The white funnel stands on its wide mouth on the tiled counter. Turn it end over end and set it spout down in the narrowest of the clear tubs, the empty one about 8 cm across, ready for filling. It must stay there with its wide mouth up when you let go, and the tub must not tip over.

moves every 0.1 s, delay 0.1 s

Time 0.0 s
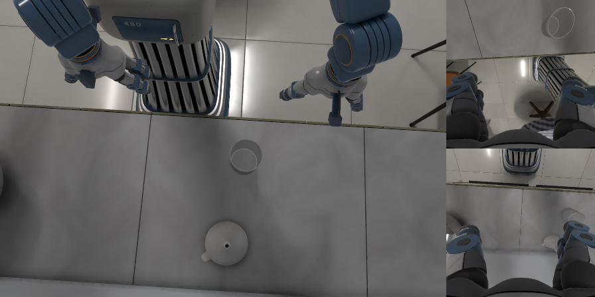C578 R446660317500600500600500494115t500428616i515570617m485570617e404584379 L551671313500600500400500506115t500572616i515429617m485429617e525587380

hold
R500502500 L500502500
R500509500e500509500 L500508500e500509500
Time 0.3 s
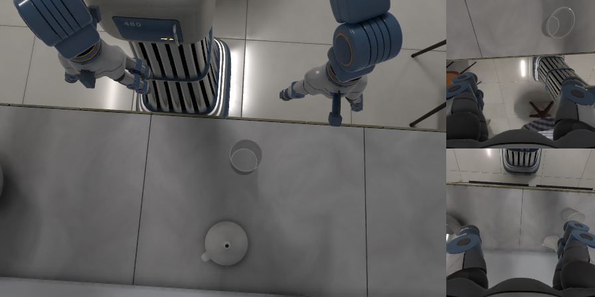C578 R446660317500600500600500494115t500428616i515570617m485570617e404584379 L551672313500600500400500506115t500572616i515429617m485429617e525587380

R500517500e500518500 L500517500e500518501
R500523501e500522500 L500523501e500522500
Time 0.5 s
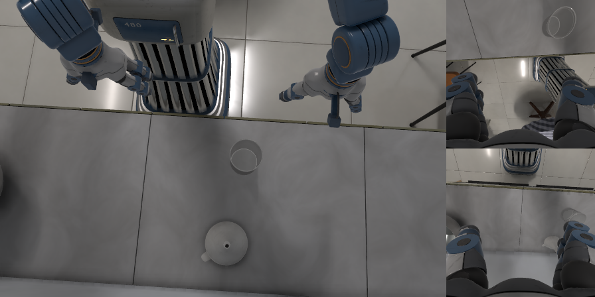C578 R446665317500600500600500494115t500428616i515570617m485570617e404588379 L551676313500600500400500506115t500572616i515429617m485429617e525591379

R500524500e500521499 L500524500e500521499
R500522500e500520499 L500522500e500520499
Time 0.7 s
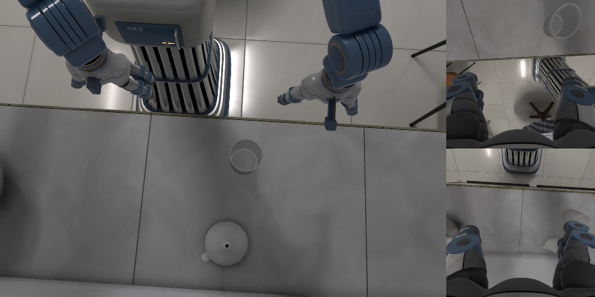C578 R446670317500600500600500494115t500428616i515570617m485570617e404592378 L551681313500600500400500506115t500572616i515429617m485429617e525596379

R500520501e500520500 L500520501e500520500
R500519501e500520501 L500520501e500520501
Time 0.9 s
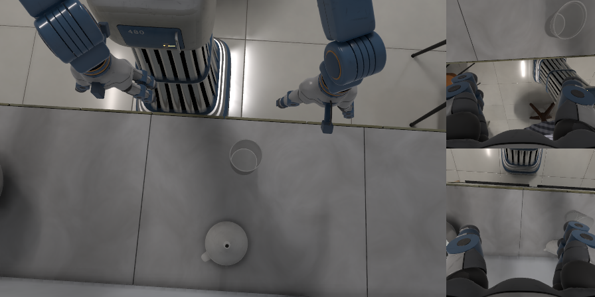C578 R446675317500600500600500494115t500428616i515570617m485570617e404597378 L551686313500600500400500506115t500572616i515429617m485429617e525600379

R500518501e500520501 L499518500e500520501
R500512500e499519502 L500513500e499518502
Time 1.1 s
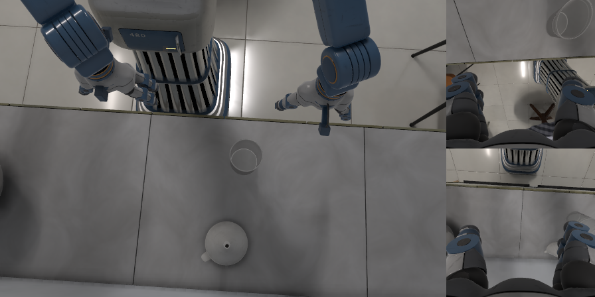C578 R446679317500600500600500494115t500428616i515570617m485570617e404601378 L551690313500600500400500506115t500572616i515429617m485429617e525605379

R500505500
hold
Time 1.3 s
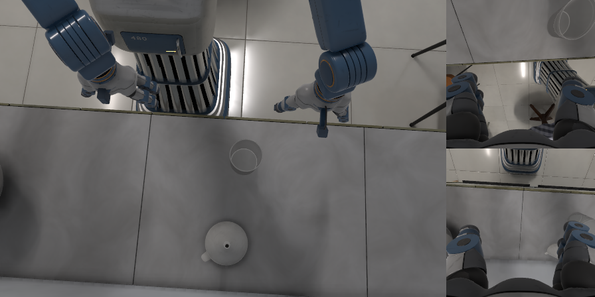C578 R446680317500600500600500494115t500428616i515570617m485570617e404604379 L551692313500600500400500506115t500572616i515429617m485429617e525608379

hold
hold
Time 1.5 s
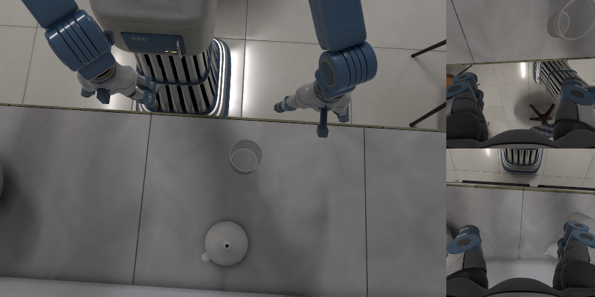C578 R446680317500600500600500494115t500428616i515570617m485570617e404604379 L551691313500600500400500506115t500572616i515429617m485429617e525607379

hold
L495503491495503504500t500498500i500504500m500504500
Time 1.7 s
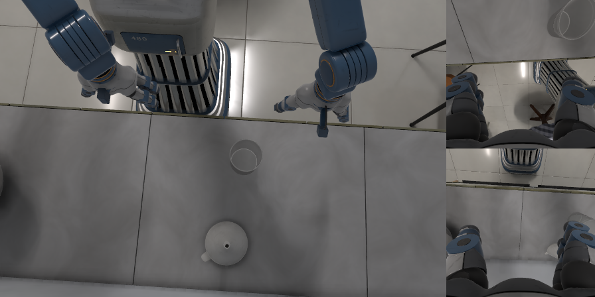C578 R446680317500600500600500494115t500428616i515570617m485570617e404604379 L551691313500600500400500506115t500572616i515429617m485429617e525607379

L490506481490506509500t500491500i500509500m500509500
L486509471485509513500t500488500i500512500m500512500
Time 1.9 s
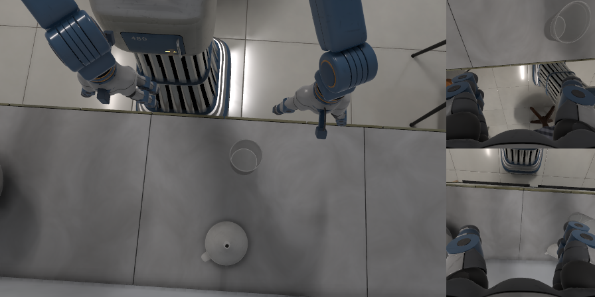C578 R446680317500600500600500494115t500428616i515570617m485570617e404604379 L550692310495600495400496509115t500571616i515431618m485431618e525608379

L483512464481512516500t500489500i500511500m500511500
L481514461478513517500t500489499i500511499m500511499
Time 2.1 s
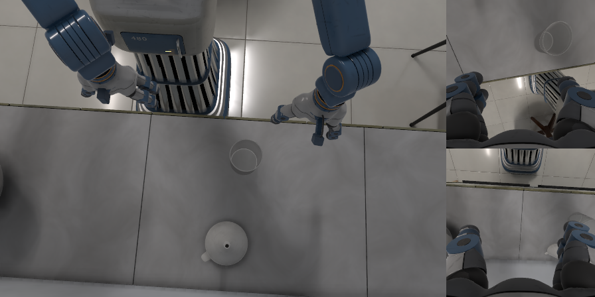C578 R446680317500600500600500494115t500428616i515570617m485570617e404604379 L546695301481596481403485520099t500562616i515440618m485440618e529611377

L480515460476512516500t500489500i500511500m500511500
L480515461475511515500t500489500i500511500m500511500
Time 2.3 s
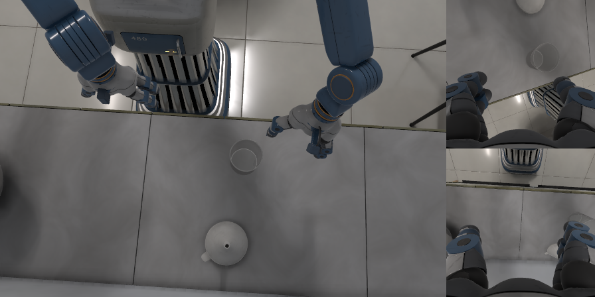C578 R446680317500600500600500494115t500428616i515570617m485570617e404604379 L541699292467589467408478532087t500556616i515446617m485446617e534616375

L481515461474511514500t500489500i500512500m500512500
L481516461474510514500t500489500i500512500m500512500
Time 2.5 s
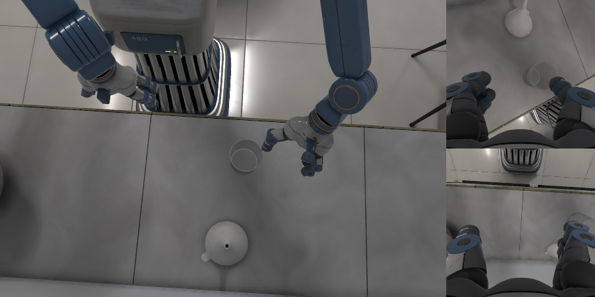C578 R446680317500600500600500494115t500428616i515570617m485570617e404604379 L537702284455577455414475544076t500550616i515452618m485452618e540622372

L480517461473509513500t500489500i500512500m500512500
L479518462472507513500t500497500i500501500m500501500
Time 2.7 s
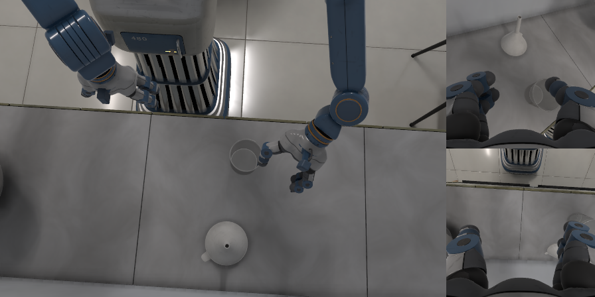C578 R446680317500600500600500494115t500428616i515570617m485570617e404604379 L533706275444562445420477555063t500544616i515458618m485458618e546632369

L480519463472506512500t500494499i500505499m500505499
L480521464471505511500t500498500i500503500m500503500
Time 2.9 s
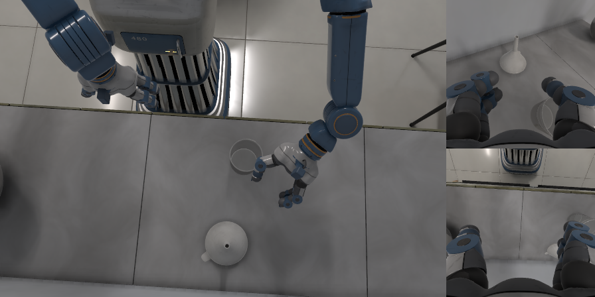C578 R446680317500600500600500494115t500428616i515570617m485570617e404604379 L529709269438549439423480561060t500542616i515460618m485460618e549638368

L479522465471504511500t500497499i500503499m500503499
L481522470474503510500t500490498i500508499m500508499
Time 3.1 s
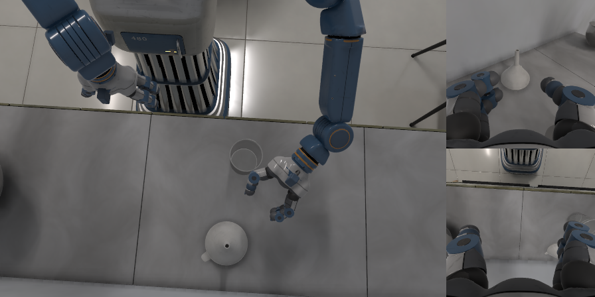C578 R446680317500600500600500494115t500428616i515570617m485570617e404604379 L524715259432526432428490568056t500540616i515462617m485462617e554661363

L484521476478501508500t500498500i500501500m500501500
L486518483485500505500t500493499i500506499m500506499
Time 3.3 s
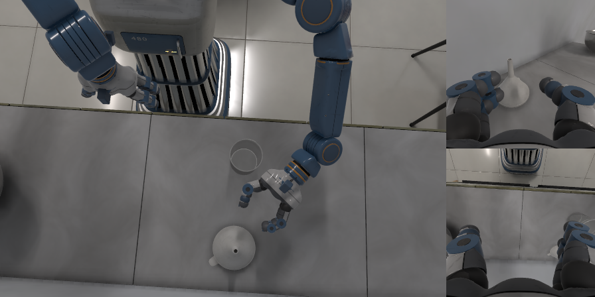C578 R446680317500600500600500494115t500428616i515570617m485570617e404604379 L521718255430513430429496570050t500537615i515464617m485464617e553668361

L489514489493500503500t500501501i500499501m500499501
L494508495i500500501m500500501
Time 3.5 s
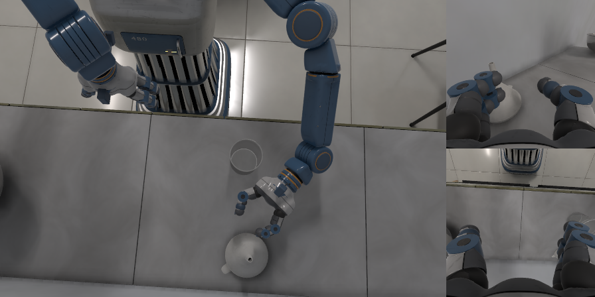C578 R446680317500600500600500494115t500428616i515570617m485570617e404604379 L519722252430505429429500571047t500535615i515466617m485466617e550680358

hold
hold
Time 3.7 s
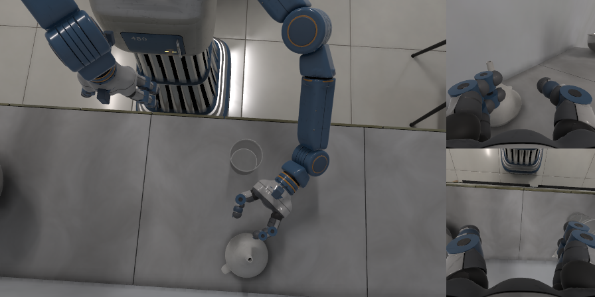C578 R446680317500600500600500494115t500428616i515570617m485570617e404604379 L518724251430504429429500570048t500536616i515465618m485465618e548683356

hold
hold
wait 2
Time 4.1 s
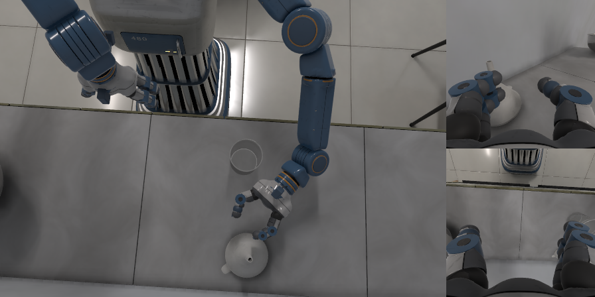C578 R446680317500600500600500494115t500428616i515570617m485570617e404604379 L518724251430504429429500570049t500536616i515465618m485465618e548683356

L507500498500496500500
L514500495500491500500
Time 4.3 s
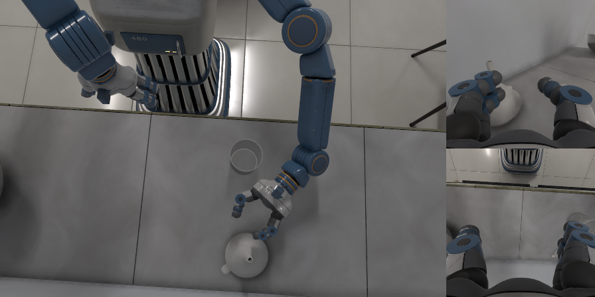C578 R446680317500600500600500494115t500428616i515570617m485570617e404604379 L519724250431504427427500569049t500536616i515465618m485465618e549683357

L518500493500488500500
L519500491500488500500
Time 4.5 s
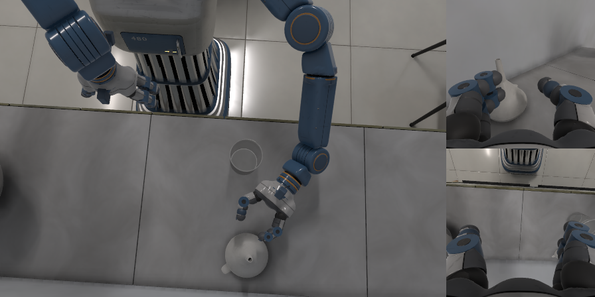C578 R446680317500600500600500494115t500428616i515570617m485570617e404604379 L523724249438504422422500562049t500536616i515465618m485465618e550683358

L516500491500489500500
L511501493500491500500
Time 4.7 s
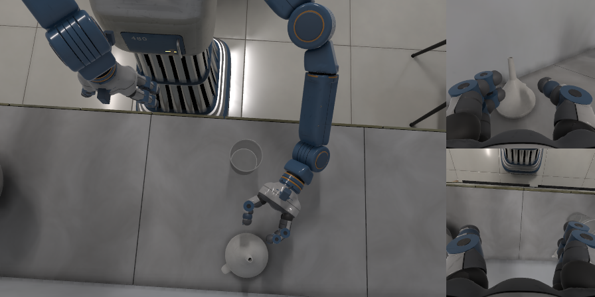C578 R446680317500600500600500494115t500428616i515570617m485570617e404604379 L526724247445504417417500555049t500536616i515465618m485465618e551684359

L506500497
hold
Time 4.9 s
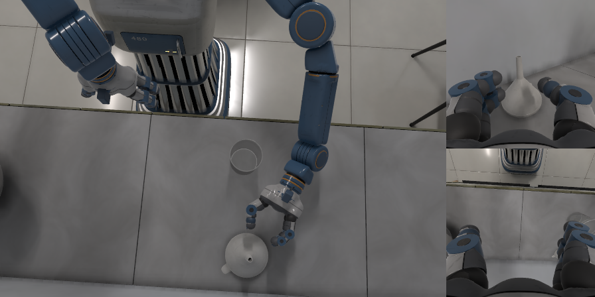C578 R446680317500600500600500494115t500428616i515570617m485570617e404604379 L528724246448504415415500552049t500536616i515465618m485465618e552684360

hold
hold
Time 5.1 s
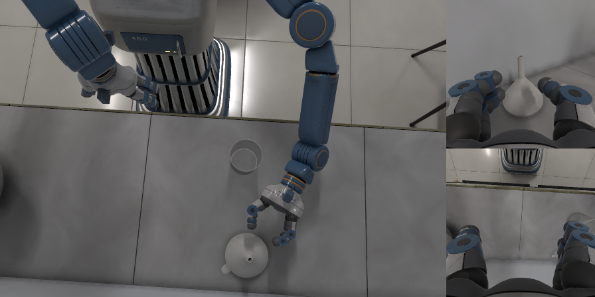C578 R446680317500600500600500494115t500428616i515570617m485570617e404604379 L528724246448504415415500552049t500536616i515465618m485465618e552684360

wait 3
L493500491t500495500i500506500m500506500
L487500481
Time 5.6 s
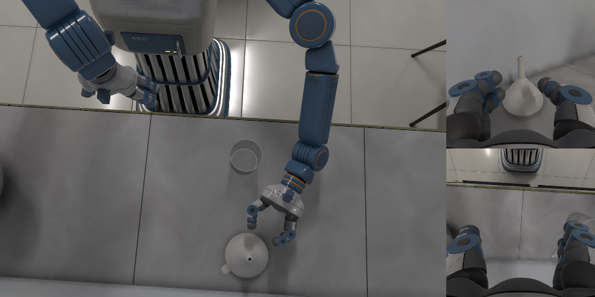C578 R446680317500600500600500494115t500428616i515570617m485570617e404604379 L528724246448504415415500552049t500536616i515465618m485465618e552684360

L484501476t500495500i500506500m500506500
L485501476t500495500i500506500m500506500
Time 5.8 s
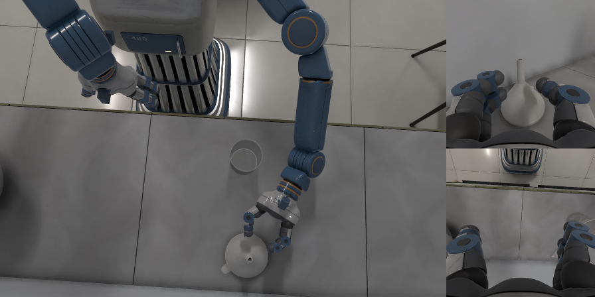C578 R446680317500600500600500494115t500428616i515570617m485570617e404604379 L524724239448504415415500552040t500532616i515469618m485469618e545687354

L487500480t500495500i500506500m500506500
L490500484499499500500t500495500i500506500m500506500
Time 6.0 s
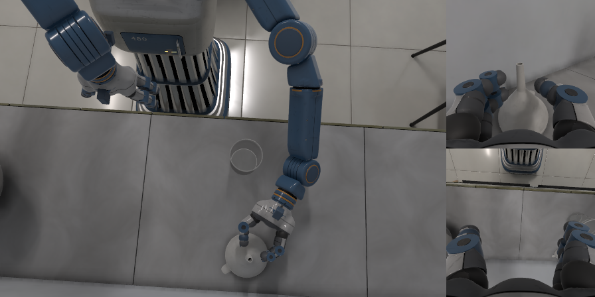C578 R446680317500600500600500494115t500428616i515570617m485570617e404604379 L521724234448504415415500552035t500530616i515472618m485472618e538689350

L494500490t500495500i500507499m500507499
L497500495t500495500i500507499m500507499
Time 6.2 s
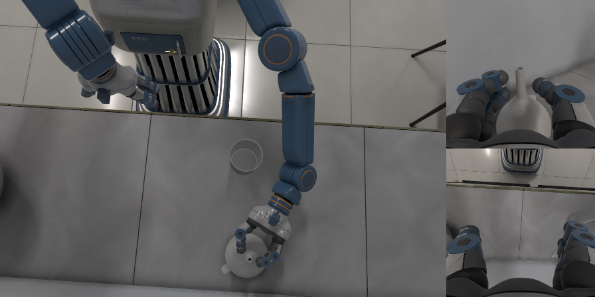C578 R446680317500600500600500494115t500428616i515570617m485570617e404604379 L519724232448503415415500552029t500527616i515475618m485475618e534692348

L499499498t500495500i500506500m500506500
Lt500495500i500505500m500505500
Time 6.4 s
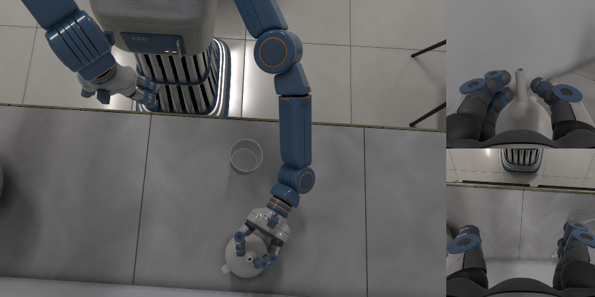C578 R446680317500600500600500494115t500428616i515570617m485570617e404604379 L519724231448503414414500552023t500525616i515479617m485479617e533692348

Lt500495500i500505500m500505500
Lt500495500i500506500m500506500
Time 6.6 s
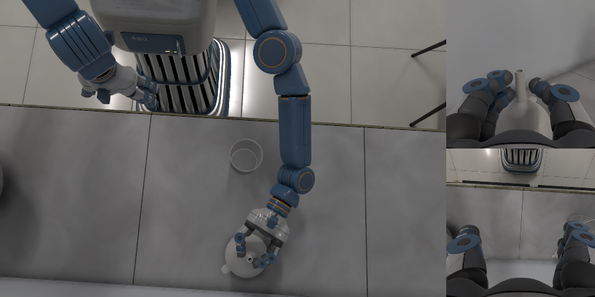C578 R446680317500600500600500494115t500428616i515570617m485570617e404604379 L519724231448503414414500552019t500523616i515481618m485481618e533692347

Lt500495500i500506500m500506500
Li500507502m500506502
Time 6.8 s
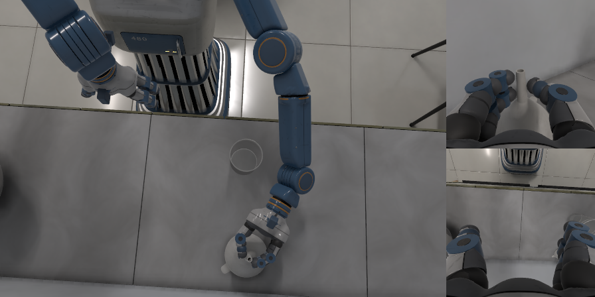C578 R446680317500600500600500494115t500428616i515570617m485570617e404604379 L519724231448503414414500552014t500520617i515484618m485483618e533692348

Lt500498499i500507502m500502499
Lt500495497i500504497m500504497
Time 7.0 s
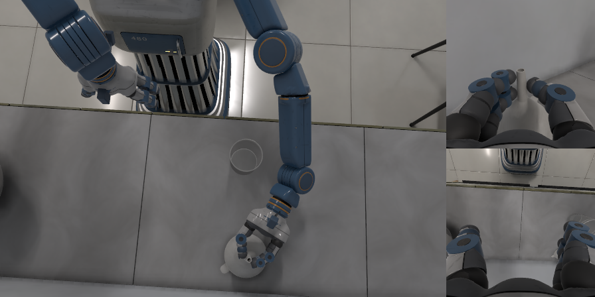C578 R446680317500600500600500494115t500428616i515570617m485570617e404604379 L519724231448503414414500552013t500520617i515485620m485484620e533692348

Lt500493495i500506493m500507494
Lt500491495i500507492m500507495
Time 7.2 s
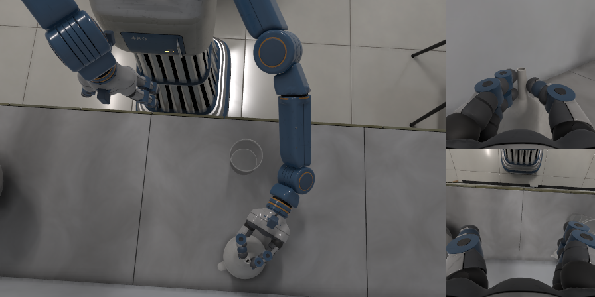C578 R446680317500600500600500494115t500428616i515570617m485570617e404604379 L519724231448503414414500552011t500519616i515486621m485485618e533692348

Lt500492496i500506494m500506497
Li500507496m500506497
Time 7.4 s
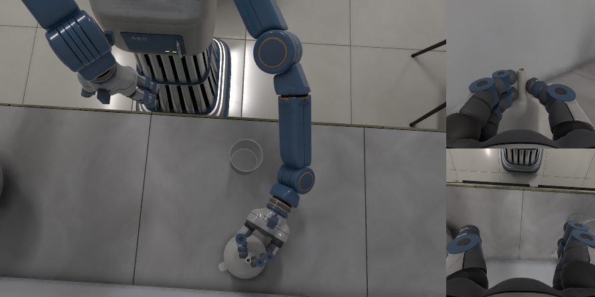C578 R446680317500600500600500494115t500428616i515570617m485570617e404604379 L519724231448503414414500552010t500518615i515486618m485486617e533692348

Lt500494498i500505498m500505498
L500500500t500498499i500502499m500502499
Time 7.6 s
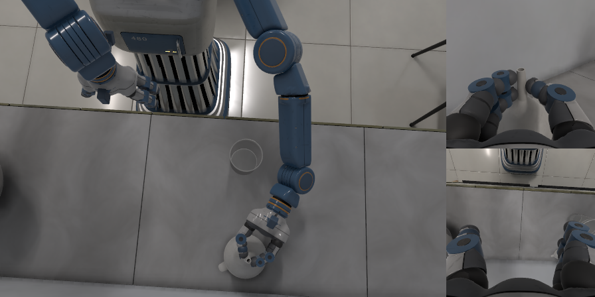C578 R446680317500600500600500494115t500428616i515570617m485570617e404604379 L519724231448503414414500552010t500518616i515486617m485485618e533692348

Lt500501500i500499500m500500499
Lt500502500m500499500
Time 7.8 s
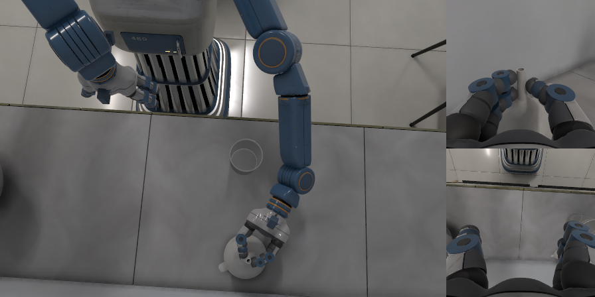C578 R446680317500600500600500494115t500428616i515570617m485570617e404604379 L519724231448503414414500552011t500519616i515485618m485485618e533692347

Lt500502500i500498500m500498500
Lt500502500i500497500m500497500
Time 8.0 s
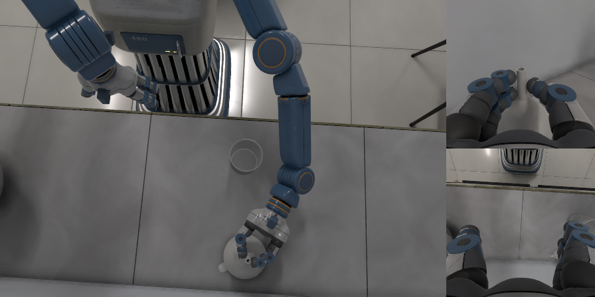C578 R446680317500600500600500494115t500428616i515570617m485570617e404604379 L519724231448503414414500552013t500520616i515485618m485484618e533692347

Lt500505500i500493500m500493500
hold
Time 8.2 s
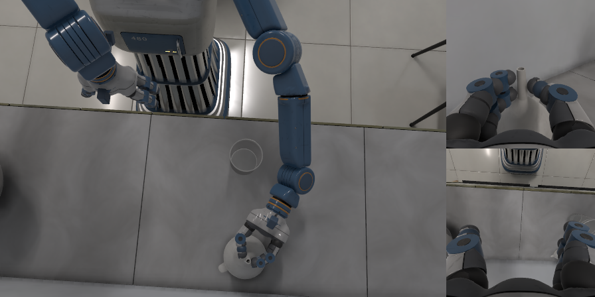C578 R446680317500600500600500494115t500428616i515570617m485570617e404604379 L519725231448503414414500552017t500522616i515483618m485482618e533692347

Lt500503500m500495500
Lt500501500
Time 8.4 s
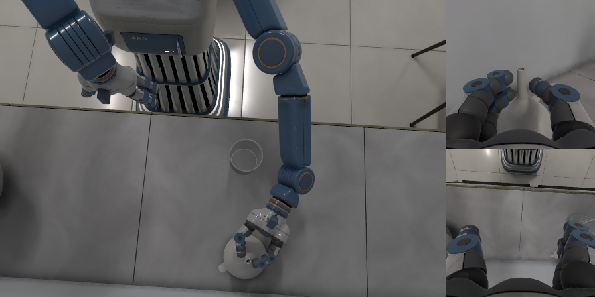C578 R446680317500600500600500494115t500428616i515570617m485570617e404604379 L519725231448503414414500552022t500524616i515480618m485479618e533692347

Li500498500
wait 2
L499499499
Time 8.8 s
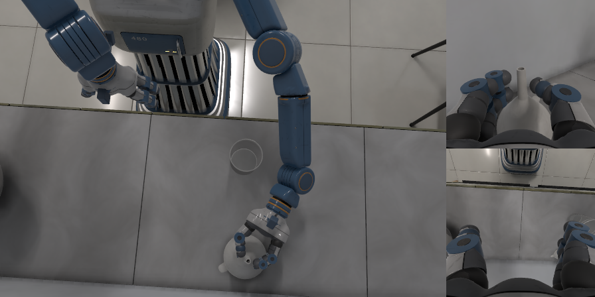C578 R446680317500600500600500494115t500428616i515570617m485570617e404604379 L519725231448503414414500552024t500525616i515478618m485478618e533692347

hold
L498500499
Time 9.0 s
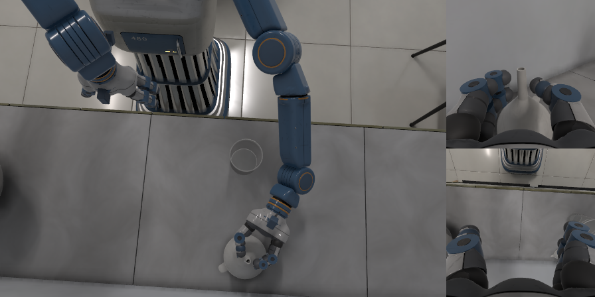C578 R446680317500600500600500494115t500428616i515570617m485570617e404604379 L519724231448503414414500552025t500525616i515478618m485477618e532693347

L499500499
L499500499
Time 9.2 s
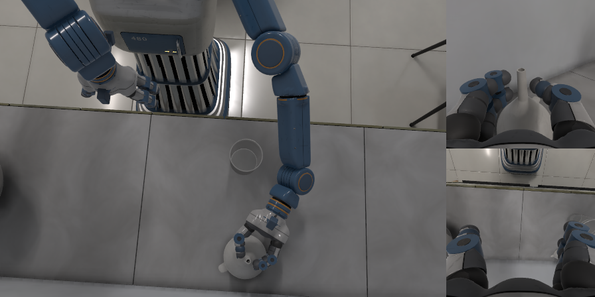C578 R446680317500600500600500494115t500428616i515570617m485570617e404604379 L518725231448503414414500552025t500525616i515477618m485477618e531693347

hold
hold
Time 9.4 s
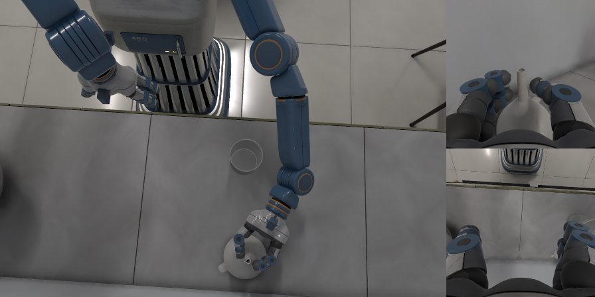C578 R446680317500600500600500494115t500428616i515570617m485570617e404604379 L518725230448503414414500552025t500525616i515477618m485477618e531693347

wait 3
Lt500495500i500506500m500505500
hold
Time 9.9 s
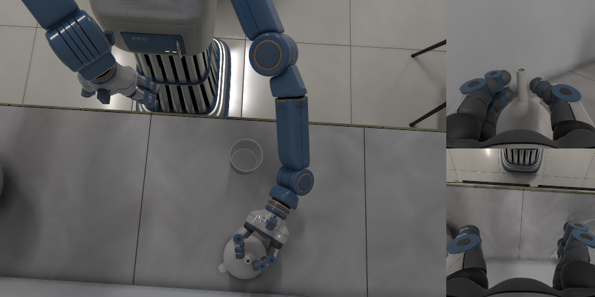C578 R446680317500600500600500494115t500428616i515570617m485570617e404604379 L518725230448503414414500552024t500524616i515478618m485478618e531693347

Lt500494500m500506500
Lt500494499i500507499m500506499
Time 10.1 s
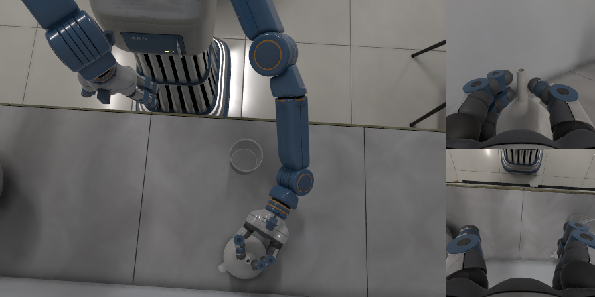C578 R446680317500600500600500494115t500428616i515570617m485570617e404604379 L518725230448503414414500552017t500521616i515482618m485481618e531693347

Lt500494499i500507501m500506499
Lt500499499i500506502m500501499
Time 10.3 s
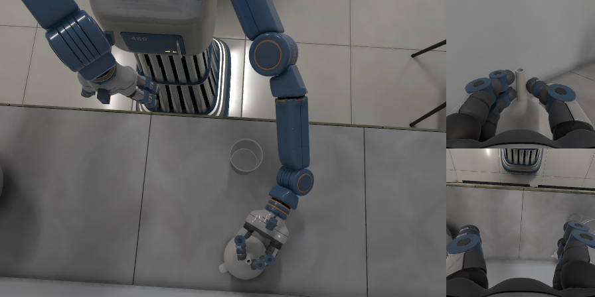C578 R446680317500600500600500494115t500428616i515570617m485570617e404604379 L518725230448503414414500552014t500519616i515483618m485482618e531693347

Lt500497498i500503498m500503498
Lt500494496i500505494m500505497
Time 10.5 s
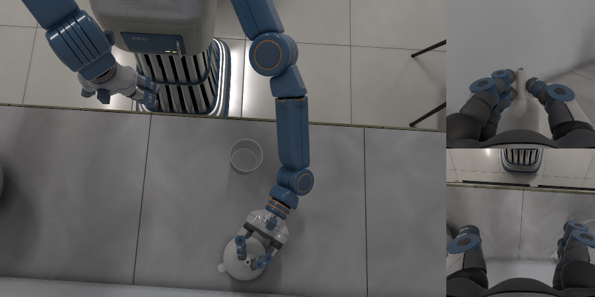C578 R446680317500600500600500494115t500428616i515570617m485570617e404604379 L518725230448503414414500552012t500519616i515485620m485483617e531693347

Lt500492495i500506493m500506497
Lt500492496
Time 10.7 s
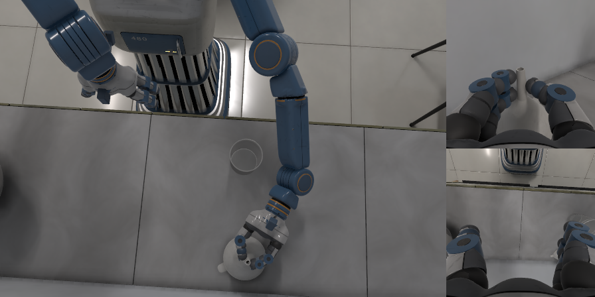C578 R446680317500600500600500494115t500428616i515570617m485570617e404604379 L518725230448503414414500552011t500518615i515485617m485484617e531693347

hold
Li500506497
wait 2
Lt500497499i500503499m500503499
Lt500501500i500500499m500501500
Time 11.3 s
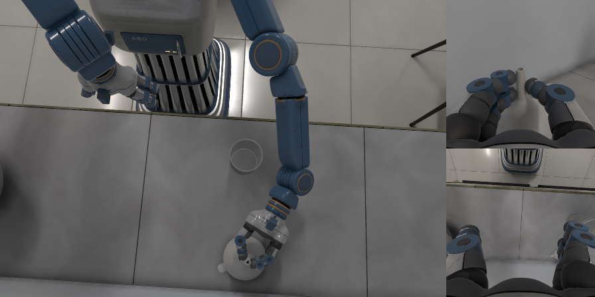C578 R446680317500600500600500494115t500428616i515570617m485570617e404604379 L518725230448503414414500552012t500519616i515484617m485484617e531693347

Li500499500m500499500
Lt500502500i500498500m500498500
Lt500502500i500497500m500497500
Lt500503500i500497500m500497500
Lt500504500i500496500m500496500
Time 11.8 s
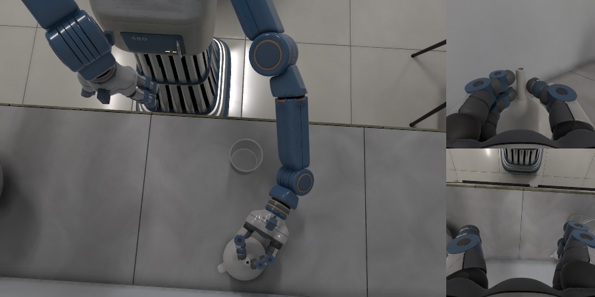C578 R446680317500600500600500494115t500428616i515570617m485570617e404604379 L518725230448503414414500552016t500521616i515482617m485482617e531693347

Lt500503500i500496500m500496500
Li500496500
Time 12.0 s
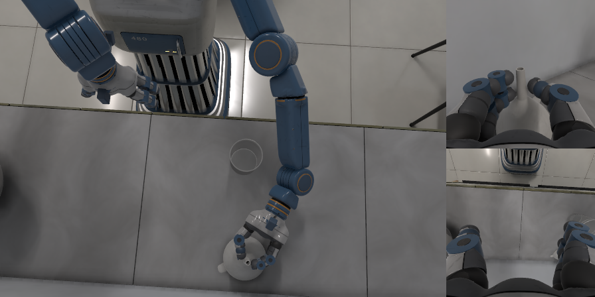C578 R446680317500600500600500494115t500428616i515570617m485570617e404604379 L518725230448503414414500552019t500522616i515481617m485480617e531693347

hold
Lt500501500
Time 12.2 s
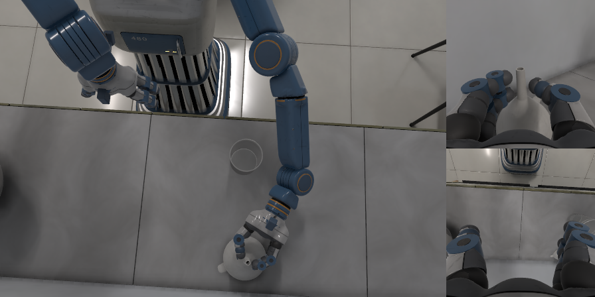C578 R446680317500600500600500494115t500428616i515570617m485570617e404604379 L518725230448503414414500552022t500523616i515478617m485478617e531693347

hold
L500499499
L499499498
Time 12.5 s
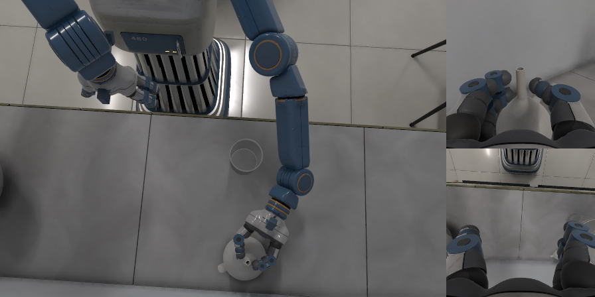C578 R446680317500600500600500494115t500428616i515570617m485570617e404604379 L518725230448503414414500552023t500524616i515478617m485478617e531693347

L498500498
L498500498
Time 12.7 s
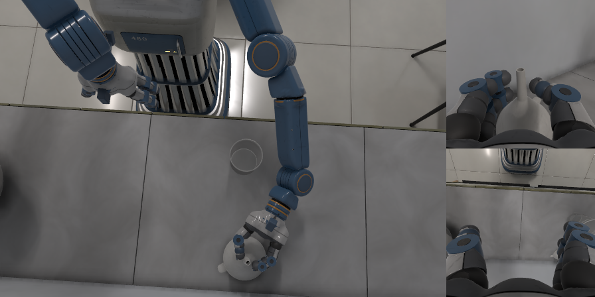C578 R446680317500600500600500494115t500428616i515570617m485570617e404604379 L518724230448503414414500552024t500524616i515478617m485478617e529694346

hold
hold
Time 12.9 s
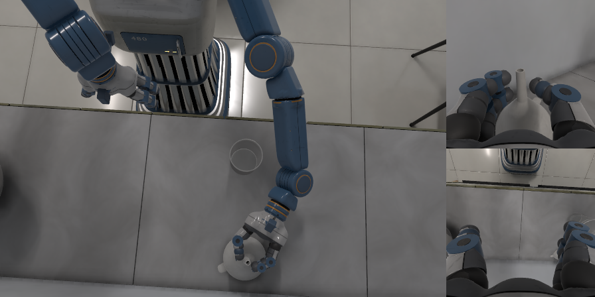C578 R446680317500600500600500494115t500428616i515570617m485570617e404604379 L518725229448503414414500552024t500524616i515478617m485478617e528695346

hold
Lt500497500i500502500m500502500
L500499500t500495500i500504500m500505500
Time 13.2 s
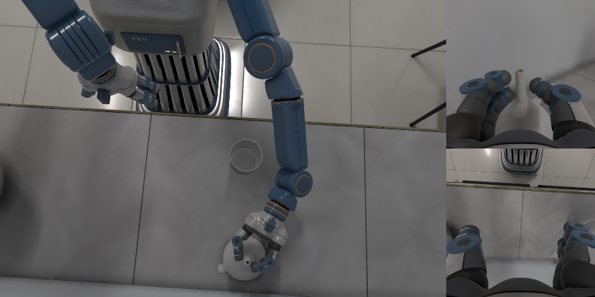C578 R446680317500600500600500494115t500428616i515570617m485570617e404604379 L517725229448503414414500552023t500524616i515478617m485478617e528695346

hold
Lt500495500i500505500m500505500
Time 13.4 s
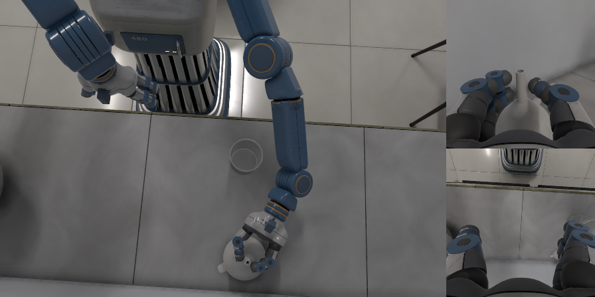C578 R446680317500600500600500494115t500428616i515570617m485570617e404604379 L517724229448503414414500552019t500521616i515479617m485480617e528695346

Lt500495500i500505500m500505500
Lt500499500i500505500m500501500
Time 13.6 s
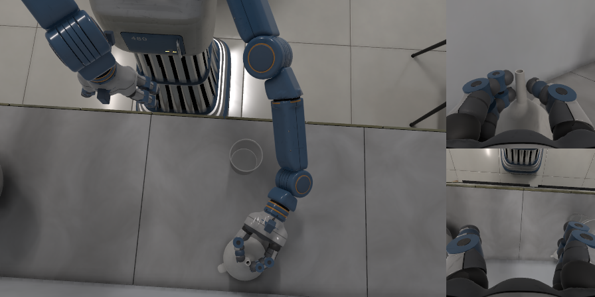C578 R446680317500600500600500494115t500428616i515570617m485570617e404604379 L517724229448503414414500552015t500519616i515482617m485482618e527695345

Lt500501500i500505500
Lt500496498i500502499m500504498
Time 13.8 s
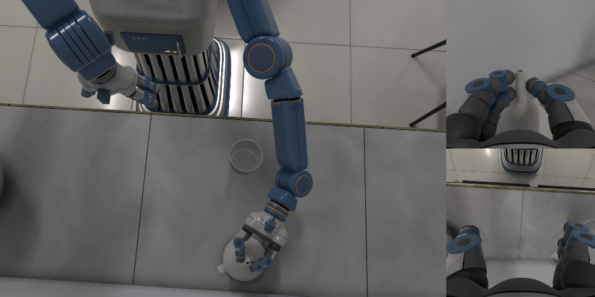C578 R446680317500600500600500494115t500428616i515570617m485570617e404604379 L517724229448503414414500552015t500520617i515483618m485482618e527695345

Lt500493496i500503497m500506497
Lt500490495i500504497m500507497
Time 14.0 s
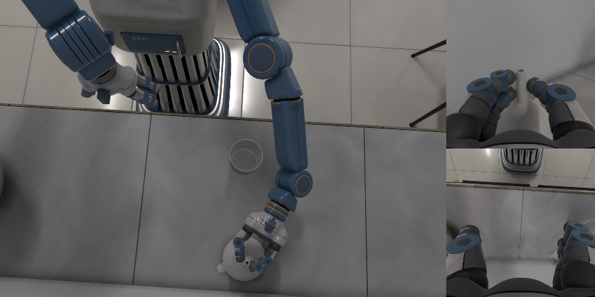C578 R446680317500600500600500494115t500428616i515570617m485570617e404604379 L517724229448503414414500552013t500519616i515484618m485483618e527695345

Li500505497m500507497
hold
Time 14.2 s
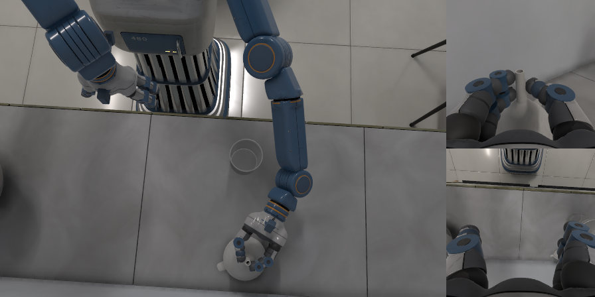C578 R446680317500600500600500494115t500428616i515570617m485570617e404604379 L517724229448503414414500552012t500518615i515483617m485483618e527695345

hold
R506494501499494499500t500504500i500495500m500495500 L501489502504501506500t500493497i500506497m500508496
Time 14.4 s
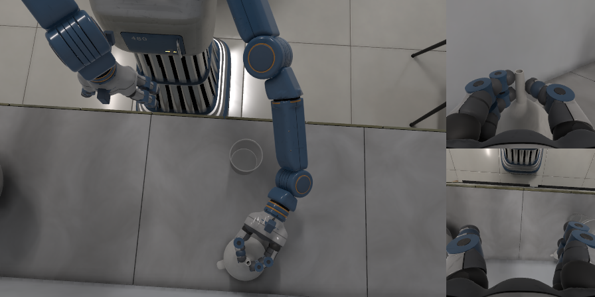C578 R446680317500600500600500494115t500428616i515570617m485570617e404604379 L517724229448503414414500552012t500517615i515483617m485483618e527695345

R513487501497487499500t500511500i500489500m500489500 L501478505509502514500
R521481502495481499500t500512500i500489500m500489500 L501475508514503523500
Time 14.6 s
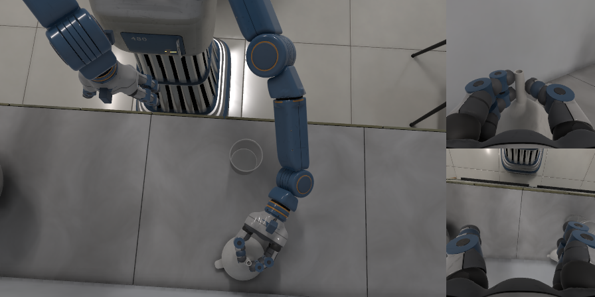C578 R449678317501600498600499504111t500432617i515566618m485566618e404603379 L518720230447503415416488552012t500517615i515483617m485483618e532690346

R526478502494477499500t500510499i500490499m500490499 L501479511518504530500
R528478501494475499500t500510499i500490499m500490499 L501482513521504532500
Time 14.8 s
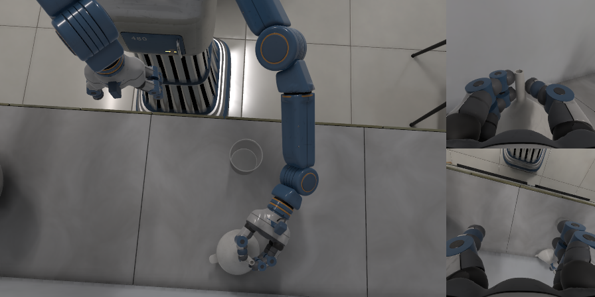C578 R454673318503600494598499521097t500439616i515559618m485559618e405603380 L518715232444502417423463551012t500517616i515483617m485483618e536685348

R528480501494474499500t500511500i500489500m500489500 L502484514522504532500
R528481501493475499500t500512500i500488500m500488500 L502485517523504532500
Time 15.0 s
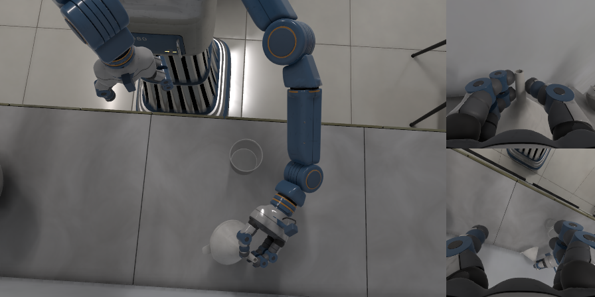C578 R461669318505599490592500540086t500445616i515554617m485554617e407603380 L518712235441502419436438545012t500517616i515483617m485483618e539681349

R528482501493475500500t500512500i500488500m500488500 L502486519523504531500
R528484500492475501500t500511500i500488500m500488500 L502485521524505531500
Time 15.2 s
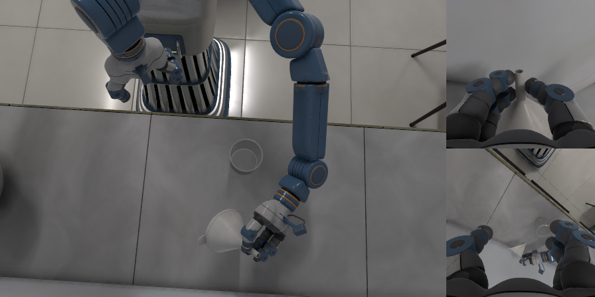C578 R467665318507599486582502557073t500451616i515547618m485547618e408603380 L519709239438502421454418534012t500517616i515483617m485483618e543676352

R528486500492475501500t500512500i500488500m500488500 L502486523524505531500
R528488500492475502500t500512500i500488500m500488500 L502487526525505530500
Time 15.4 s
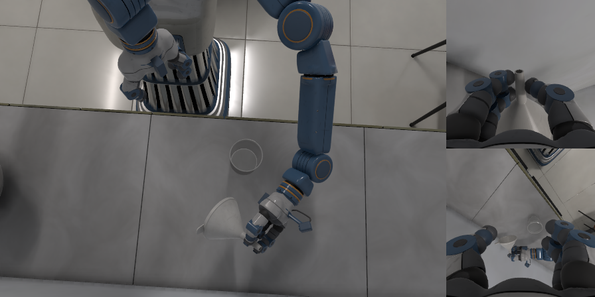C578 R473662318509598482570507571061t500457616i515541618m485541618e410603380 L519706244435501424477405519012t500517616i515483617m485483618e546671354

R529488500492475503500t500505500i500497500m500497500 L502487528525505530500
R529490500491475503500t500506499i500495499m500495499 L503487530526505529500
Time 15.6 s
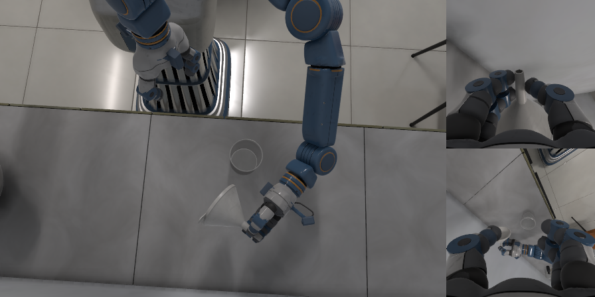C578 R479659318511597478555513583050t500463616i515536618m485536618e413604379 L519703250433500426499400500012t500517616i515483617m485483618e550666358

R528492499491476503500t500503500i500497500m500497500 L503489532527505528500
R528493499491476504500t500504499i500497499m500497499 L503489535527505528500
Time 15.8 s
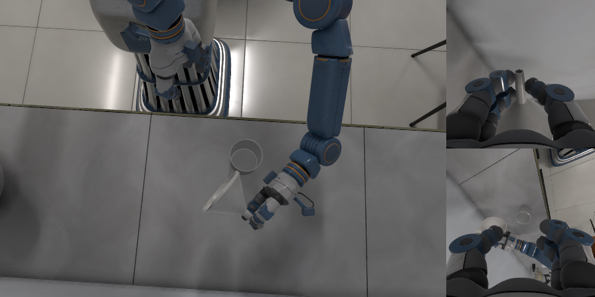C578 R485657318513596473538520590047t500465616i515535617m485535617e416605378 L520701257430500429520404480012t500517616i515483617m485483618e553660362

R529495498491476504500t500510497i500492498m500492498 L503489537527506528500
R529497498490476505500t500502500i500497500m500497500 L504490539528506527500
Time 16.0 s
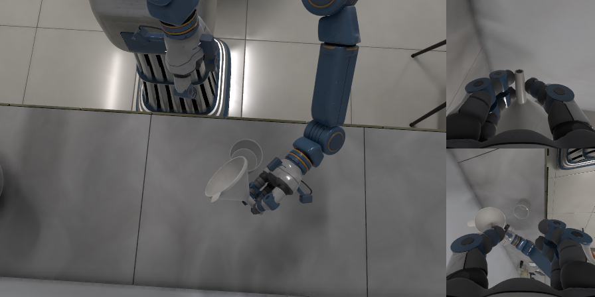C578 R490656317515594471525525594045t500466616i515533617m485533617e418605378 L521699263428499431534413465012t500517616i515483617m485483618e554658364

R529498499490476505500t500505498i500496499m500496499 L504491541528506526500
R529500499490477506500t500498501i500500501m500500501 L504491544529506526500
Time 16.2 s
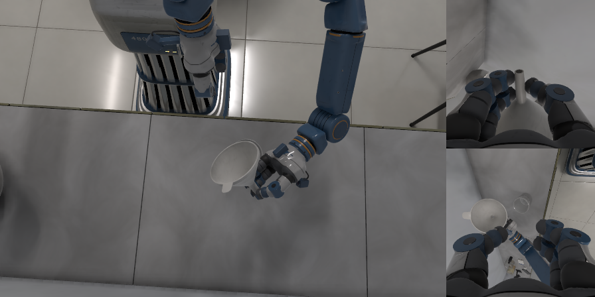C578 R497656317517593467506533594038t500470615i515530617m485530617e421607377 L522697271425499433549431447012t500517616i515483617m485483618e556652368

R529501498490478506500 L504492545529506525500
R527502498491480506500 L504493542526506523500
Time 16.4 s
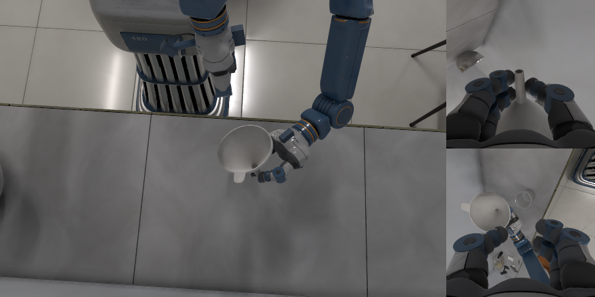C578 R505656316519590462484541590038t500470615i515530617m485530617e427609375 L523695284423498437559461429012t500517616i515483617m485483618e559644375

R522503498492482505500 L503494538523505519500
R517503498493486504500 L502495531519504514500
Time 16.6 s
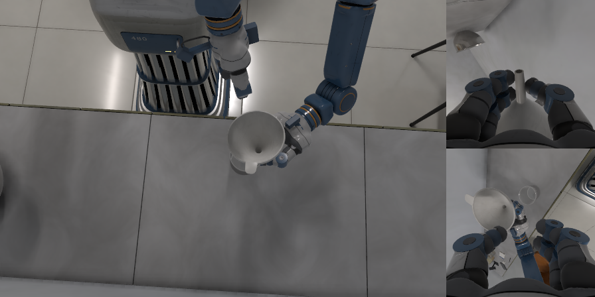C578 R509657316520589460473544585039t500469615i515531617m485531617e429610375 L523694290421497439561479423012t500517616i515483617m485483618e559642378

R512502499494490503500 L501497523513504510500
R507501500497495502500 L501499513507503506500
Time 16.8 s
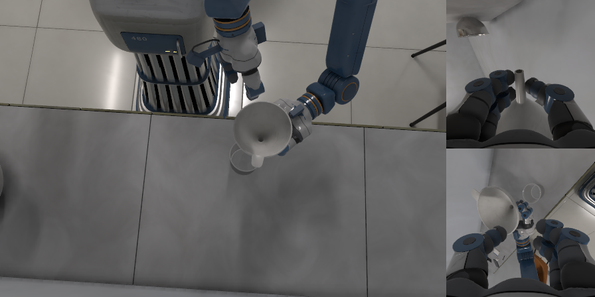C578 R513657315522588457462548579040t500469615i515531617m485531617e432612374 L524693297420498441559497420012t500517616i515483617m485483618e559638382

L501499504502501502500
hold
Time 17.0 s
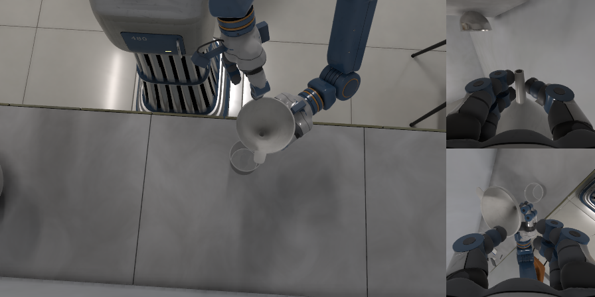C578 R513657315522587457461548578040t500469616i515531617m485531617e432612374 L524693299419497441559500419012t500517616i515483617m485483618e559637382

hold
hold
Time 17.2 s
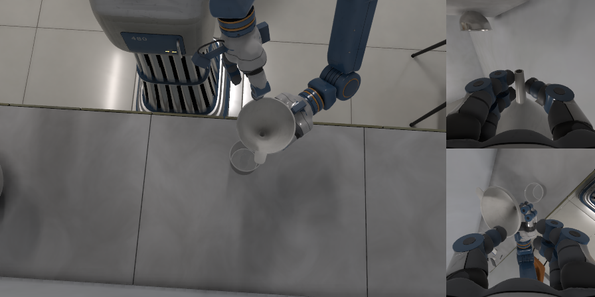C578 R513658315522587457461548578040t500469616i515531617m485531617e433612374 L524693298419497441559500419012t500517616i515483617m485483618e559637382

hold
hold
R501508496t500504500i500495500m500495500
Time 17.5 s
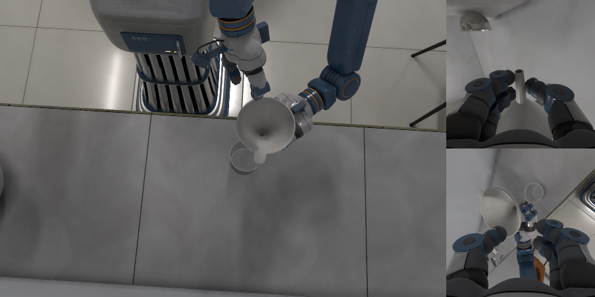C578 R513658315522587457461548578040t500469616i515531617m485531617e433612374 L524693298419497441559500419012t500517616i515483617m485483618e559637382

R503516492
R505520489501499499500i500495500m500495500
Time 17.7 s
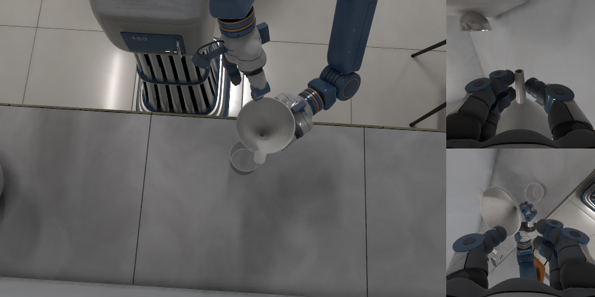C578 R513659315522587457461548578039t500469616i515530617m485530617e433613374 L524693298419497441559500419012t500517616i515483617m485483618e559637382

R505519489t500504500i500495500m500495500
R504517492t500504500i500495500m500495500
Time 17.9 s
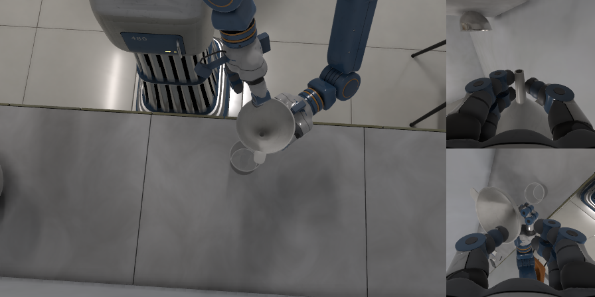C578 R515664312523588458461548578032t500472616i515526617m485526617e434616371 L524693298419497441559500419012t500517616i515483617m485483618e559637382

R502512495t500504500i500495500m500495500
R501507497t500504500i500495500m500495500
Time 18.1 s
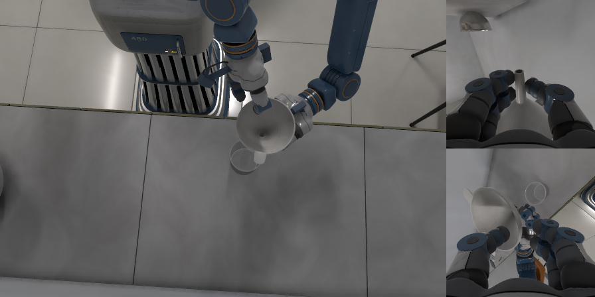C578 R516668310523588458461548578027t500474616i515524618m485524618e435617370 L524693298419497441559500419012t500517616i515483617m485483618e559637382

R501504498t500504500i500495500m500495500
Rt500504500i500495500m500495500
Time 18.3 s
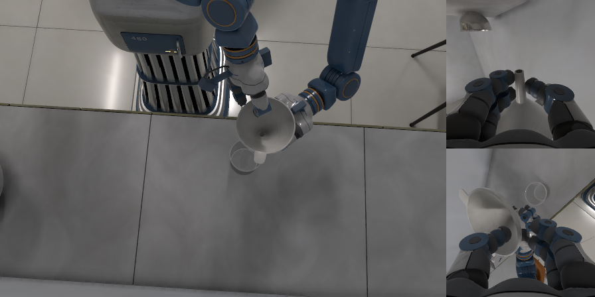C578 R516669309523588458461548578023t500476616i515522618m485522618e436618369 L524693298419497441559500419012t500517616i515483617m485483618e559637382

Rt500504501i500494500m500494500
Rt500504501i500494500m500494500
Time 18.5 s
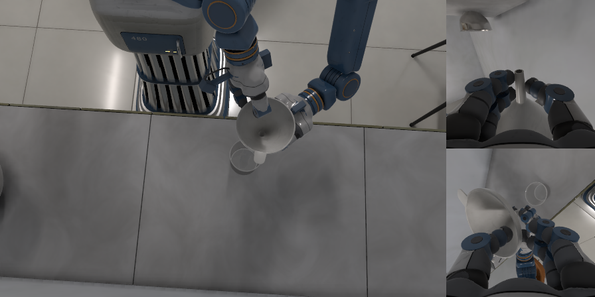C578 R516670309523588458461548578018t500478616i515519618m485519618e436618369 L524693298419497441559500419012t500517616i515483617m485483618e559637382

Rt500505500i500494500m500494500
Rt500506499i500493502m500493502
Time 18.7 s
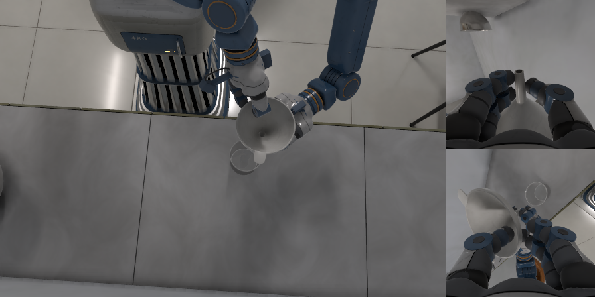C578 R516669309523588458461548578015t500480616i515517618m485517618e436618369 L524693298419497441559500419012t500517616i515483617m485483618e559637382

Rt500506500i500493502m500493502
Rt500505500i500492500m500492500 Lt500494497i500507496
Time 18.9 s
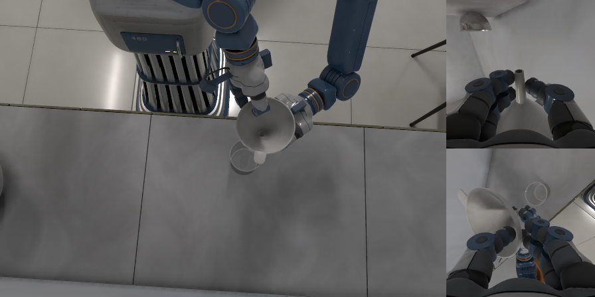C578 R516669309523588458461548578009t500483616i515514619m485514619e436618369 L524693298419497441559500419012t500517616i515483617m485483618e559637382

Rt500505500
Rt500506500
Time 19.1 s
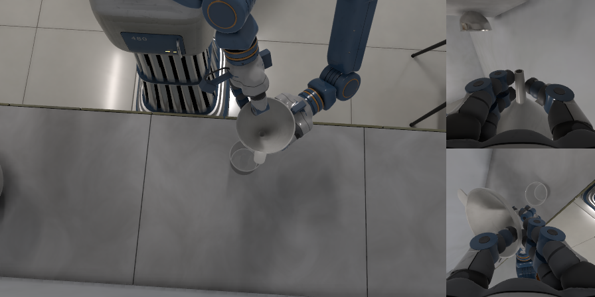C578 R516669309523588458461548578002t500486616i515510620m485510620e436618369 L524693298419497441559500419012t500517616i515483617m485483618e559637382

Rt500502499i500499500m500499500
Rt500504497i500497499m500498499
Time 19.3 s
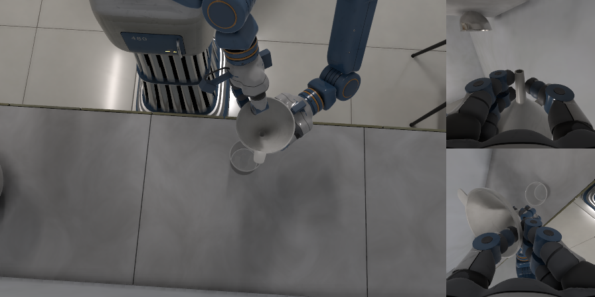C578 R516669309523588458461548578000t500488617i515509620m485508620e436618369 L524693298419497441559500419012t500517616i515484617m485483618e559637382

Rt500506495i500493497m500494497
Ri500492496m500493496
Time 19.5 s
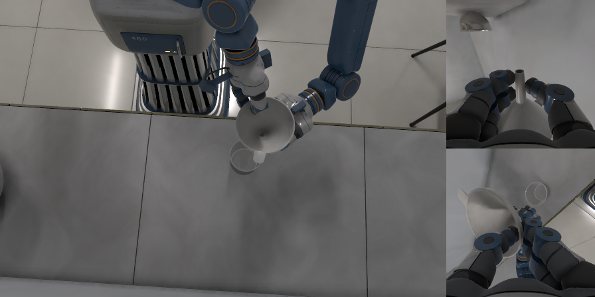C578 R516669309523588458461548578000t500488616i515510620m485509620e436618369 L524693298419497441559500419012t500517616i515484617m485483618e559637382

Rt500507495
Lt500496498i500505498m500507497
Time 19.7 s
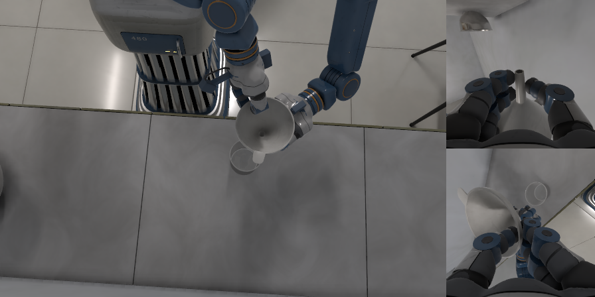C578 R516669309523588458461548578000t500488616i515508620m485507619e436618369 L524693298419497441559500419012t500517616i515484617m485483618e559637382

Lt500499499i500502499m500502499
L501500501t500501500i500499500m500499500
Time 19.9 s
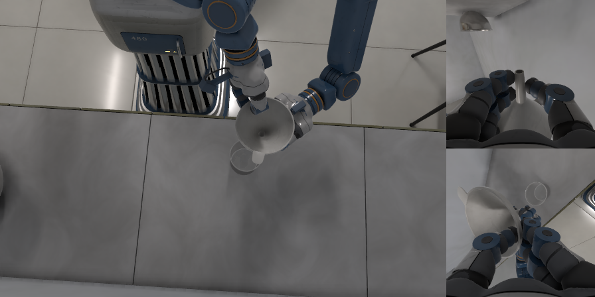C578 R516670309523588458461548578000t500488615i515508620m485506619e436618369 L524693298419497441559500419012t500518616i515483617m485483618e559637382

Lt500501500i500499500
Lt500502500i500498500m500498500
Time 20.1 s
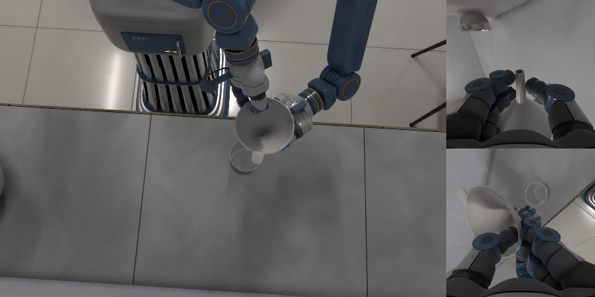C578 R516670309523588458461548578000t500488615i515508620m485506619e436618369 L524693298419497441559500419014t500519616i515483617m485482618e559637382

Lt500502500i500497500m500498500
Lt500506500i500494500m500494500
Lt500511500i500489500m500489499
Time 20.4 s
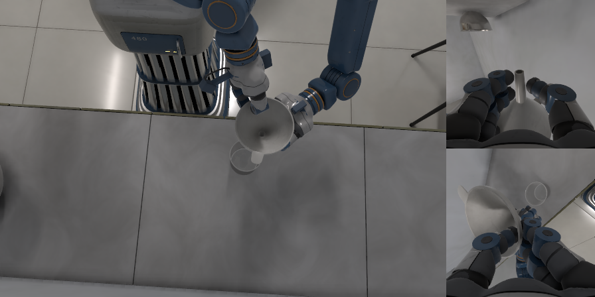C578 R516670309523588458461548578000t500488615i515508620m485506618e436618369 L524693298419497441559500419016t500520616i515481617m485480618e559637382

Ri500493497m501497499 L501500501t500515500i500484500m500485499
L507500506t500514500
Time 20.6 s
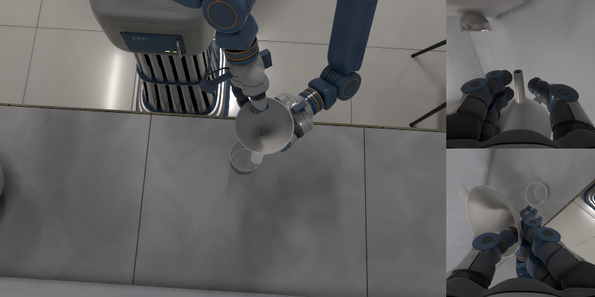C578 R516669309523588458461548578000t500488615i515508620m485506618e436618369 L524693298419497441559500419027t500526616i515476617m485475618e559638382

R499501500 L514499511
R496506498 L523499517m500495500
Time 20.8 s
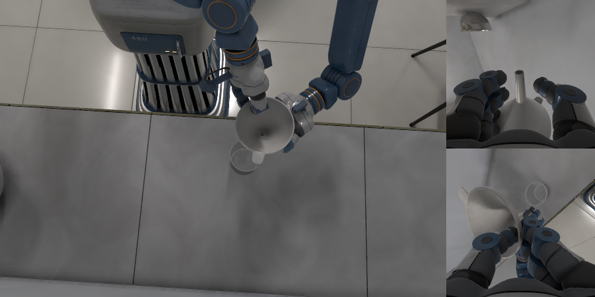C578 R516669309523588458461548578000t500488615i515507619m485507619e436618369 L525693299419497441559500419040t500532616i515469617m485469617e560637383

R492513495500500501500m500494497 L529500521
R489524492500499501500 L528500520
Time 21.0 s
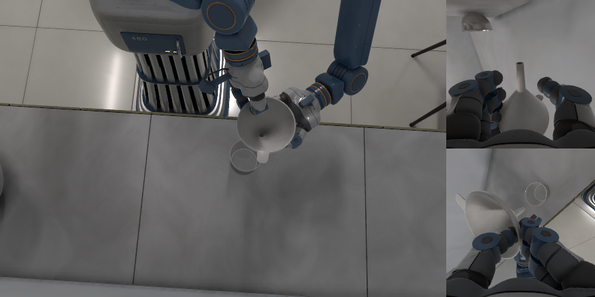C578 R515671308522588458461548578000t500488615i516506619m485508620e435618368 L532693304419497441559500419049t500537616i515465617m485465617e561637386

R489532492500499501500 L523500517
R490531493499499501500 L517500513
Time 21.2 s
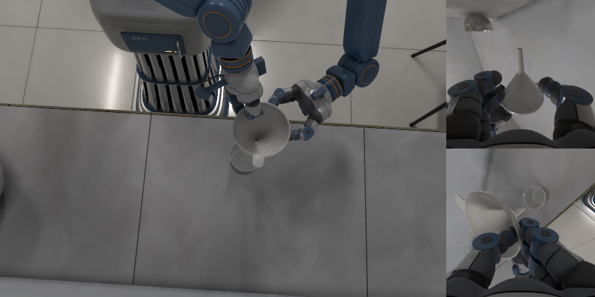C578 R513676307522588458460548578000t500488615i516506619m485508620e434619368 L537693307419497441559500419050t500537616i515465617m485465617e562637387

R493525495499499501500 L512499509
R496513498500500501500 L506499505
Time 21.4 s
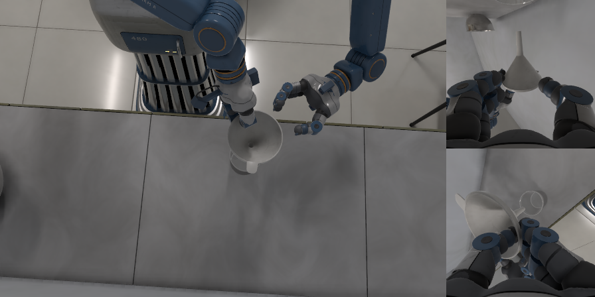C578 R510684305522588457459548578000t500488615i516506619m485508619e433621366 L541693311419497441559500419050t500537616i515464617m485465617e563637390

R499504500 L502500502
Rt500507496i499496498
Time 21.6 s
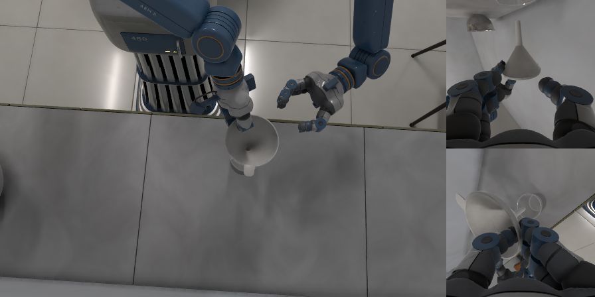C578 R510686305521588458458547578000t500488615i516506619m485508619e433621365 L542693312419497441559500419051t500537616i515464617m485464617e563637390

hold
hold
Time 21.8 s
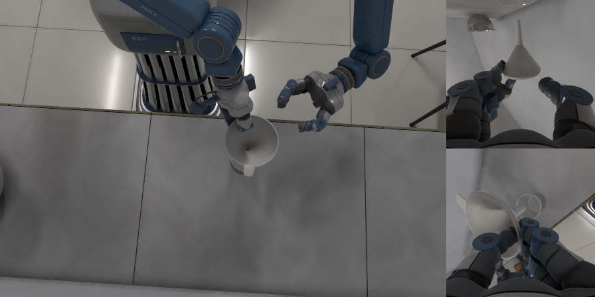C578 R510687305521588458458547578000t500488615i516506619m485508619e433621365 L542693312419497441559500419051t500537616i515464617m485464617e563637390

hold
hold
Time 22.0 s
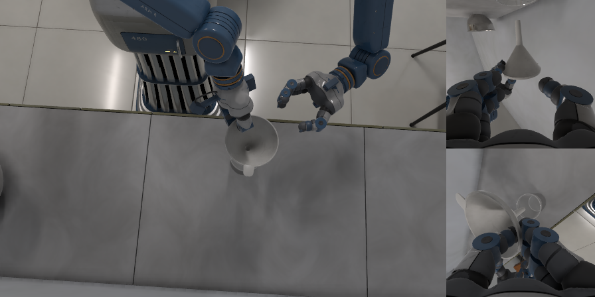C578 R510687305521588458458547578000t500488615i516506619m485508619e433621365 L542693312419497441559500419051t500538616i515464617m485464617e563637390

R500498500
hold
hold
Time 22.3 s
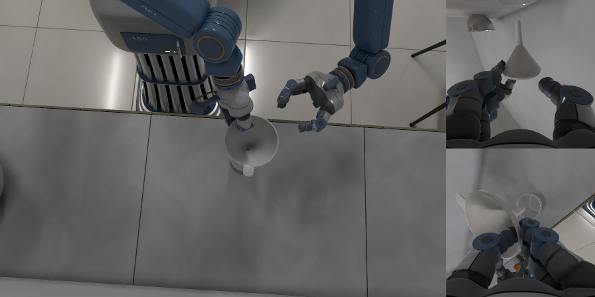C578 R510686305521588458458547578000t500488615i516506619m485508619e433621365 L542693312419497441559500419051t500537616i515464617m485464617e563637390

hold
R500510501500501499500
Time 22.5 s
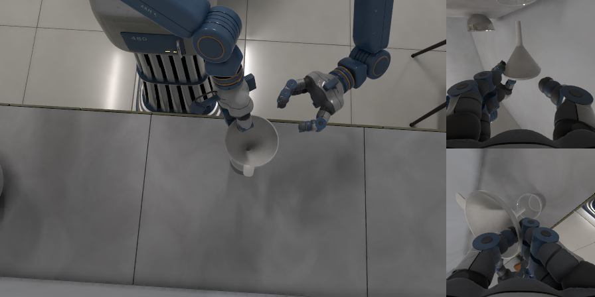C578 R510686305521588458458547578000t500488615i516506619m485508619e433621365 L542693312419497441559500419051t500537616i515464617m485464617e563637390

R500521501500502498500
R501530501501504498500
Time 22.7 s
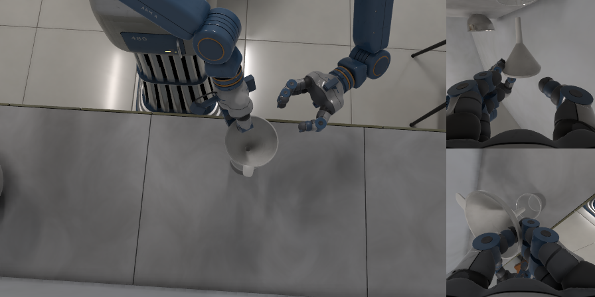C578 R510691305521588457460548578000t500488615i516506619m485508619e433622365 L542693312419497441559500419051t500538616i515464617m485464617e563637390

R501535501501505498500
R500538501501504498500
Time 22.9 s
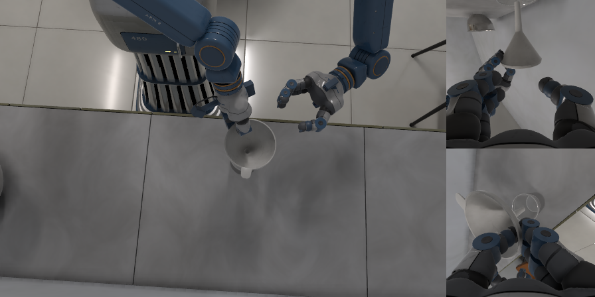C578 R510698305521588457464547580000t500488615i516506619m485508619e435624364 L542693312419497441559500419051t500538616i515464617m485464617e563637390

R500538501500503498500
R500532501
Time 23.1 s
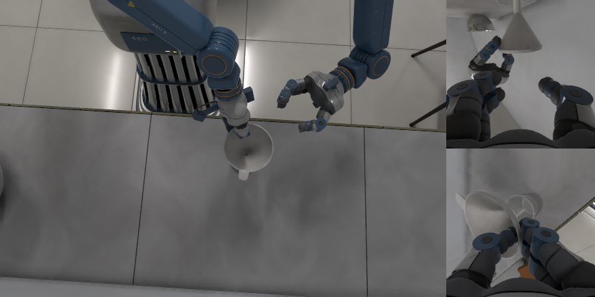C578 R510707305521588457467548581000t500488615i516506619m485508619e437627363 L542693312419497441559500419051t500538616i515464617m485464617e563637390

R500526501
R500519500
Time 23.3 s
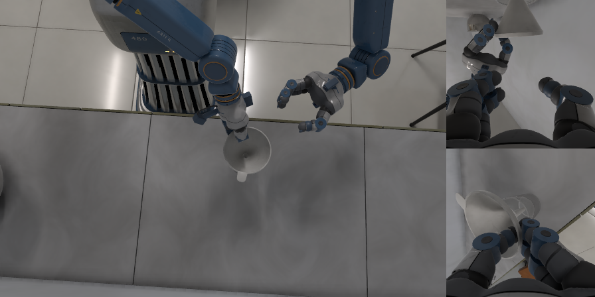C578 R510711305521588457467548581000t500488615i516506619m485508619e438628362 L542693312419497441559500419051t500538616i515464617m485464617e563637390

R500514501m500493496
R500508500
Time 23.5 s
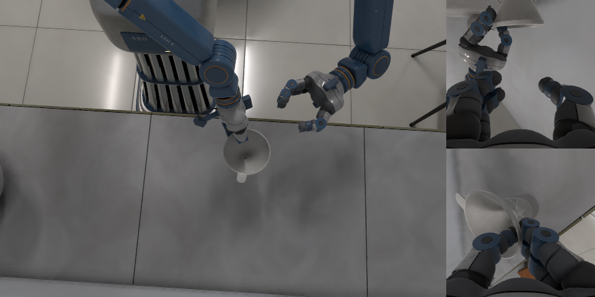C578 R510715305521588457467548581000t500488615i516507619m485508619e440629362 L542693312419497441559500419051t500538616i515464617m485464617e563637390

R500505500
R500502500
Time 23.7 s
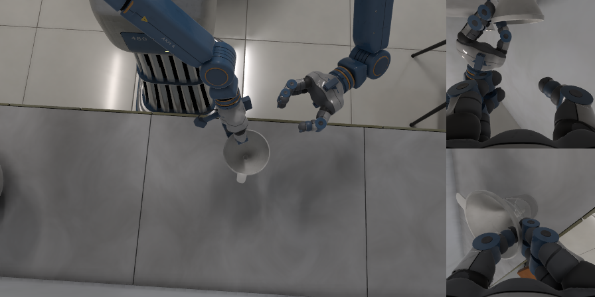C578 R510717305521588457467548581000t500488615i515507619m485507619e440630361 L542693312419497441559500419051t500538616i515464617m485464617e563637390

hold
hold
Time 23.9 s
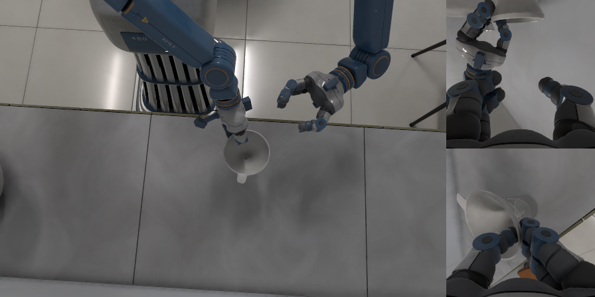C578 R510718305521588457467548581000t500488615i515507619m485507619e441631361 L542693312419497441559500419051t500538616i515464617m485464617e563637390

hold
R500500501t500505498i499497499m500495498
Rt500501500i500499500m500499500
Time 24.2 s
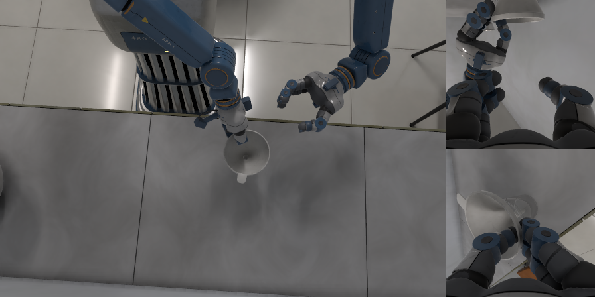C578 R510718305521588457467548581000t500488615i515507619m485508619e441631361 L542693312419497441559500419051t500538616i515464617m485464617e563637390

R500500500t500499500i500501500m500501499
R500500500t500498500i500501497m500502497
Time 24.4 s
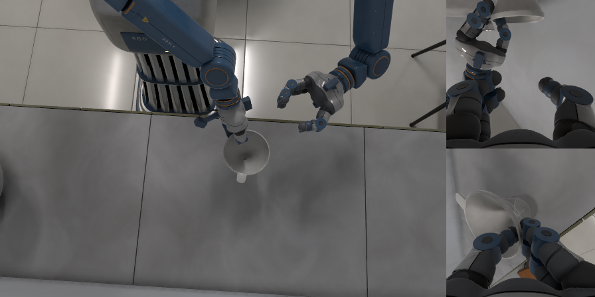C578 R510718305521588457467548581000t500488616i516508619m485509620e441631361 L542693312419497441559500419051t500538616i515464617m485464617e563637390

Rt500498499i500504498m500502496
Rt500497499i500501495m500501495
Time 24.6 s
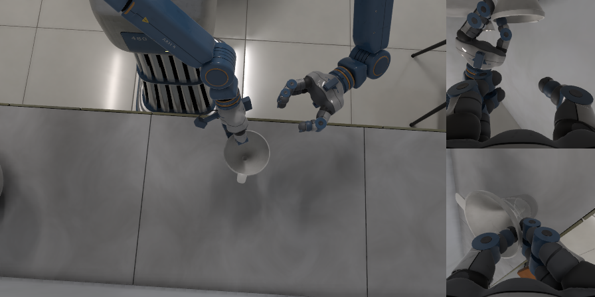C578 R510718305521588457467548581000t500486616i516507618m485508618e441631361 L542693312419497441559500419051t500538616i515464617m485464617e563637390

Rt500493500i500512498m500511499
R499499501t500485500i500517500m500518500
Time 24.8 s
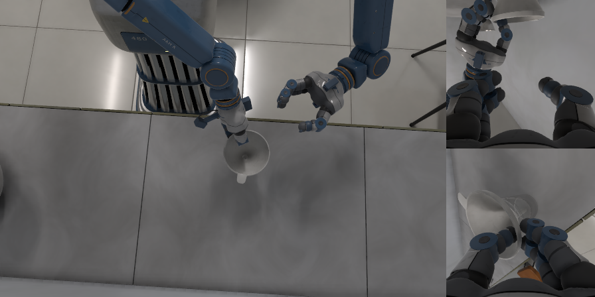C578 R510718305521588457467548581002t500484615i516509615m485510616e441631361 L542693312419497441559500419051t500538616i515464617m485464617e563637390

R498494503t500482500i500520502m500521501
R497486506t500482500i500518501m500518501
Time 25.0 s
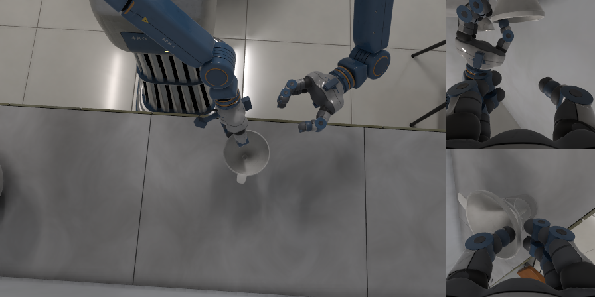C578 R510717305521588457467548581022t500475616i516519616m485520616e440630362 L542693312419497441559500419051t500538616i515464617m485464617e563637390

R495477511i500516501m500516501
R493469515m500510501
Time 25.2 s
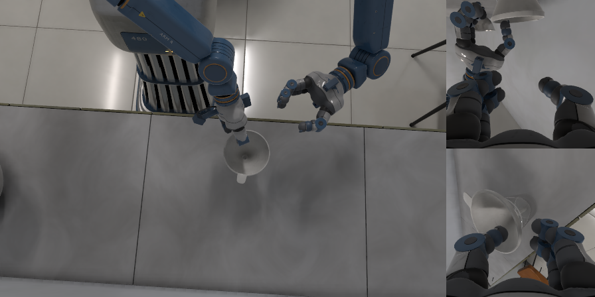C578 R509712308522588457467548581040t500466616i516528617m485529617e438626363 L542693312419497441559500419051t500538616i515464617m485464617e563637390

R492463517
R491460518m500503500
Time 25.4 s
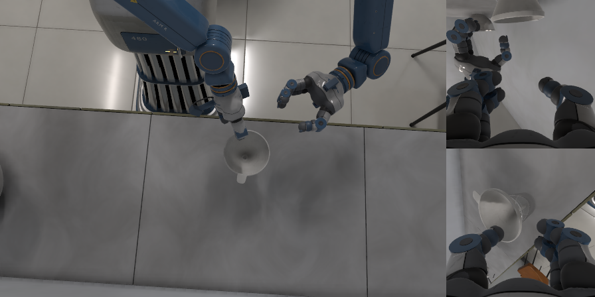C578 R507704311522588457467548581048t500464616i516534617m485534617e435621366 L542693312419497441559500419051t500538616i515464617m485464617e563637390

R492463516
R493468514
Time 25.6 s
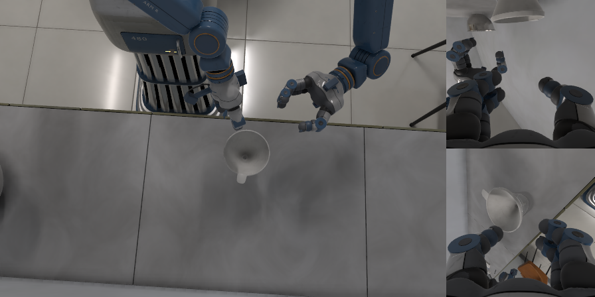C578 R506698314522587457467548581049t500463616i516535617m485535617e433618368 L542693312419497441559500419051t500538616i515464617m485464617e563637390

R495475511
R496481508
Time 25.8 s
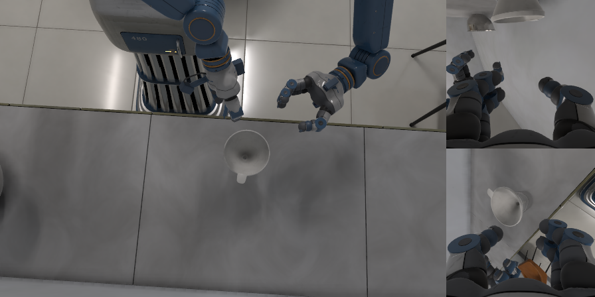C578 R504691317522587457467548581050t500463616i516535617m485535617e429614371 L542693312419497441559500419051t500538616i515464617m485464617e563637390

R498490504
hold
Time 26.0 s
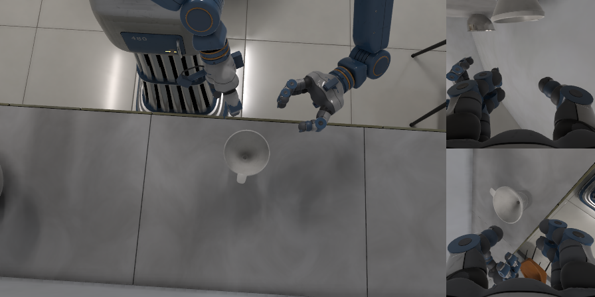C578 R504688318522588457467548581050t500463616i516535617m485535617e427611373 L542693312419497441559500419051t500538616i515464617m485464617e563637390

hold
hold
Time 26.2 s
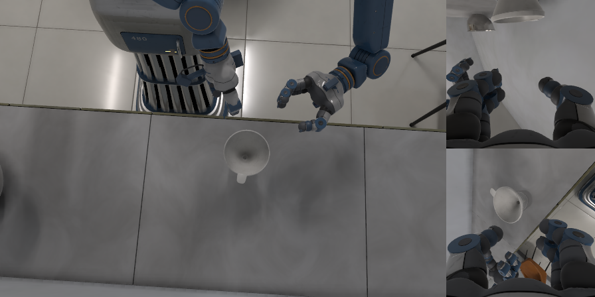C578 R504688318521588457467548581050t500463616i516535617m485535617e427611373 L542693312419497441559500419051t500538616i515464617m485464617e563637390

hold
hold
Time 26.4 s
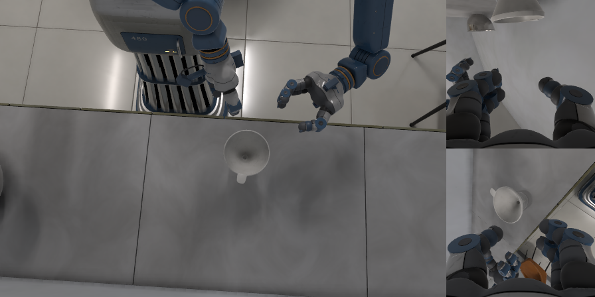C578 R504688318521588457467548581050t500463616i516535617m485535617e427611373 L542693312419497441559500419051t500538616i515464617m485464617e563637390

hold
hold
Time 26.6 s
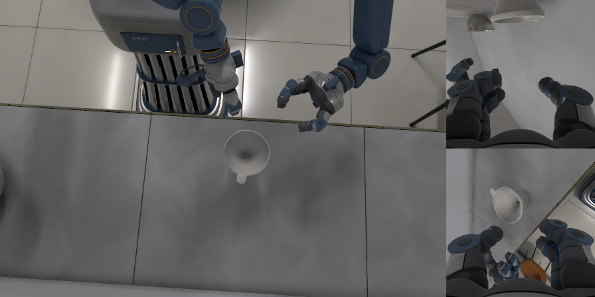C578 R504688318521588457467548581050t500463616i516535617m485535617e427611373 L542693312419497441559500419051t500538616i515464617m485464617e563637390

hold
hold
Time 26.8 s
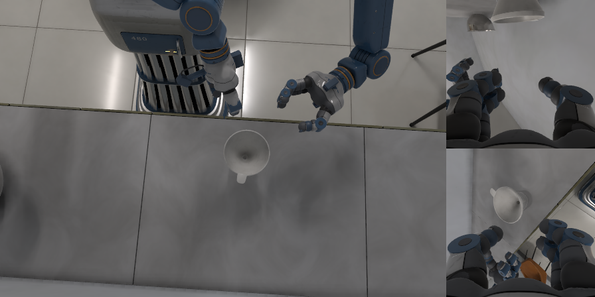C578 R504688318521588457467548581050t500463616i516535617m485535617e427611373 L542693312419497441559500419051t500538616i515464617m485464617e563637390

hold
hold
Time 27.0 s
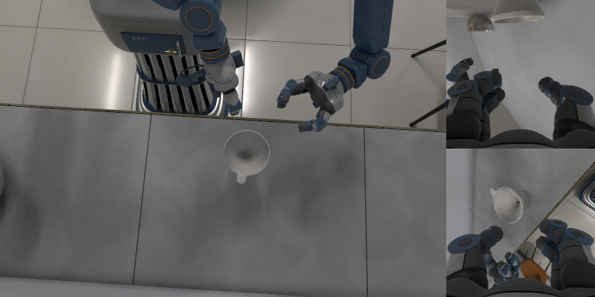C578 R504688318521588457467548581050t500463616i516535617m485535617e427611373 L542693312419497441559500419051t500538616i515464617m485464617e563637390

done
